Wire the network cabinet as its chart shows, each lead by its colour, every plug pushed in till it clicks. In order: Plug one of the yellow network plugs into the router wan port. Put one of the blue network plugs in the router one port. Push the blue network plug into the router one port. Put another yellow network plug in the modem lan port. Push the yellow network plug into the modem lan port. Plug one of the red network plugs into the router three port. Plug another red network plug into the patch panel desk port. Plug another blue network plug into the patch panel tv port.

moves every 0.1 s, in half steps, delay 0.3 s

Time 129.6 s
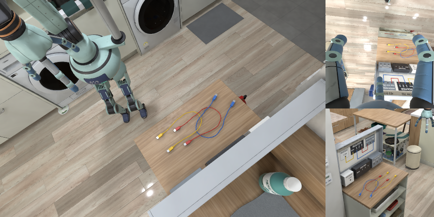C566 R410594322499600500598501518142t500418647i571541647m429541647e366556392

hold
B501501501
B503505504
B505510508
B508515512
B510520515
B512524518
B514527521
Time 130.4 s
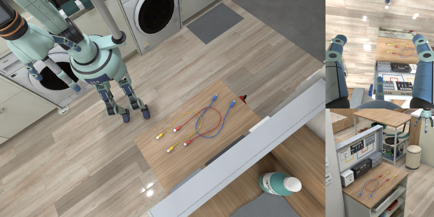C566 R413594322500600500598500519142t500418647i571541647m429541647e368556392

B516530524
B517533526
B518535528
B518537529
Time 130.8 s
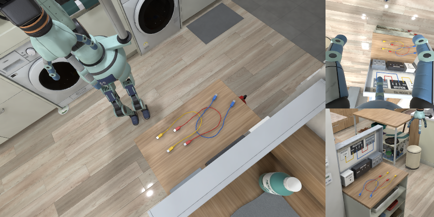C566 R429594322499600500597501524142t500418647i571541647m429541647e380556389

B518537529
B519537529
B519536529
B518535528
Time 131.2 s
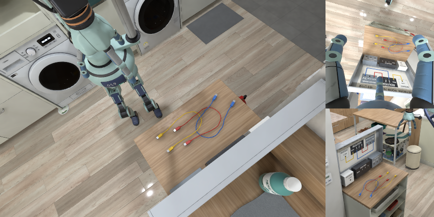C566 R453594324499600500595501532142t500418647i571541647m429541647e398556387

B517533526
B515530523
B513526521
B512523518
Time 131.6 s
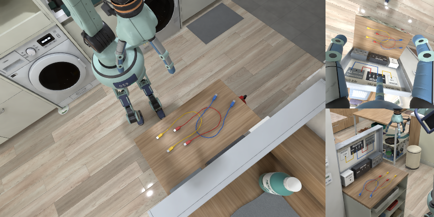C566 R478594328499600500591501541142t500418647i571541647m429541647e418556386

B510519515
B508515512
B506510508
B503505504
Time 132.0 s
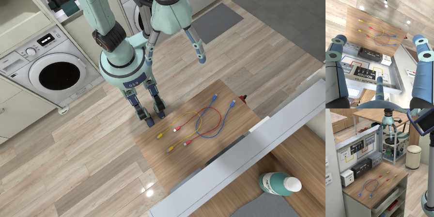C566 R496594333499600500589501547142t500418647i571541647m429541647e432556386

hold
hold
hold
hold
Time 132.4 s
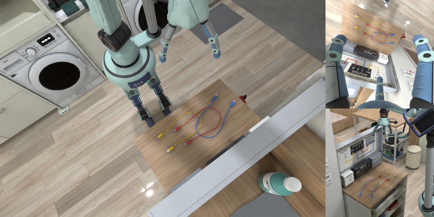C566 R504594335499600500587501549142t500418647i571541647m429541647e438556387

R501506498501496502500t500501500i499500500m501500500
R493538483504482507500t500512500i490494500m510494500
R487572469506464515500
R486588460508458519500t500511499i491495499m509495499
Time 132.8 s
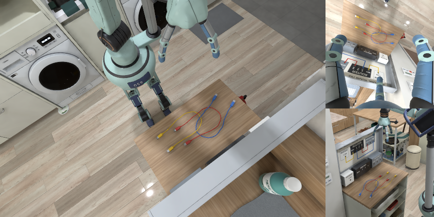C566 R503594335499600500587501549142t500418647i571541647m429541647e438556387

R486590460509458518500t500507499i491495499m509495499
R484588461509456516500t500506500i490495500m510495500
R484586461507458517500t500505500i490494500m510494500
R484588461505460517500t500506500i489494500m511494500
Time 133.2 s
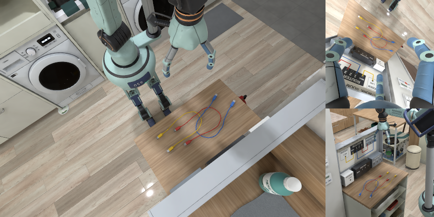C566 R501607329489599503574505567124t500430647i561535647m439535647e442558383

R484588461507460517500t500507500i490494500m510494500
R484588459507460517500t500508500i490494500m510494500
R484586459507460517500t500508500i490494500m510494500
R484586461507460517500t500508500i490494500m510494500
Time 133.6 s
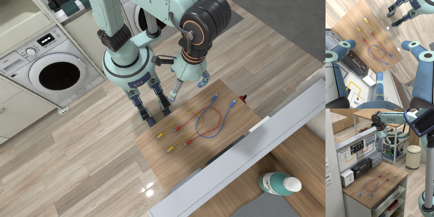C566 R497627321475597505548508587102t500437647i549529647m451529647e448562376

R484586461506460515500t500509500i490494500m510494500
R482586461506460515500t500509500i490494500m510494500
R482588461507458517500t500512500i490494500m510494500
R485588463505458517500t500512500i489494500m511494500
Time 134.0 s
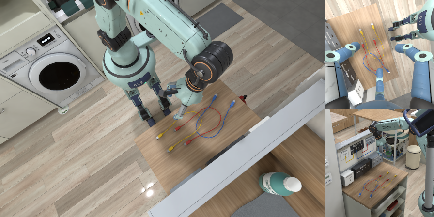C566 R493646311462593502518506598077t500447646i538522647m462522647e455568369

R485588463505458517500t500512500i489494500m511494500
R483586463507458517500t500512500i495497500m505497500
R485586465507458517500t500512500i495497500m505497500
R486588467507454517500t500512500
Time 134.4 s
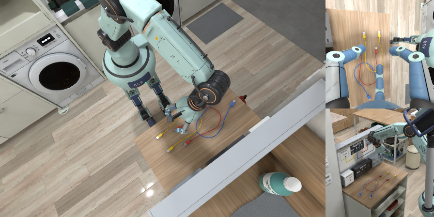C566 R488665303451587493486500599051t500460647i526515647m474515647e461575362

R487588469507454517500t500503499i493496498m507496498
R487584470508454519500t500510495i483490491m517490491
R488582474508454519500t500503499i496498498m504497498
R489576478507454517500t500511497i491495495m509495495
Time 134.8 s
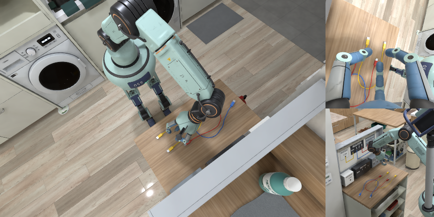C566 R485685294444581482455489589030t500475647i519511647m481511647e468584355

R493572483507454517500t500513495i489494493m511494493
R494570487507456517500t500497502i508505504m492505504
R495566491506462515500
R498540494504478507500
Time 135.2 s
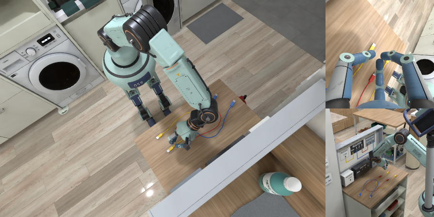C566 R482703288442575468430475567011t500482644i509506643m491505643e473594350

R500514500
hold
hold
R487512498
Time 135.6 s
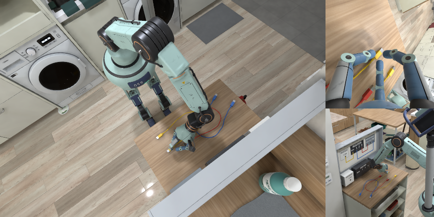C566 R481715286444571456419464546021t500480646i515509646m485509646e477601348

R476524497498502501500
R480524495
R489518499t500504500i496497500m504498500
R494512500
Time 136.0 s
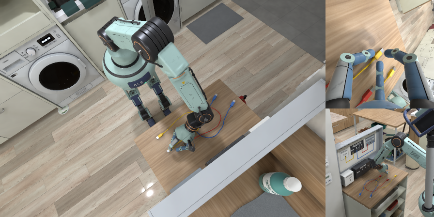C566 R480716286445571456418465546025t500479646i517510646m483510646e477601347

R498506501t500504500
R500502500t500504500i497498500m504498500
R500502500t500501500i498499499m502499499
Rt500505498i493496497m507496497
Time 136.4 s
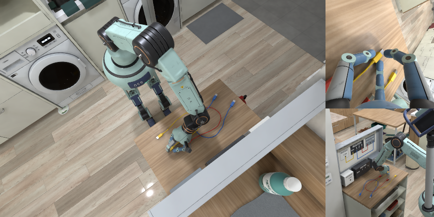C566 R477721285444570456419465547019t500482646i515509647m485509647e477603346

Rt500508496i489494494m511492493
Rt500509495i488493493m512491492
Rt500510495m511491493
Ri496498498m509490494
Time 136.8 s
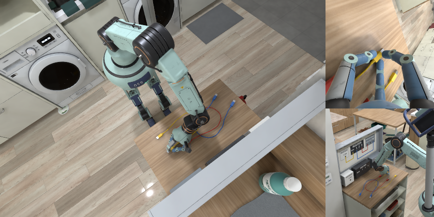C566 R477721285444570456419465547013t500484646i512507646m488508646e477604345

R502494501500498500500i498499499
R512468507498484499500m509489494
R524440512496470499500
R537436518496460499500
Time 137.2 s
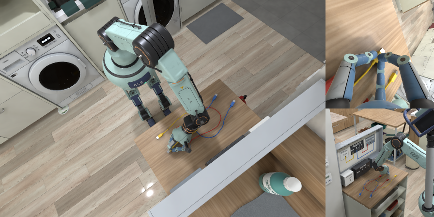C566 R477721285444570456419465547004t500486645i503502641m490509645e477604345

R547446519496452499500m508488493
R559458522496448501500
R566466524498448501500
R575474528500446500500i498500500m508487493
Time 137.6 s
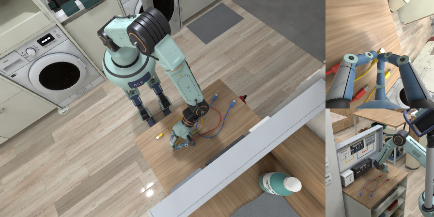C566 R482711287455570444411466530004t500486645i503501641m490509646e475593352

R582480530499446498500
R586488531499448498500
R588492528499448498500m508486493
R593496527499446498500
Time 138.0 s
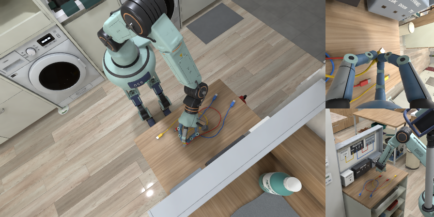C566 R497703292480569430406467493004t500485645i503501641m490508645e473584360

R593502525500446500500
R591508517501446502500
R588514509499448502500
R582522497499450502500i500501500
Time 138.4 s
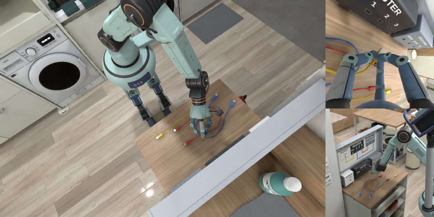C566 R518701299510568428416467457004t500485646i502501641m489507646e474582365

R572528489499454504500
R541518490499472502500m508485493
R513506494500490500500
Ri497498498m509487493
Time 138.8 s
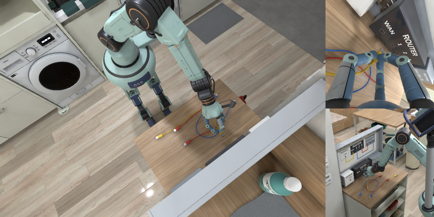C566 R538704302535569436439465429004t500485646i502501641m489507646e477586363

hold
hold
Ri500501500m509487492
R504500493t500513494i498500499m511485490
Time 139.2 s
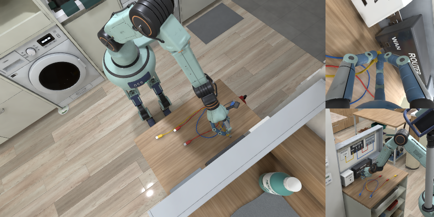C566 R543706301542569441449464422004t500485646i502501641m489507646e478589361

R511502482499504498500i497499498m512485490
R516502477
R513500481500502500500
R507498490
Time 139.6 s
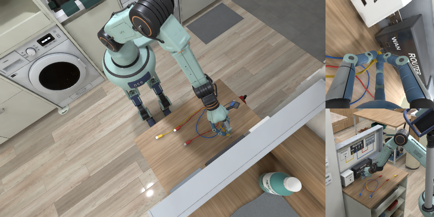C566 R543706300542569441449464422003t500485646i501500640m489507646e478589361

R506500492
R506500492
R506500492
R505500490
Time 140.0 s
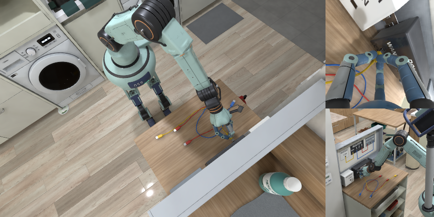C566 R546707296541569440447464423003t500485646i500500640m489507646e479591359

R507502488
R507502488
R507500490i499499500
hold
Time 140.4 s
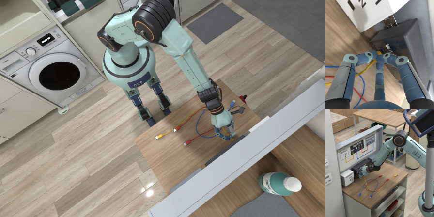C566 R547707295541569440448464423003t500485646i500500639m488506646e479592359

R505502490
hold
hold
R503502495t500510495m511490493
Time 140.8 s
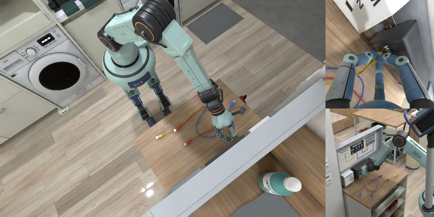C566 R548707294541569440448464423004t500485646i499499639m488506646e479592358

R500502500500500500500t500503499m504496498
R497502503t500499500i501500500m499500500
R492502509t500497500i503502500m497501500
R487504519
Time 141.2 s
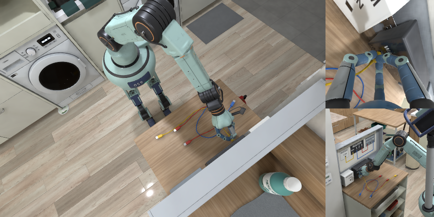C566 R548707294541569440448464423004t500485646i500499639m488506646e479592358

R483508526t500501500i510506507m500501500
R487506519502498501500t500505499i504503505m506497498
Rt500507498i500501502m509496497
R500500500501498502500t500506497i496498498m509495496
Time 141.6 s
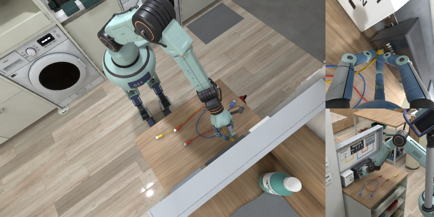C566 R546707296541569440448464423008t500482646i501500639m486507646e479591359

R500500500501498502500t500505497i495497497m507496496
Rt500503499i496498498m505498498
R501498498t500499503i503503504m500501503
R504498493t500499503
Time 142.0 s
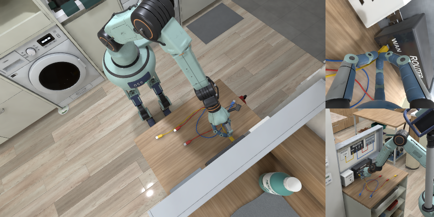C566 R544708298541570442449465422002t500488645i505503644m492504644e479590360

R505500490t500497501i503502502m498502501
R507500488t500504498i497499499m506497496
R507498488t500507497i496498498m510495494
R506498486t500508497i496498499m511494495
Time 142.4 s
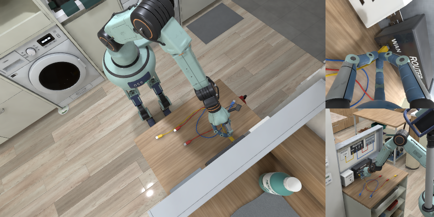C566 R544708298541571442450465421002t500488646i504502644m491505647e478590360

R508498485t500505498i500500501m508497496
R509498483
R511498480m508497496
Ri500501501
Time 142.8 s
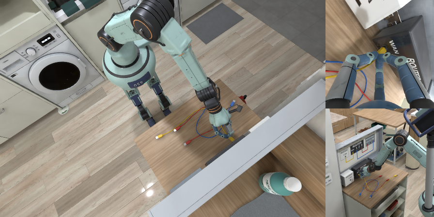C566 R545707297541571442450465421000t500488646i500500642m490504646e478591359

hold
hold
R497494503500500500500t500503499i500501501m504499499
R488488516502500499500t500501500i500500501m501500500
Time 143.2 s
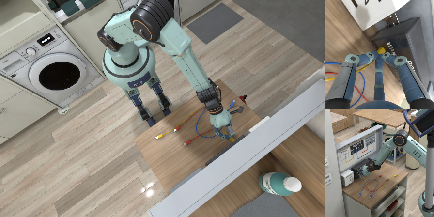C566 R546707296541571442450465421000t500487646i500499642m490503646e478591359

R482480530508498500500t500492500i510506501m493504500
R478472544513498500500t500492500i513508502m492505500
R473466556523498500500i514509503
R472466569534498496500i510506503m496504500
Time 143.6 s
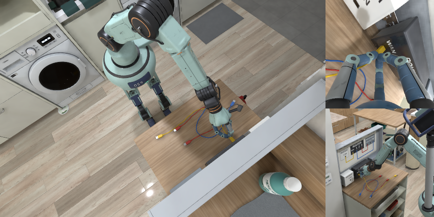C566 R544705298541572444450466420001t500487646i502500643m489504647e477589360

R474472576542500494500
R478480580547500497500i503502501
R482492580551500495500
R488502579553498495500
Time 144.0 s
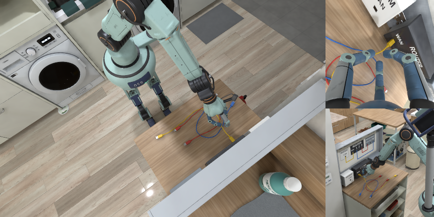C566 R539698312543580459450483415023t500480646i516509646m482509646e469579365

R494512573553498495500
R497522568553500497500
R499528561553500497500
R501534554553500495500
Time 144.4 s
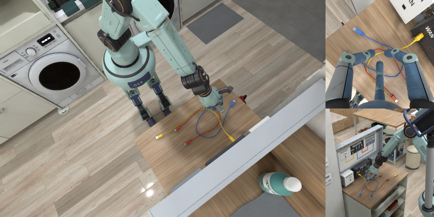C566 R536697330546588490451516415025t500480646i517510646m482510646e463573368

R500542544553504495500
R501550533551504497500
R501560525549504498500
R501562518543506498500
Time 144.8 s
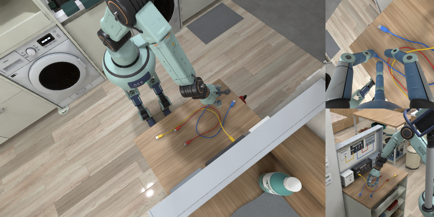C566 R535703344548584523450549428025t500480646i518510646m482510646e465577362

R498540509526504496500
R499512502510502497500
hold
hold
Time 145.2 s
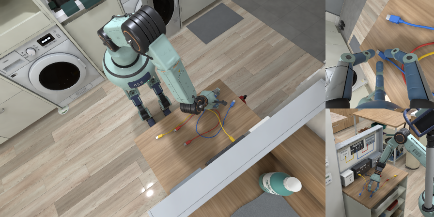C566 R536715350551572548448570450025t500480646i518510646m482510646e472592350

R503516512498502501500
R504528522499504502500
R504528520
R503522512t500504500i496498500m504498500
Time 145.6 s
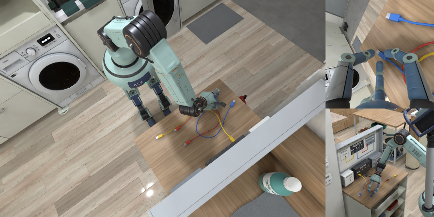C566 R536715350552570549449571452025t500480646i518510646m482510646e472595348

R501514504
R500506500t500504500i496498500
R500502500t500504500i496498500m504498500
Rt500502500i497498499m503498499
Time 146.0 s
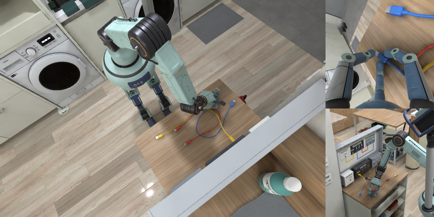C566 R536721354552571548447570452022t500481646i516509646m483510646e475598349

Rt500504497i493496496m507496496
Rt500507496i489494493m511494493
Rt500507496i488494493m512494493
hold
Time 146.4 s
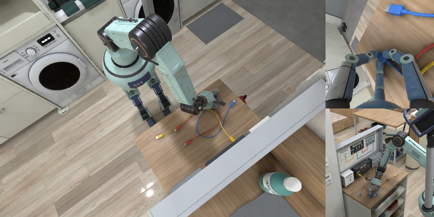C566 R536721354552571548447570452015t500486646i514507647m486507647e475598348

hold
R497468490495512506500
R496436480489526514500
R494432473487534520500
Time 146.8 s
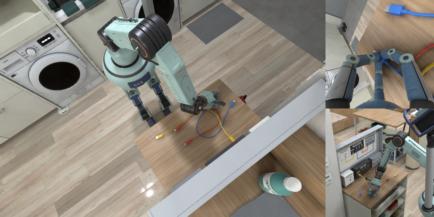C566 R536721354552571548447570452007t500491643i512504645m487504645e475598348

R492444465488540524500
R493458456490546522500
R493466448489550518500m512498495
R490474445489552514500
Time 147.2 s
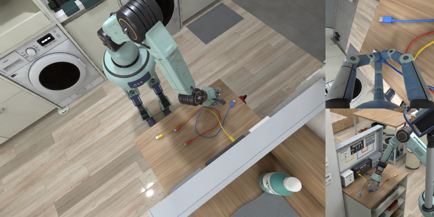C566 R535710348551580531431560460007t500492642i512504645m487504645e470586355

R491478440489552512500
R490484438490552509500
R492490436489554505500m512498494
R493494433490554501500i488498494
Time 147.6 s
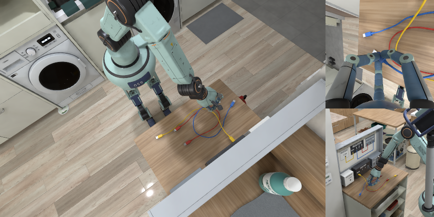C566 R533703336548588506413548486007t500492642i512504645m487504645e465577362

R493496433489554499500
R493500433488554495500t500501500
R493504435489554491500
R496508437490552486500
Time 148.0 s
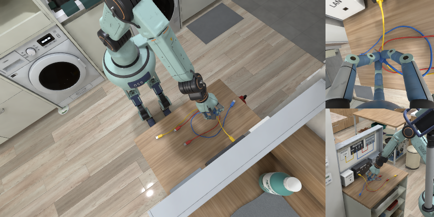C566 R531701321543588481413546518007t500492642i512504644m487504645e464575364

R498512438489550483500
R501514441487548477500
R503518447486546475500
R508522450488544472500
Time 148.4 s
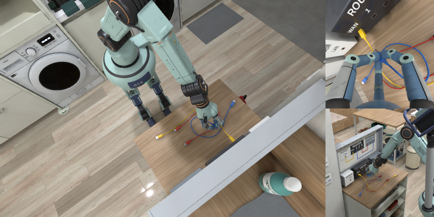C566 R530702306538583458430555546007t500492643i512504644m487504645e466578363

R510526455490540474500
R507518475494524485500
R502508493m513499494
R500502500
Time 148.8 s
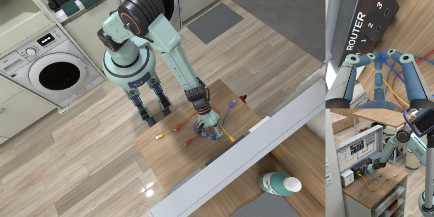C566 R531705294535571439461570560007t500492643i512504644m487504645e472585359

hold
Rt500502499i487497494m514498493
R503502495501496502500t500503498i486496493m515497492
R505504490501492504500m516497492
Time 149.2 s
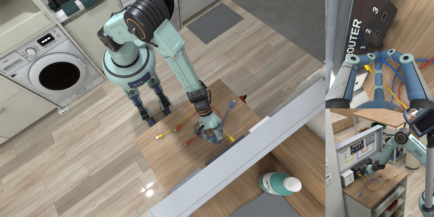C566 R532707291533569436468573561007t500492643i512504644m487504645e475588357

R507506488502490506500i485496492
R507506490500492506500
R507502490499496504500
R505502490501498502500
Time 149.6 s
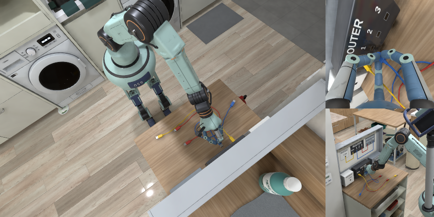C566 R533707290535570437464572560006t500493642i512504644m487504644e474589357

R505500490
R505500490
R506500492
R506500492
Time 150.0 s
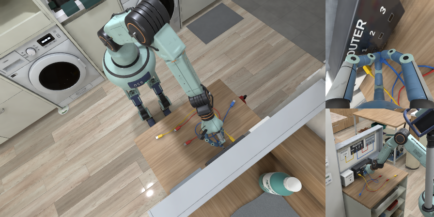C566 R534708288534571439461570559006t500493642i512504644m487504644e475590355

R507500490t500501500m516497492
R507500488
R507500490m517497491
R505500490i484495492
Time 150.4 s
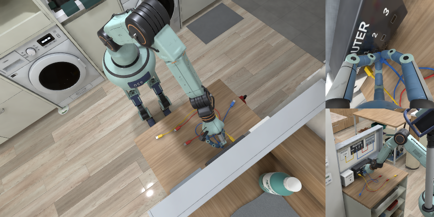C566 R535708286535571439460570559006t500493642i512504644m487504645e475591355

hold
Rt500499500i484494491m516496492
hold
hold
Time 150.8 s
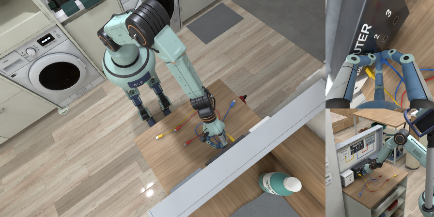C566 R536708285535571439460570559006t500494642i512505645m488505644e475591354

R503502497i491497496m508498496
R500500500t500501500i500500501m501500500
R497500505t500499500i502501500m498501500
R495502510i501501500m499501500
R487500519501498498500
R483498526501496498500t500495505i501503502m498504502
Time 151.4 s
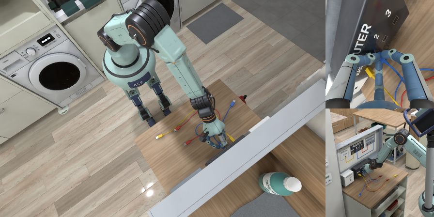C566 R535708286535571439461570559008t500493642i513505645m487505645e475591354

R487498519501494498500
R495502506501494498500t500497504
R498502501501494498500t500498501i499500500m500501500
R498500501501494498500t500503499i494497498m506497498
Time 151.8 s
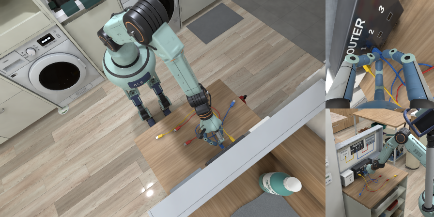C566 R533708290537571440460571559013t500490644i515507646m485507646e474589356

R499498498t500503500i495498500m504498500
R503498495i495498500
R505500494i497498501m502498501
R504500493i497498500m504498500
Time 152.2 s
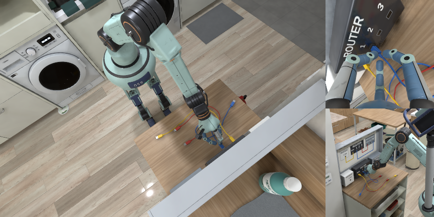C566 R532708290541571442459571558012t500489646i513507646m486508646e472588355

R506498492i499499499m501499500
R506496492t500505498i494496496m506497497
R507494490t500506497i493495495m506496496
R509494487499500498500t500499500i499498500m503497500
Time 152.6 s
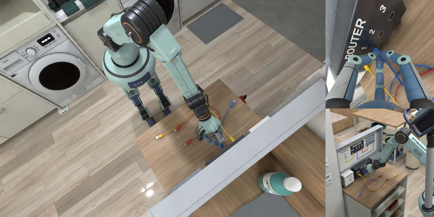C566 R533707289541571442459571558006t500491646i509506647m489506647e472589354

R511496486
R512496484t500495502i499496500m504496500
Rt500498501i498494499m505494499
Ri498493499m505492498
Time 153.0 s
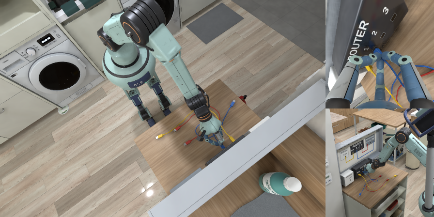C566 R534706288541571443459571558006t500493645i509508647m489508647e472589354

Ri497492498m505492497
Rm504491497
R506498492t500494500i502495498m499494497
R499492502t500489500i507498497m493497497
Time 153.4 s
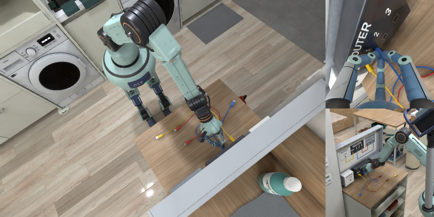C566 R535706288541571443459570558008t500490646i510508648m491509648e472589354

R487486514500502500500i509499497m492498497
R475480528504506499500i507502498m492501498
R463472536503512497500i503504501m496504501
R449468538503524495500i501504502m498504502
R436470538504536493500
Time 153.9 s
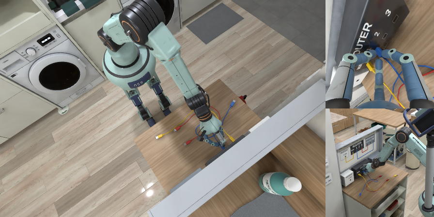C566 R533705289541571442460570558017t500481647i515505645m486505645e471587355

R427476534504544493500m500502501
R417482531505550494500
R411490524503552497500i499500500
R412498520502552499500
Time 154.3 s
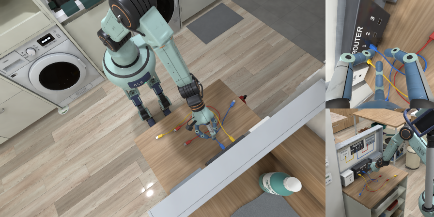C566 R523698297534571438473570566025t500479647i519510647m482509647e466578362

R413506515502554501500
R416510512501554502500
R419516509501554504500
R423520506502554506500
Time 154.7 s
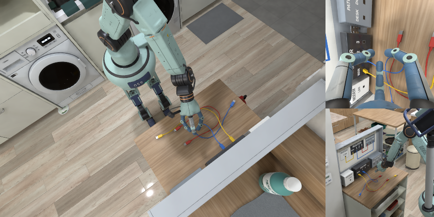C566 R503695302512571431502569572025t500479647i518510647m482510647e463573367

R430522504502554508500
R438526502502552508500
R444530502502552506500
R450534500502554506500
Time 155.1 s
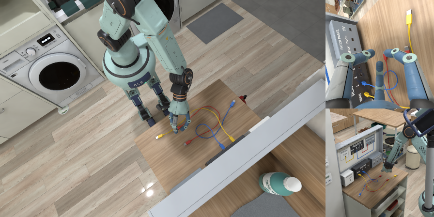C566 R485698304483572433529569566025t500479647i518510647m482510647e464574366

R460536499504552505500
R466540498503550503500
R474546497503548503500
R482550497503542503500
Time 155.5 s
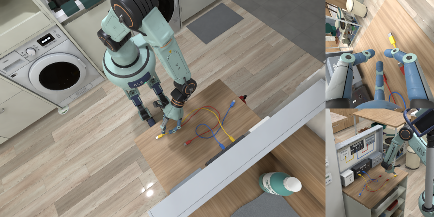C566 R471704305456571446550570551025t500479647i518510647m482510647e469581361

R491532498502524501500
hold
R501500502500502500500
R501500502
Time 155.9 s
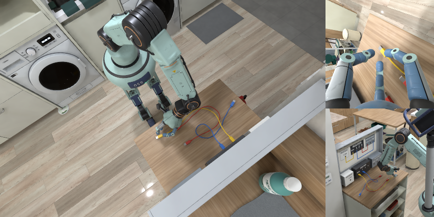C566 R465714305438571467563571533025t500479647i518510647m482510647e473592352

hold
hold
hold
R493510490
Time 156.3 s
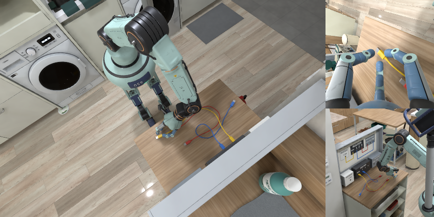C566 R464716305436571470564571530025t500479647i518510647m482510647e474594351

R486522481
R489524484
R495518491t500505500i495497500m505497500
R497512497
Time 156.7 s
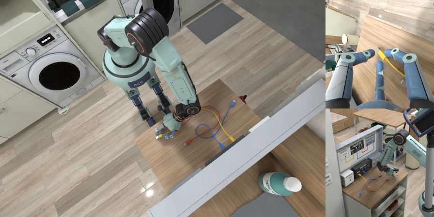C566 R463717304436571470564571530025t500479647i518510647m482510647e474594350

Rt500505500m505497500
R500502500t500501500i498499499m502499499
R500502500t500503498i494497497m506497497
Rt500506496i490495494m510495494
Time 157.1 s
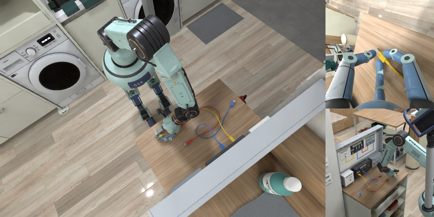C566 R462721302436571470564571530017t500483647i514508647m485508647e474598347

Rt500509495i486493492m514493492
Rt500507497
hold
hold
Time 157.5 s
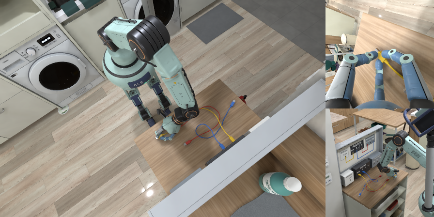C566 R462721302436571470564571530010t500488644i513505645m487505646e474598347

R518468505499484498500
R538438510498468494500
R555434515500456494500
R566448518501450498500
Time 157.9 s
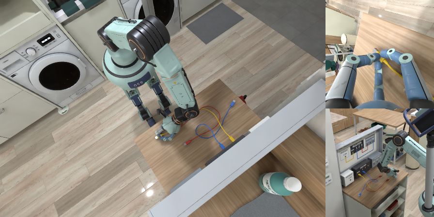C566 R462720302437571469564571531006t500493642i512503645m487503645e474598347

R580460518501448498500
R591468519501446496500
R595476520501448496500
R598480521501450496500
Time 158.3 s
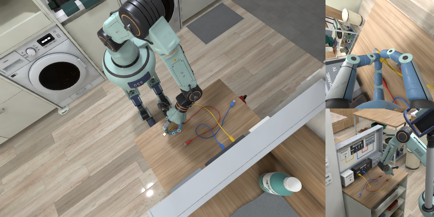C566 R476707305454573450552568552006t500493642i512503645m487503645e472585358

R600486521501452496500
R601490518499454496500
R603492518499454496500
R603494518497456497500
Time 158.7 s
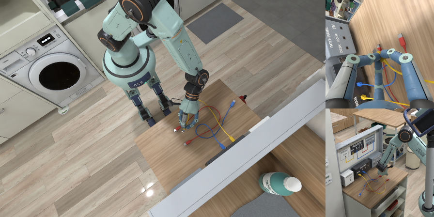C566 R498702309478575437530567568006t500493642i512503645m487503645e473580367

R603498516497458497500
R602500514497458497500
R604502513495458497500
R603506511496460499500
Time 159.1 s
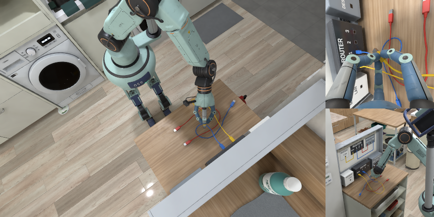C566 R521701313502574433507567574006t500493642i512503645m487503645e476580372

R602510506494458500500
R600514500492454502500
R593522491491454505500
R583526484491458505500
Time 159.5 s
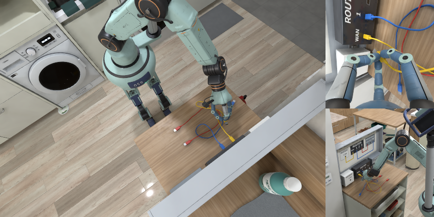C566 R545702316523572434484569570006t500493642i512503645m487503645e482585373

R550518487494474502500
R515506494
R499500498499498498500
R499500498
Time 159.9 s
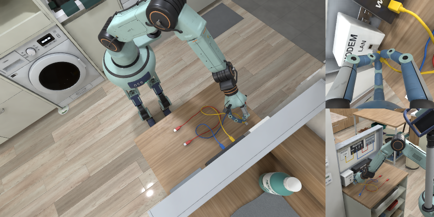C566 R564706315540569440461572557006t500493642i512503645m487503645e488593371

Ri487498494
Rt500502499i486497493m514496493
R503502495505500503500t500503498i485496492m515496492
R505504490507498504500i484496492
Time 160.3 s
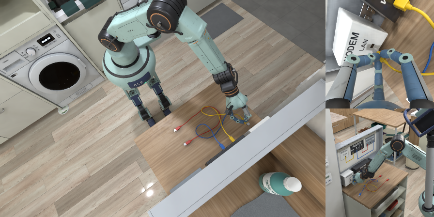C566 R565707314541569440460572556006t500493642i512503645m487503645e489594370

R509504489508498506500m516496492
R509504489508500506500
R507502490
R506500492502500501500
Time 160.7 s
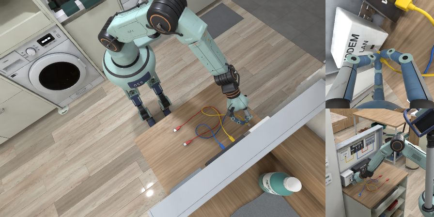C566 R566707313540572443458570559005t500494641i512502645m488503645e489595369

R506500492i484497492
R507500490
R508500491
R508500491t500501500
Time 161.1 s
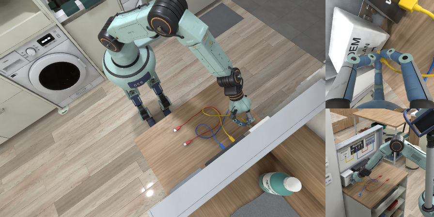C566 R567708311538575446457566561005t500494641i512502645m488503645e489596368

R507500490
R507500490
R507500490
R507502490
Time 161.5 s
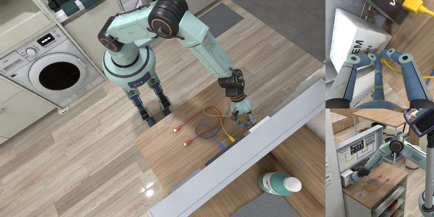C566 R569708310538575446457566561004t500494641i512503645m488503645e489598367

hold
hold
R503502495i488496494m512496494
R500500500i496499498m504498498
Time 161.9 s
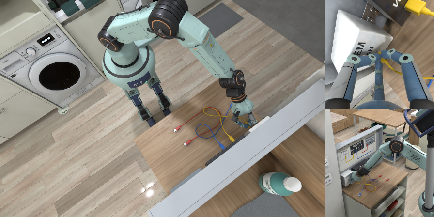C566 R569707309538575446457566561004t500495641i512504645m488504645e489598367

R497500505t500499500i501501500m499500500
R494500508t500497500i502502500m498502500
R487502519499500498500
R482502524497500497500t500495505i500504501m500504501
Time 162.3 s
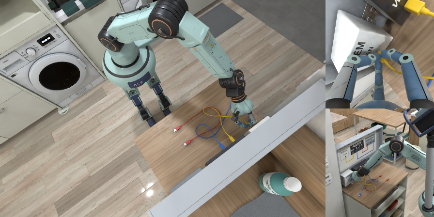C566 R569707309538575446457566561005t500495641i513504645m487504645e489598367

R486502517t500495505i501504501m499504501
R494502508497500497500
R499502502495500497500t500499502i501501501
R500500500495500497500t500501499i496498498m504498498
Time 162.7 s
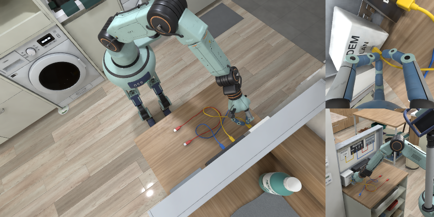C566 R566708313539573445458568560011t500490644i514507646m486507646e489596368

Rt500503500i497498500m503498500
R501500498t500502500i496498500
R503500495m502499501
R504500493i497498501m503498501
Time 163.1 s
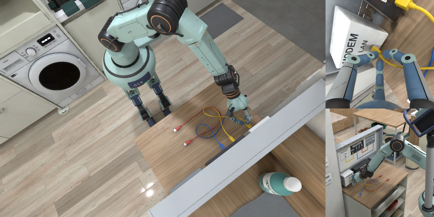C566 R566708313541571443459570558013t500489646i514508646m486508645e489595369

R506498492i496498500m504498500
R508496491t500501499i498499499m501499499
R507496490t500506498i494496496m506496496
R507496488i494495496
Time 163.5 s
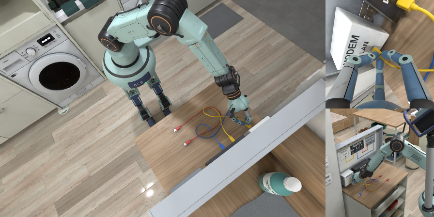C566 R567708312541571443459570558007t500490646i511506647m489506647e489596369

R509496487
R510494485
R510496485t500500499i494493496
R509498487t500500499i494493496
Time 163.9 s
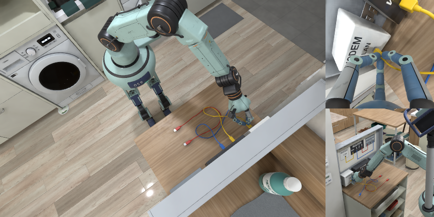C566 R567707311541571443459570558005t500494645i510508646m490508646e489596368

hold
hold
hold
hold
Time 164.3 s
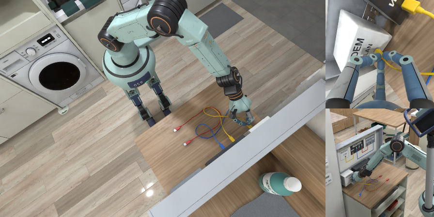C566 R568706311541572443459570558006t500495644i510509646m489509646e489596368

R505500490
R507502490
R507502490
hold
hold
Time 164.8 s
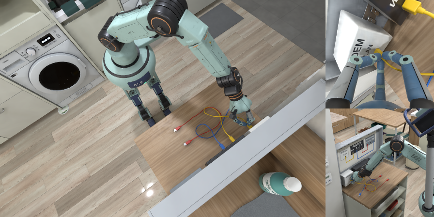C566 R568707310541572443459570558005t500495644i510509646m489509646e489597368

R506500492t500499500i495494497m505494497
R504502493t500493502i500497499m500497499
R507502488t500486503i506500500m495500500
R510502485t500497503i502498501m498499501
R510500485t500502501i503499501m497499501
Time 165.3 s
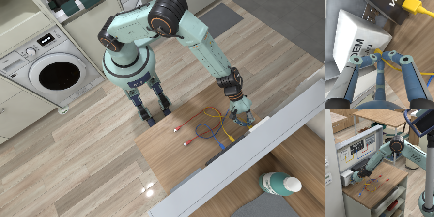C566 R568707310541571443459570558005t500495644i510509646m489509646e489597368

Rt500505500i501500500m499499500
Rt500504501
Rt500503501
Rt500504500
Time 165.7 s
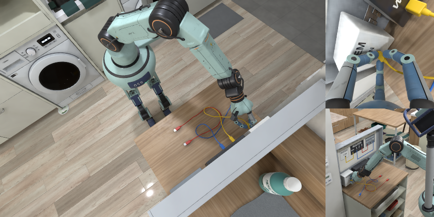C566 R569707308541571443459570558012t500491646i514508647m485509647e490598367

Rt500503497i494496497m507497497
Rt500503497i492496497m508496497
Rt500504497i492496497m508496497
R497500503t500504498m508496497
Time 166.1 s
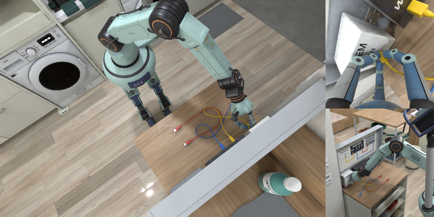C566 R570707308541571443459571558011t500494647i515509646m484508647e490598367

R495500506t500505498i492496497m509496496
R496500507i491496496m511496495
R496500507t500506497i490497495m512496494
R496500507t500507496i489497494m512496494
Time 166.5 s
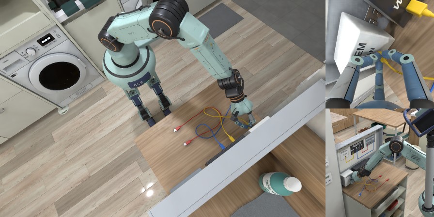C566 R569707308541571443459571558006t500496645i512506646m486506646e490598367

R495500506500500500500t500508495i488497493m513496493
Ri486496493m514496493
Rt500508495i485496492m516495492
Rt500506497i489497494m512496494
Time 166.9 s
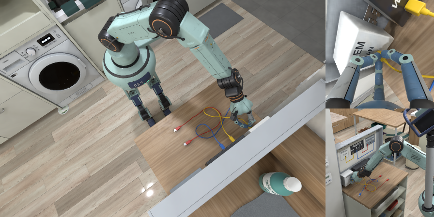C566 R569707309541571442459571558005t500496645i512504646m487505646e490598367

R500500500t500502499i496499498m504499498
Rt500499500i501501500m499501500
R493494506t500496500i503502500m497502500
R487486514502500499500t500494500i504503500m496503500
R482480518506502498500t500485501i508506500m493506500
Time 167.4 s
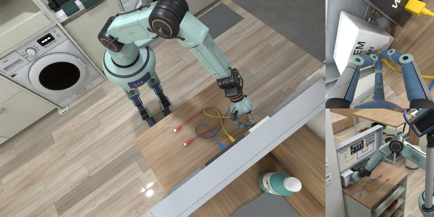C566 R569707309541571442459571558005t500497644i513505646m486505646e490598367

R480478518511506495500t500487502i504504501m496505500
R482480516518516491500i501503501m500503501
R481484512525524486500t500496501i499501501m502501500
R481486508532530480500
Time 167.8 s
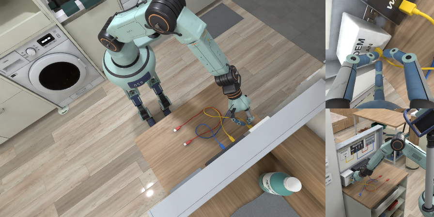C566 R566704312541572444461569560020t500486645i518508646m481509646e488594368

R481486506533534478500
R481488506535536477500
R482490503535538477500
R480492502533538478500
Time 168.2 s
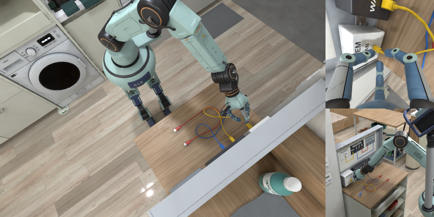C566 R562701315541577451483559579025t500480646i518510647m482511646e483588369

R479492500533536478500
R477494499533536478500
R479494498533538478500
R477496499533540476500
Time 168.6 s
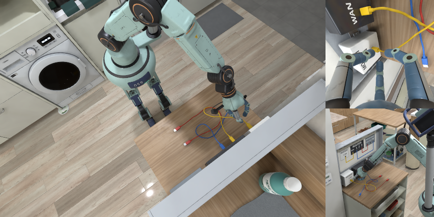C566 R558698316542581459516537591025t500480646i518510647m482510646e479584368

R477498499531540476500
R476496497529540477500
R476498497529538477500
R476500495529540477500
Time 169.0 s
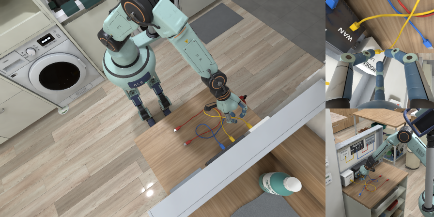C566 R553697315546583467548509587025t500480646i518510647m482510646e474581366

R476498495529542477500
R476498495527542478500
R473500493525542478500
R473502493525542478500
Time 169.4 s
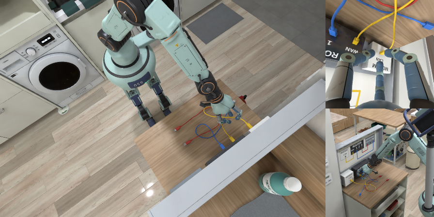C566 R548696314550581470571481568025t500480646i518510647m482510646e470579365

R475500493524544476500
R474500491524546476500
R472500491522544477500
R472502491520544477500
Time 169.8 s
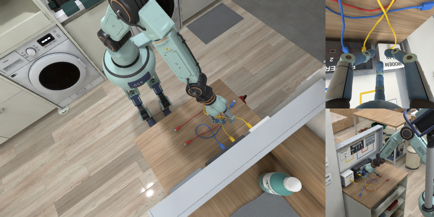C566 R542696313554578469583457536025t500480646i518510647m482510646e467577364

R474502489519546480500
R474502489519546480500
R472504490517548478500
R471504488514548477500
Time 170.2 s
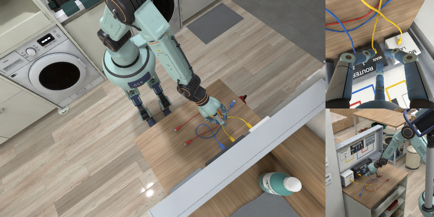C566 R537696310555574462580439498025t500480646i518510647m482511646e464576363

R471504488515550479500
R473506487513550480500
R474506489510548478500
R471506488508550479500
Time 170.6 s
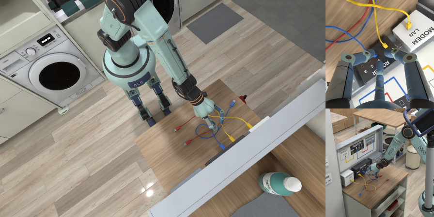C566 R530696307552571452561430463025t500480646i518510647m482511646e464576363

R471508488507552481500
R473508487507552481500
R475508486505550480500
R475510486503552480500
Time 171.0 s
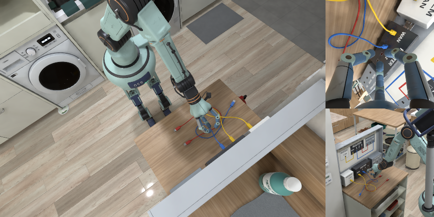C566 R524698304542567439531426439025t500480646i518510647m482511646e466577364

R476510488501552483500
R478510488499552484500
R478512488497552482500
R480512489497552482500
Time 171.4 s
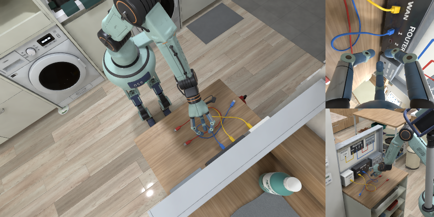C566 R518699301526565428494427432025t500480646i518510647m482511646e470579364

R482512489497554482500
R482512489495552483500
R482514489495552483500
R485514490495552483500
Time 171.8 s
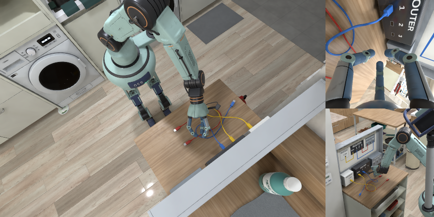C566 R512702298504561421459429443025t500480646i518510647m482511646e476584365

R489514491495552483500
R489514491492552481500
R489514491492552481500
R489514491495552483500
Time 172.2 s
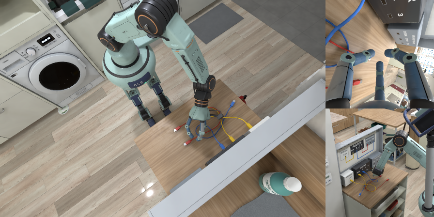C566 R508705296480560422431435468025t500480646i518510647m482511646e481590364

R491514492497552482500
R493514492496552480500
R493514492497550482500
R496514493497550482500
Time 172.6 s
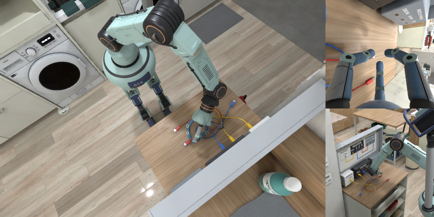C566 R505708294459560432416445501025t500480646i518510647m482511646e486598361

R496518493499550482500
R496524493499548484500
R496526495500544485500
R499516498502526491500
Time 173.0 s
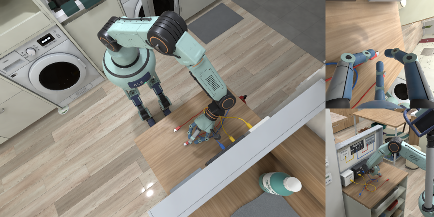C566 R504711293445566449417458536025t500480646i518510647m482511646e487605357

hold
R498500501
hold
R498502499
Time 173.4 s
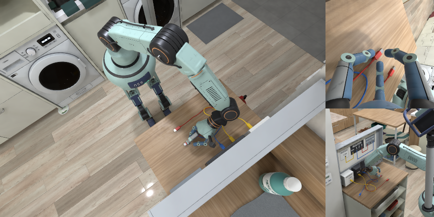C566 R503715292439571464425464556025t500480646i518510647m482511646e488612352

R487514500498500501500
R478524502
R482524501
R490520501t500505500i495498500m504498500
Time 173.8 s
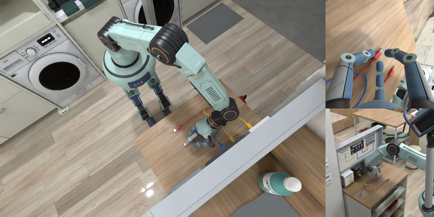C566 R502716292439571464425464556025t500480646i518510647m482511646e488612352

R496512501
R498506501t500505500i495497500m504498500
Rt500504500i496498500m504497500
R500502500t500503499i496497498m503498499
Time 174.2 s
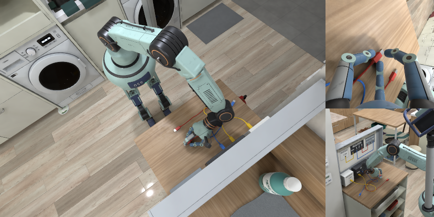C566 R499721293439570463425464556021t500482647i516510647m484510646e487613351

Rt500506497i492495496m508495496
Rt500510494i488493492m512492492
Rt500509495
Rt500509496i493496496m511490493
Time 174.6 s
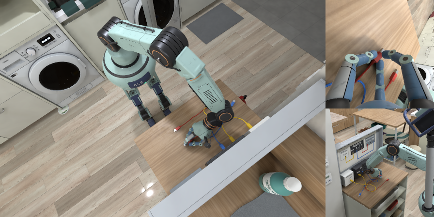C566 R499721293439571463425465556013t500485647i511507646m487509647e488614351

Rt500509496i497498499m510489493
hold
R500496500498498499500t500506498i502501502m506491496
R502474499494486502500
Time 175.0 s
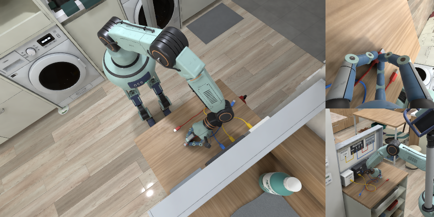C566 R499721293439571463425465556005t500487645i503502641m489509645e488614351

R502450499490472503500
R502448501487462506500t500507497i500501500m506491496
R504454501488456508500i499499499
R506464498490452507500
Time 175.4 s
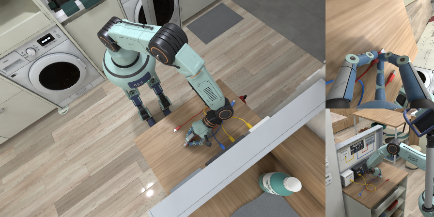C566 R499717292442569457421466551006t500486646i504502643m488509646e487611352

R507468496489450505500t500507496i498499499m507490495
R508474493491450505500
R510478493495450504500t500508496i498499499
R512480490498448501500
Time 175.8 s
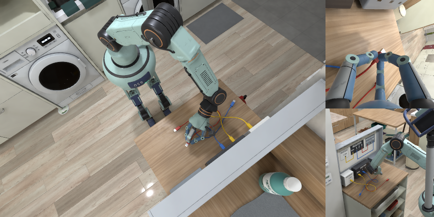C566 R500708291458562434410465525006t500487646i504502642m488509646e484599358

R513484488499448498500m508490494
R515490487502448499500t500509495i498498498m510489493
R518494484504448499500t500510495i497498498
R519496480506448500500
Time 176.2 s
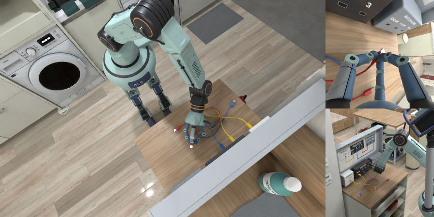C566 R504703289486559421407464490005t500487646i503502642m488508646e478590360

R520500477507448502500m510488493
R520506477507450504500i498499499
R523512472507450504500
R524516468507452508500
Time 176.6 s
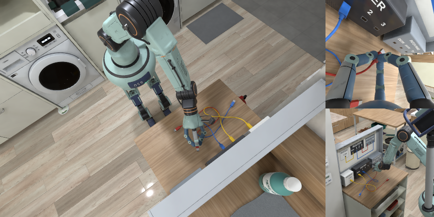C566 R509702286517562423418465454004t500487646i502501641m488508646e470584358

R520518469503458512500
R513512480502474506500
hold
R499500498500498500500
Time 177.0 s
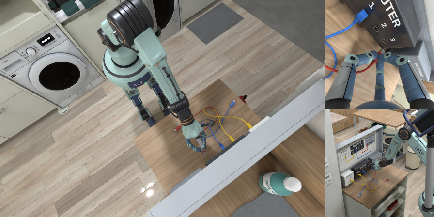C566 R514705281538567437442464427004t500487646i502501641m488508646e464585351

hold
hold
R510500493499498496500t500511494i497498498m512487491
R519502488t500512494i496498497m513486491
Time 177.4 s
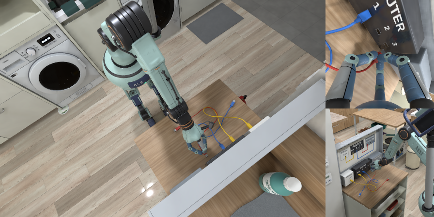C566 R515706279542569440449463422004t500487646i502501641m488508646e463586349

R515502487499498498500i496497497m513486490
R509502489
R507500490t500513494i497498498
R506498492m513486490
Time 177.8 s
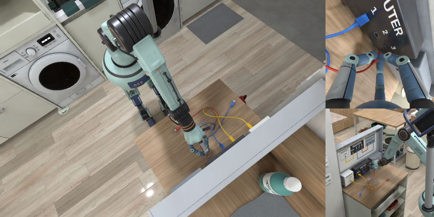C566 R518707278543568440449464422004t500487646i502501641m488508646e463588348

R506500492
R505500490
R507500488
R507502488
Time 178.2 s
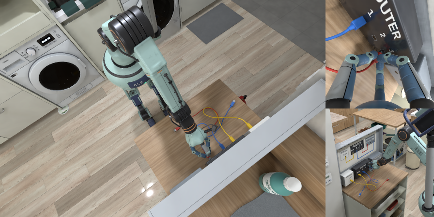C566 R519707276544567441449464422003t500487646i501501640m487507646e464589347

R507502490i499499500
R507500490
R507502490
hold
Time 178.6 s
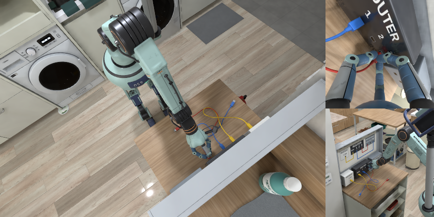C566 R520707275544568441449464422003t500486646i500500640m487507646e464590346

R505502490
Rt499514493i500500501
Rt499511495m511490494
R503502495t500504498i500500501m504497498
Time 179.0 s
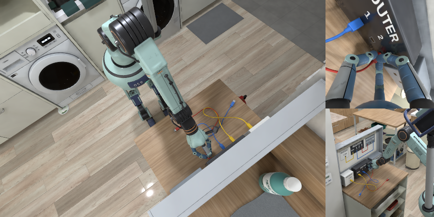C566 R520707275544568441449464422003t500486647i500500640m487506645e464590346

R500500500500498500500t500499500i501500500m499501500
R497500505t500497500i503502500m497501500
R492502509t500497500m497501500
R484506517i503502500
R479508521501502502500t500506500i506504506m503499501
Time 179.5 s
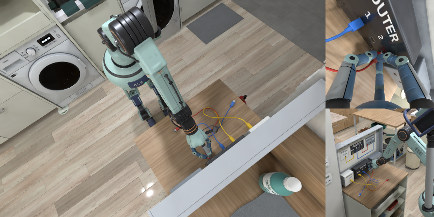C566 R520707275544568441450464421006t500484647i501500641m486507646e464589347

R484506515503502503500t500501500m504500501
Rm504499501
R498500501503502503500m505498500
R500500500503502503500m505497500
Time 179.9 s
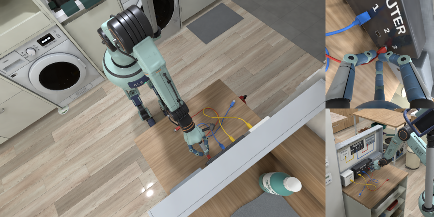C566 R516708278543568441450464421010t500485647i506503643m484508646e463588347

R502500499t500505498i496498498m505497497
R503500497t500506500i499500500m503499500
R505500494
R504500493t500502499i497498499m503498499
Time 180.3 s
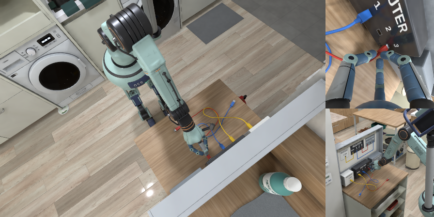C566 R516708279541570442450465421010t500483647i509505647m490506647e463587348

R503498491t500506497i491494496m509494496
R505498490i492495496m509495496
R507498488
R508498485
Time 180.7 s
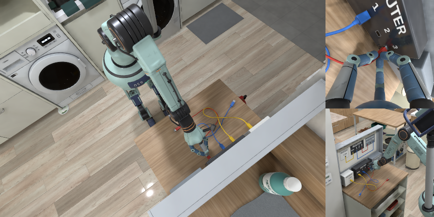C566 R517708278541571442450465421004t500487647i507504646m492504647e463588348

R509496483
R511496480
R511498482
hold
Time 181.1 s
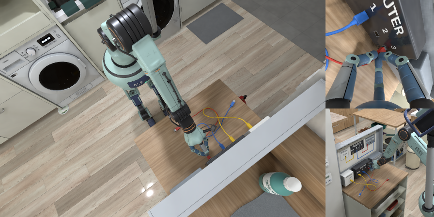C566 R517707277541571443450465421002t500487647i505502645m491502647e463588347

hold
R498494501500500500500t500505497i498499499m508499496
R488486516t500500499i505503501m501503498
R478478531501506498500t500493500i513507502m493507500
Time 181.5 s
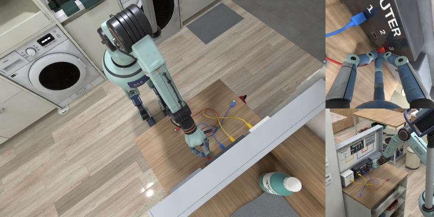C566 R517707276541571443450465421001t500487647i503502644m491502647e463588347

R471470542502514493500t500491501i514508502m489508501
R467466551503526491500
R464468556503538489500
R461476557501546489500
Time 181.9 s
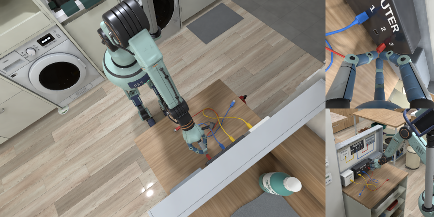C566 R514703280540571442447466422009t500485646i510505645m490506646e461584350

R459484558500550492500
R461494557499552496500
R465502552498552499500
R470510546499554502500
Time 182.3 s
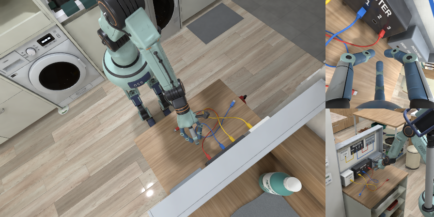C566 R506697292528569433424473441025t500480647i517510646m482510647e460576359

R473518543500554506500
R476524538502554506500
R480528531502554506500
R486532525502554508500
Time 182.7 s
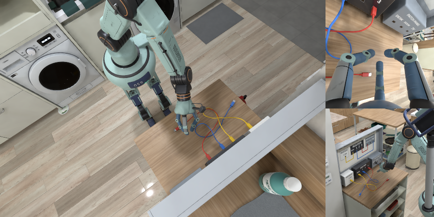C566 R497697303500568426407473474025t500480647i518510646m482510647e465574367

R491536519504554507500
R492538515507552504500
R493542512509550502500
R496546507508548500500
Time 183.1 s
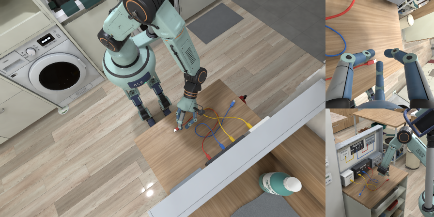C566 R492703310469568433406468512025t500480647i518510646m482510647e475581368

R499546504508544500500
R501530502504526501500
R500510500
R498500501500502500500
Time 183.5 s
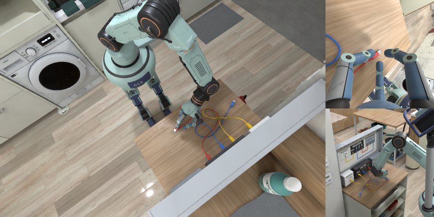C566 R490713312446571453417466544025t500480647i518510646m482510647e483592363

hold
hold
hold
hold
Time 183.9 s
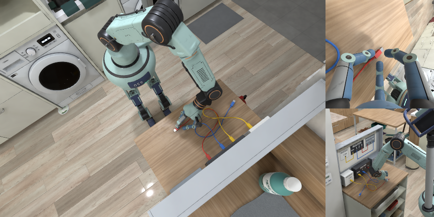C566 R490715313443571459421465550025t500480647i518510646m482510647e485597361

R488514495
R477526492
R479526494
R489520499500502500500t500505500i496498500m505497500
R496514501
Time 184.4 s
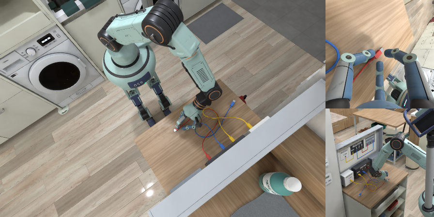C566 R489716312443571459421465550025t500480647i518510646m482510647e485598360

R500506500t500505500m505497500
Rt500502500m502499499
R500502500t500504498i495497498m506497497
Rt500508496i491495495m511493494
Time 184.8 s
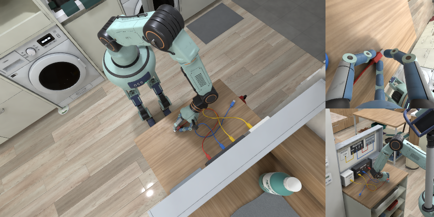C566 R486721312442571460421465551019t500483647i515509646m485509647e485600358

Rt500510495i488493493m514491492
Rm512491492
Rt500510495m510489493
Ri498499499
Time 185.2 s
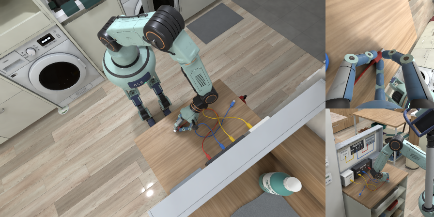C566 R486721312442571459421465551012t500485646i510506645m488509646e485601358

R499496498500496500500
R501472496496486499500m509488493
R500448492493472498500
R499444488491460498500
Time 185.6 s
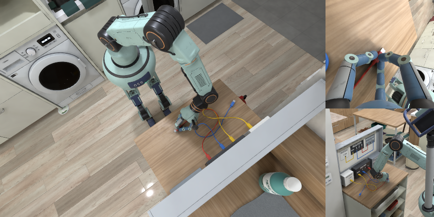C566 R486721312442571459421465551005t500486646i504502641m490509646e485601358

R499452482490454501500m508487493
R501460475492452500500
R503466468493450498500
R503470460493450496500
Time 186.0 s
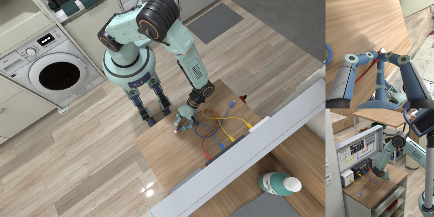C566 R486712309452569446412468536005t500486646i504502641m490509646e481591362

R504474451494450495500i499500500m508486493
R506480444496450495500
R507486440496452495500
R509490437499452496500
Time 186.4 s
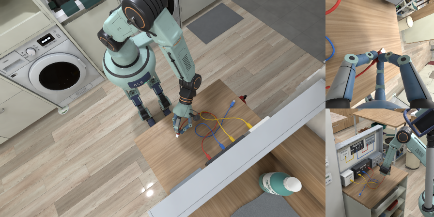C566 R488704302477566429405470503005t500486646i504502641m489508646e473582363

R510494436499454498500
R510500435500454500500
R512506436501454504500
R514510440500454508500
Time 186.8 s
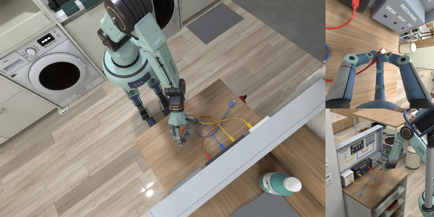C566 R490701289506565425409473469005t500486646i503502641m488507646e463579358

R514514442499452511500i501500501m509486493
R517520445498454513500
R517522451498458513500i498499499m509487493
R510516470498474509500
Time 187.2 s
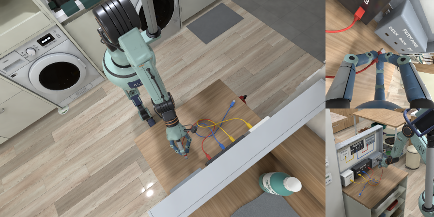C566 R494702276529567431426470440005t500486646i503502641m488507646e456581349

R503506489499490502500
Ri500501500m510486492
hold
hold
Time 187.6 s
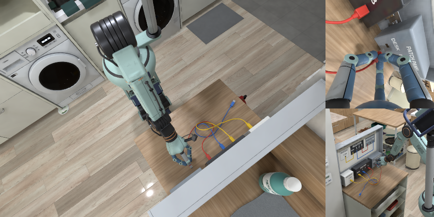C566 R497707267541569441449464422005t500486646i503502641m488507646e453587342

Ri499499499m510487492
hold
hold
hold
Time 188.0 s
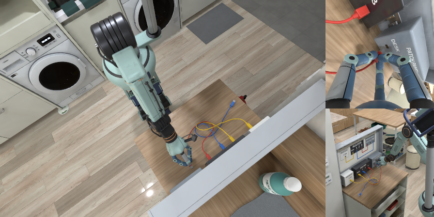C566 R497707267542569441449464422005t500486646i502502641m488507646e452587342

Ri501500500
hold
Ri500499500
hold
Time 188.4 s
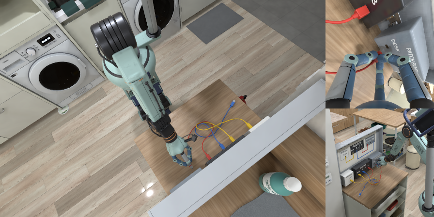C566 R497707267542569441449464422004t500486646i502502640m488507646e452587341

hold
hold
Ri500501500
hold
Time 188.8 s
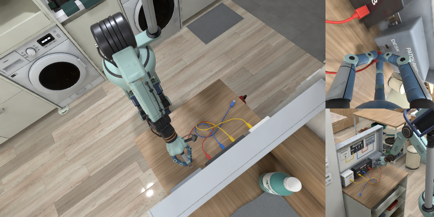C566 R497707267542569441449464422004t500486646i502501640m488507646e452587342

hold
Ri499499500
hold
hold
Rt500510496i500501500
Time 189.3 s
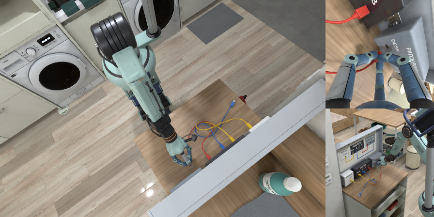C566 R497707267542569441449464422005t500486646i502502640m487507646e452587342

hold
hold
Rt500510495i500499499
R501500496501500502500t500513493i497497498m513486490
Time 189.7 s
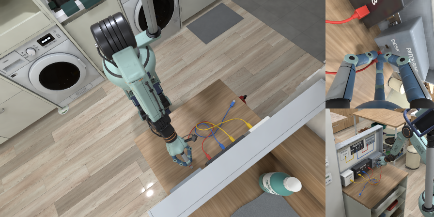C566 R497707267542569441449464422005t500486646i502501640m487507646e452587342

R507502488503502503500t500514493m513485490
R509502483504502505500i497498498
R510502485t500512494i498499499
R507500490
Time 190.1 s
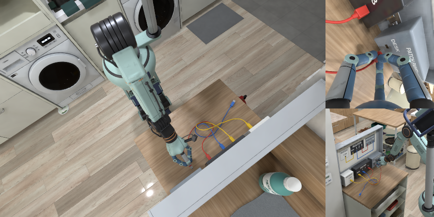C566 R497707266542569441450464422004t500486646i501501640m487507646e452587341

R506500492
R505498490
R505500490
R505500490
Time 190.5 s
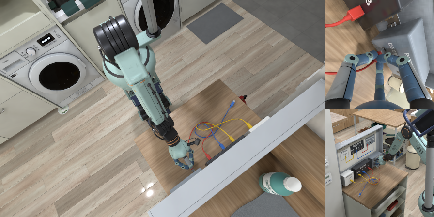C566 R499707263540571442450464422003t500486646i501501639m487507646e454588341

R507500488
R507502488
R507500490
R507500488
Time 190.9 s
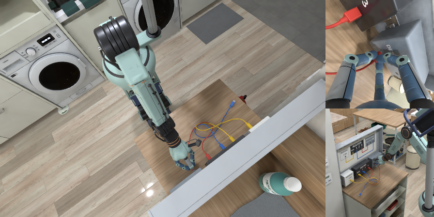C566 R500707262540571442450464422003t500486646i500500639m487506646e454589340

hold
Ri500501500
hold
hold
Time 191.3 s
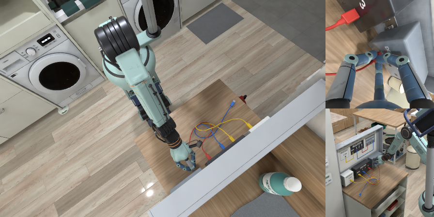C566 R501707261539571442450464421004t500485646i500499639m486505646e454590340

R503500495t500508496m508493495
R500500500500500500500t500501500i500499500m501499500
R497500505t500498500i502500500m498501500
R493500510t500497500i503501500m497501500
R484504517
R480508523499500498500t500501500i508505508m501502500
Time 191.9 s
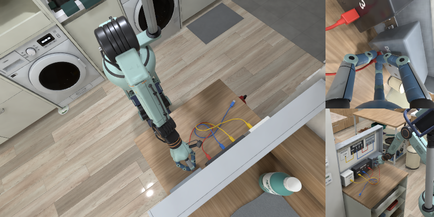C566 R501707261539572442450464421004t500484647i500500639m486505646e454589340

R486506517t500501500i508505508m501502500
Ri506504507m501502500
Rt500503499i504503502m503499499
R501500498501500498500t500507497i498499499m508496496
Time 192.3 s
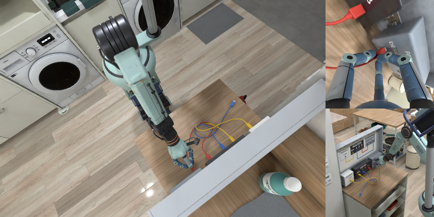C566 R498708265540571442450464421010t500482647i503501640m484507646e453588341

Rt500511495i493496495m513493493
R501502498t500510495i492495495m512493493
R503502495t500506498i494497497m507496497
R504500493t500502499i498499499m503499499
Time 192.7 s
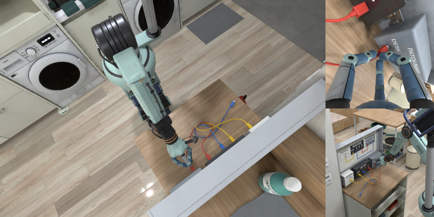C566 R497708266541571442449465421008t500485646i506503644m487507645e453588341

R505498490t500496502i504503503m496503503
R509496487t500499500i501501501m501501500
R508496485t500501500i500501501m503500499
R508498485
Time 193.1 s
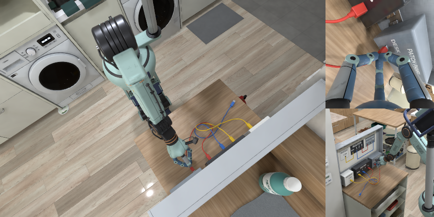C566 R498708265541571442449465421000t500490644i504501642m492504643e453588341

R508496483
R509496483
R508498483
hold
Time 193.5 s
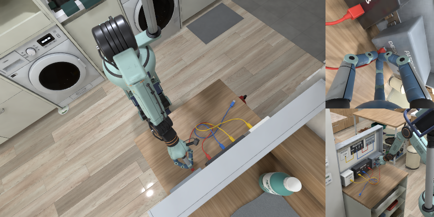C566 R499707264541571443449465421003t500487645i504502643m490505644e453588340

hold
hold
R499494504500500500500t500502499m502499499
R493484519500498500500t500501500m500500501
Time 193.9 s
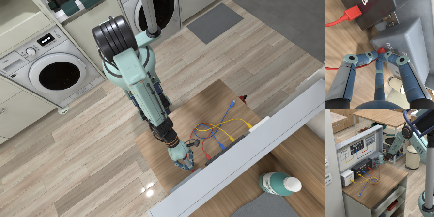C566 R499707262541571443450465421003t500487645i504502643m490505644e453589340

R490476536500492500500t500497500i502501500m497501500
R492472550498486501500t500493501i511506502m494504501
R502468564498476501500i512507503m494504501
R516468575498464499500t500495501i511507503m495504502
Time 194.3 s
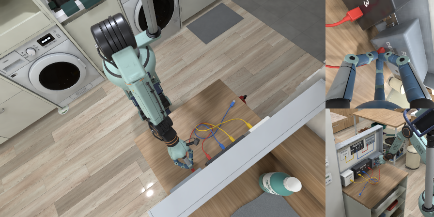C566 R499705264541571443450465420002t500488645i504502643m490505645e452587342

R531476583497456497500m497502501
R543484583496454495500
R553490580498452494500m499501500
R559496581500450494500
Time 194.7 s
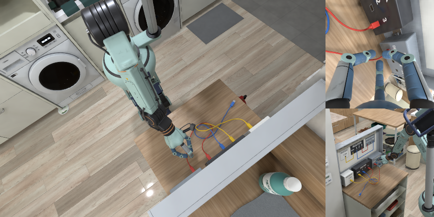C566 R499698278551570450465464414019t500481646i514508645m484509646e449579348

R564500577502450493500i501500500
R568504574503450495500
R571508571503450495500
R571510571505450494500
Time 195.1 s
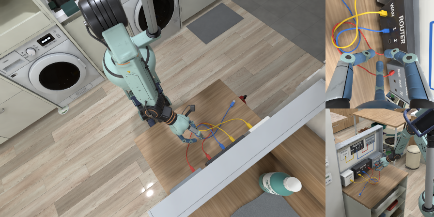C566 R511696296568567470495463407024t500480646i517510646m483510646e449576351

R572514568503448495500
R572518566501446496500
R571520563501446496500
R567522557499446498500
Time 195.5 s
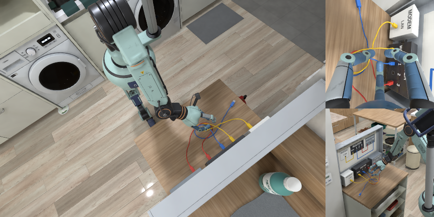C566 R526697313576565498528464411024t500480646i517510646m483510646e455580350

R563526552498446499500
R558530548496446501500
R550534542493448504500
R544538535491450505500
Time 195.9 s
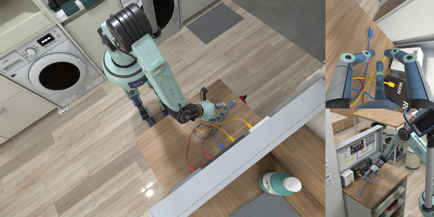C566 R541701328572563528560463429024t500480646i518510646m483510646e464589347

R536546529492454507500
R527548521492460509500
R514530513495476506500
R505510503
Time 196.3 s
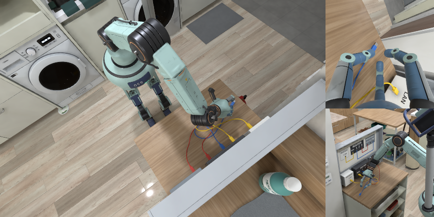C566 R551708338554567551584462460024t500480646i518510646m483510646e476601346

R500500500
hold
R502502499
R509514503498500501500
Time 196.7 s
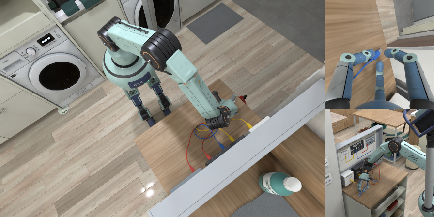C566 R555715341541570558591465478024t500480646i518510646m483510646e482610346

R517526508
R515526508
R509522503t500504500i496498500m504498500
R504512501
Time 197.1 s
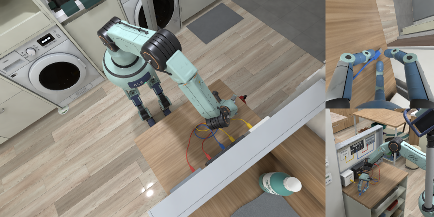C566 R555716341541571557591465478024t500480646i518510646m483510646e482611346

R500506500t500504500m504498500
Rt500504500i496498500m504498500
R500504500t500503499i497498498m504497498
R500502500t500506497i492496496m508494495
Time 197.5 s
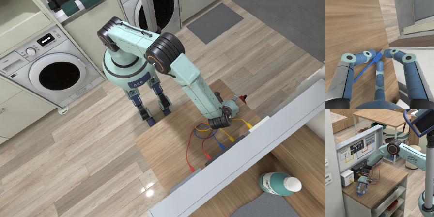C566 R558721342541571557591465478019t500482646i515509646m485509646e484615346

Rt500509495i489493493m512492492
Rm511492493
Rt500509496
Ri498499499m507490495
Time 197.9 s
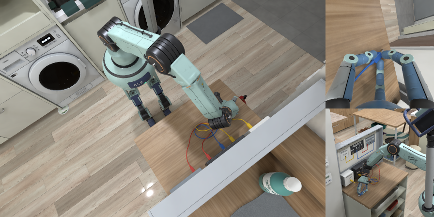C566 R558722342541571557591465478012t500485646i511506645m488508646e484616346

R495500504t500509496i498500500m507489495
R474494524506504505500
R449486546511508509500
R436484546515514510500i499500500m508488494
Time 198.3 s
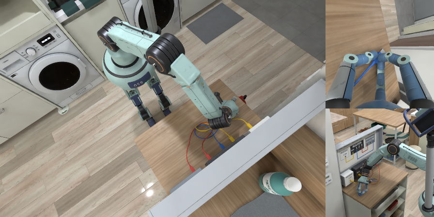C566 R558722342541571557591465478005t500486645i504501640m490509645e484616346

R432486537517520509500
R428488525515528510500
R423488514515534510500m507487494
R418490499514540511500
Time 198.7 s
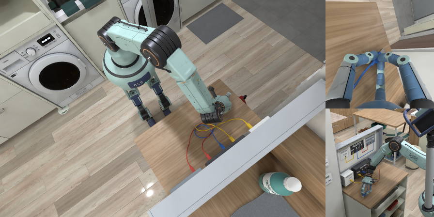C566 R548719350542569559591471470004t500486645i503501641m490509645e481607347

R413492488514544513500
R412494478510546512500
R412494470508548512500
R414494463506546513500i500501500m507486494
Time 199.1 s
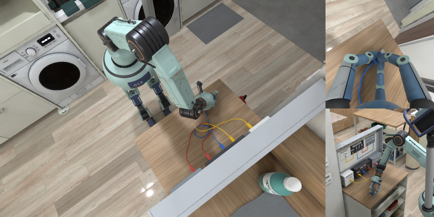C566 R532717353552566554581482444004t500486646i503501641m489508645e472597346

R416496454503546512500
R418496449501546510500
R421496444499546511500t500510495i498499499m508487493
R426498440497542511500
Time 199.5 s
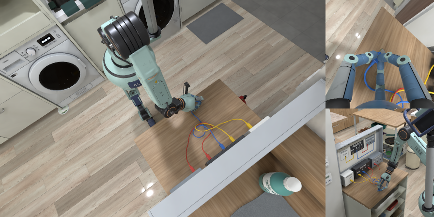C566 R513715346563568538557493418004t500486646i503502641m489508645e459589343

R432498439495542510500
R435496434494540508500i501500500m507487493
R438496431494538508500
R443496427492536509500
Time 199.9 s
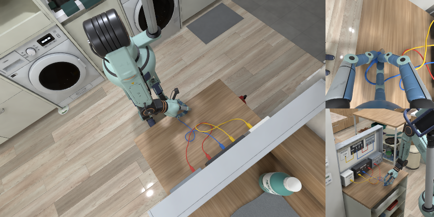C566 R496714333567573515527496404004t500486646i502502640m489508646e447584342

R446496424490536509500t500509495i499499499
R450496421488534510500
R455494417488532508500
R464494415487530506500
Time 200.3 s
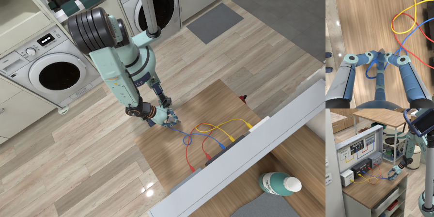C566 R482714318564577493498492400004t500486646i503502640m489508646e439581342

R470494413487528506500
R479492408487526506500
R487490408487524504500
R498488409486522502500
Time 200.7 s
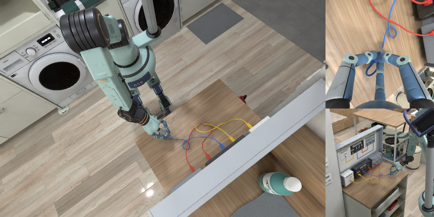C566 R472713299555579472475483405004t500486645i502501640m489508645e435580342

R508488406486520502500
R520486406485516500500
R530486412487512498500
R537484414486510496500
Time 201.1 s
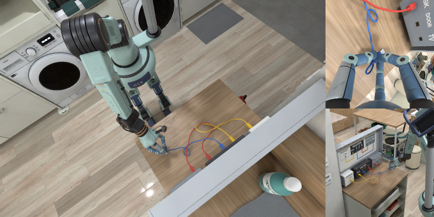C566 R468711279546577455459474413004t500486645i502501640m489507645e435582340

R541486421486506496500
R529490450489502499500
R514496483
hold
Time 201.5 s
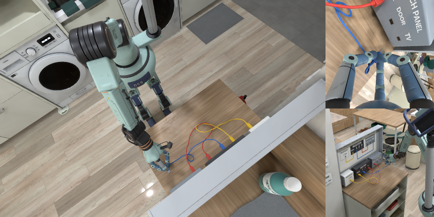C566 R473708259542572444450467420004t500486645i502501640m489507645e439587336

hold
R509500487502500499500t500512494i498499499m509486492
R516500477t500513494i497499499m510485492
R515500479502500499500
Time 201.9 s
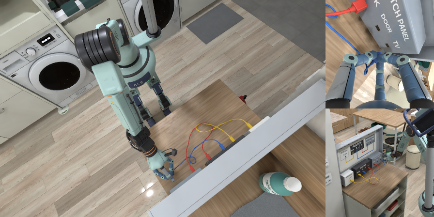C566 R476707253542569441449464422004t500486645i502501640m489507645e440589335

R509500487
R506498492m510485491
R506500492i499499499
R505500490
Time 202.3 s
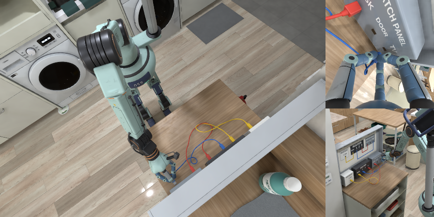C566 R479707249542570442449465422003t500486645i501500639m488507646e441591334

R507500490
R507500490
R507502490
R507502490
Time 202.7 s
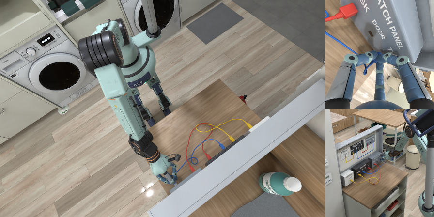C566 R480707248542570442449465422003t500486646i500500639m488507646e442592333

R509502489
hold
R507500490
hold
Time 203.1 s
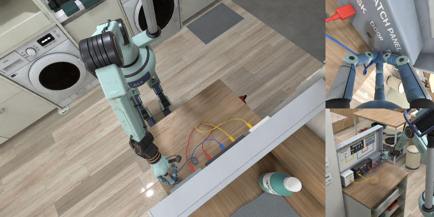C566 R481707247542570442449465422003t500486646i500500639m488506646e442593333

hold
R505500494t500509495m509491494
R502500499t500503498m503497498
R497500505t500499500i501501500m499500500
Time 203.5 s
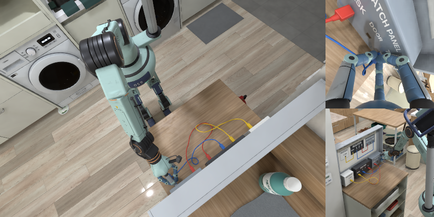C566 R481707246542570442449465421003t500486646i500500639m487506645e442593333

R493500510t500498500i503502500m498501500
R485506519t500498500
R480508525t500499501i508505508m499501501
R487506519501500502500t500504499i507504506m504498499
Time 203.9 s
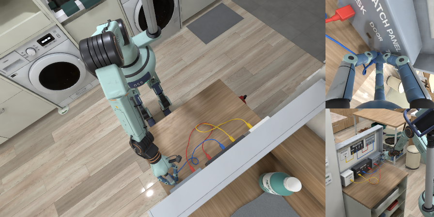C566 R481707247542570442449465422005t500484646i500500639m486507646e442592333

R494502508t500506498i503502503m507497497
Ri499499499m507497497
Rt500504499i496498499m505497498
R501500498501500502500t500502500i498499500m502499500
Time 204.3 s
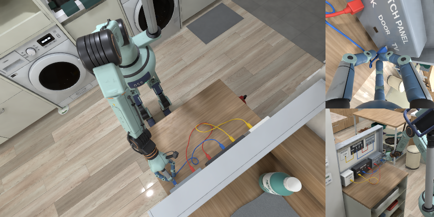C566 R477708251542570442449465422011t500483646i507504644m485508646e441591334

Ri498499499
R503500495i498499500
R504500493t500501500m502500500
R505500490m502499499
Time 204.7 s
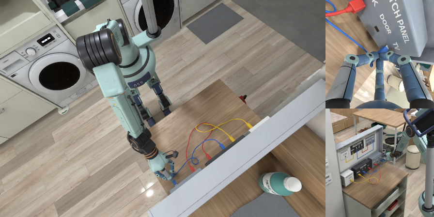C566 R477708251541570442449465422002t500489645i506503644m491504644e441591334

R505498490t500502499i498499499
R507498488i497499499m503499499
R508496485
R509496483
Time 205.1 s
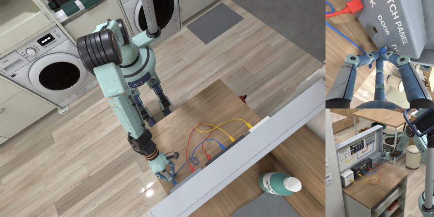C566 R478708250541570442449465421002t500489645i505503644m491504644e441591334

R511498480
hold
R509500487
hold
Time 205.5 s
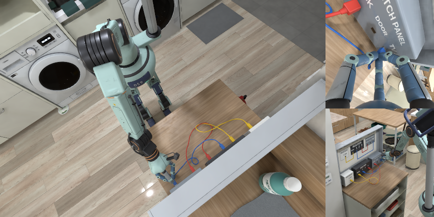C566 R478707249540571442450465421002t500488645i505502644m490503644e441591334

hold
R499492502t500502499i499500499m502500499
R489480518t500501500i499500500m501500500
R479470529500500500500t500497500i502501500m498501500
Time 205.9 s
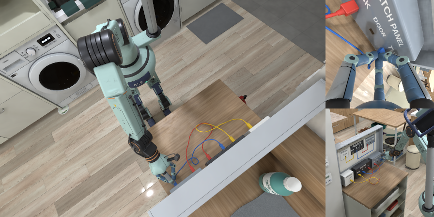C566 R479707248540571442450465421002t500488645i504502644m490503644e441592333

R473460537t500484501i517510501m487508501
R471452542t500474502i527516502m476515502
R469448544t500471501i531518502m474517502
R469444544m480513501
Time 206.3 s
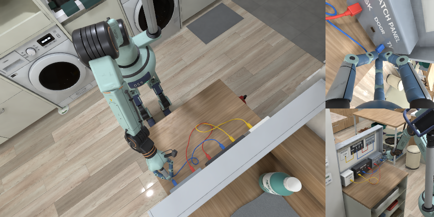C566 R476702253541571442449464421004t500487645i505503644m490504645e440587337

R468442547t500490500
R468444547i505503500
R468442547
R468442547
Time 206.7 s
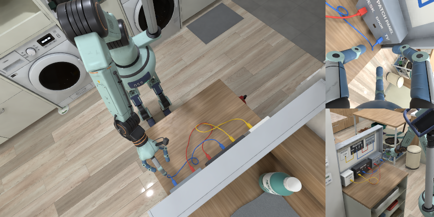C566 R469690262541570442449464421068t500457646i535520646m464520647e435575347

R469446544
R481468527
hold
hold
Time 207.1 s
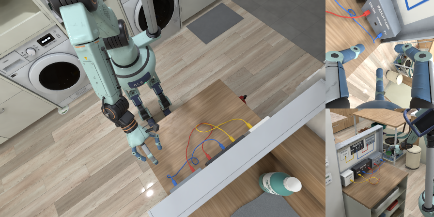C566 R461677273541570442449464421073t500455647i538522646m461522646e431565361

hold
hold
hold
hold
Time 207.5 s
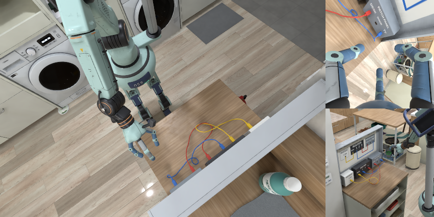C566 R460675275541571442449465421073t500455647i538522646m461522646e429562366

hold
hold
hold
hold
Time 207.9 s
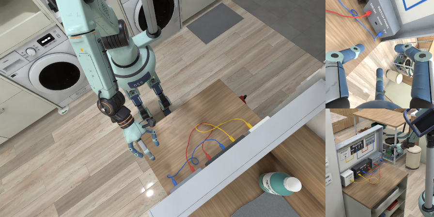C566 R460675275541571442449465421073t500455647i538522646m461522646e429562366

hold
hold
hold
hold
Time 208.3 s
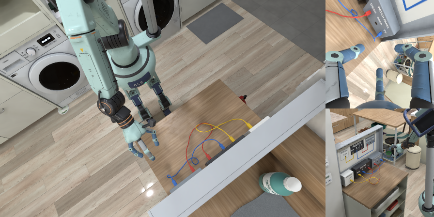C566 R460675275541571442449465421073t500455647i538522646m461522646e429562366

done
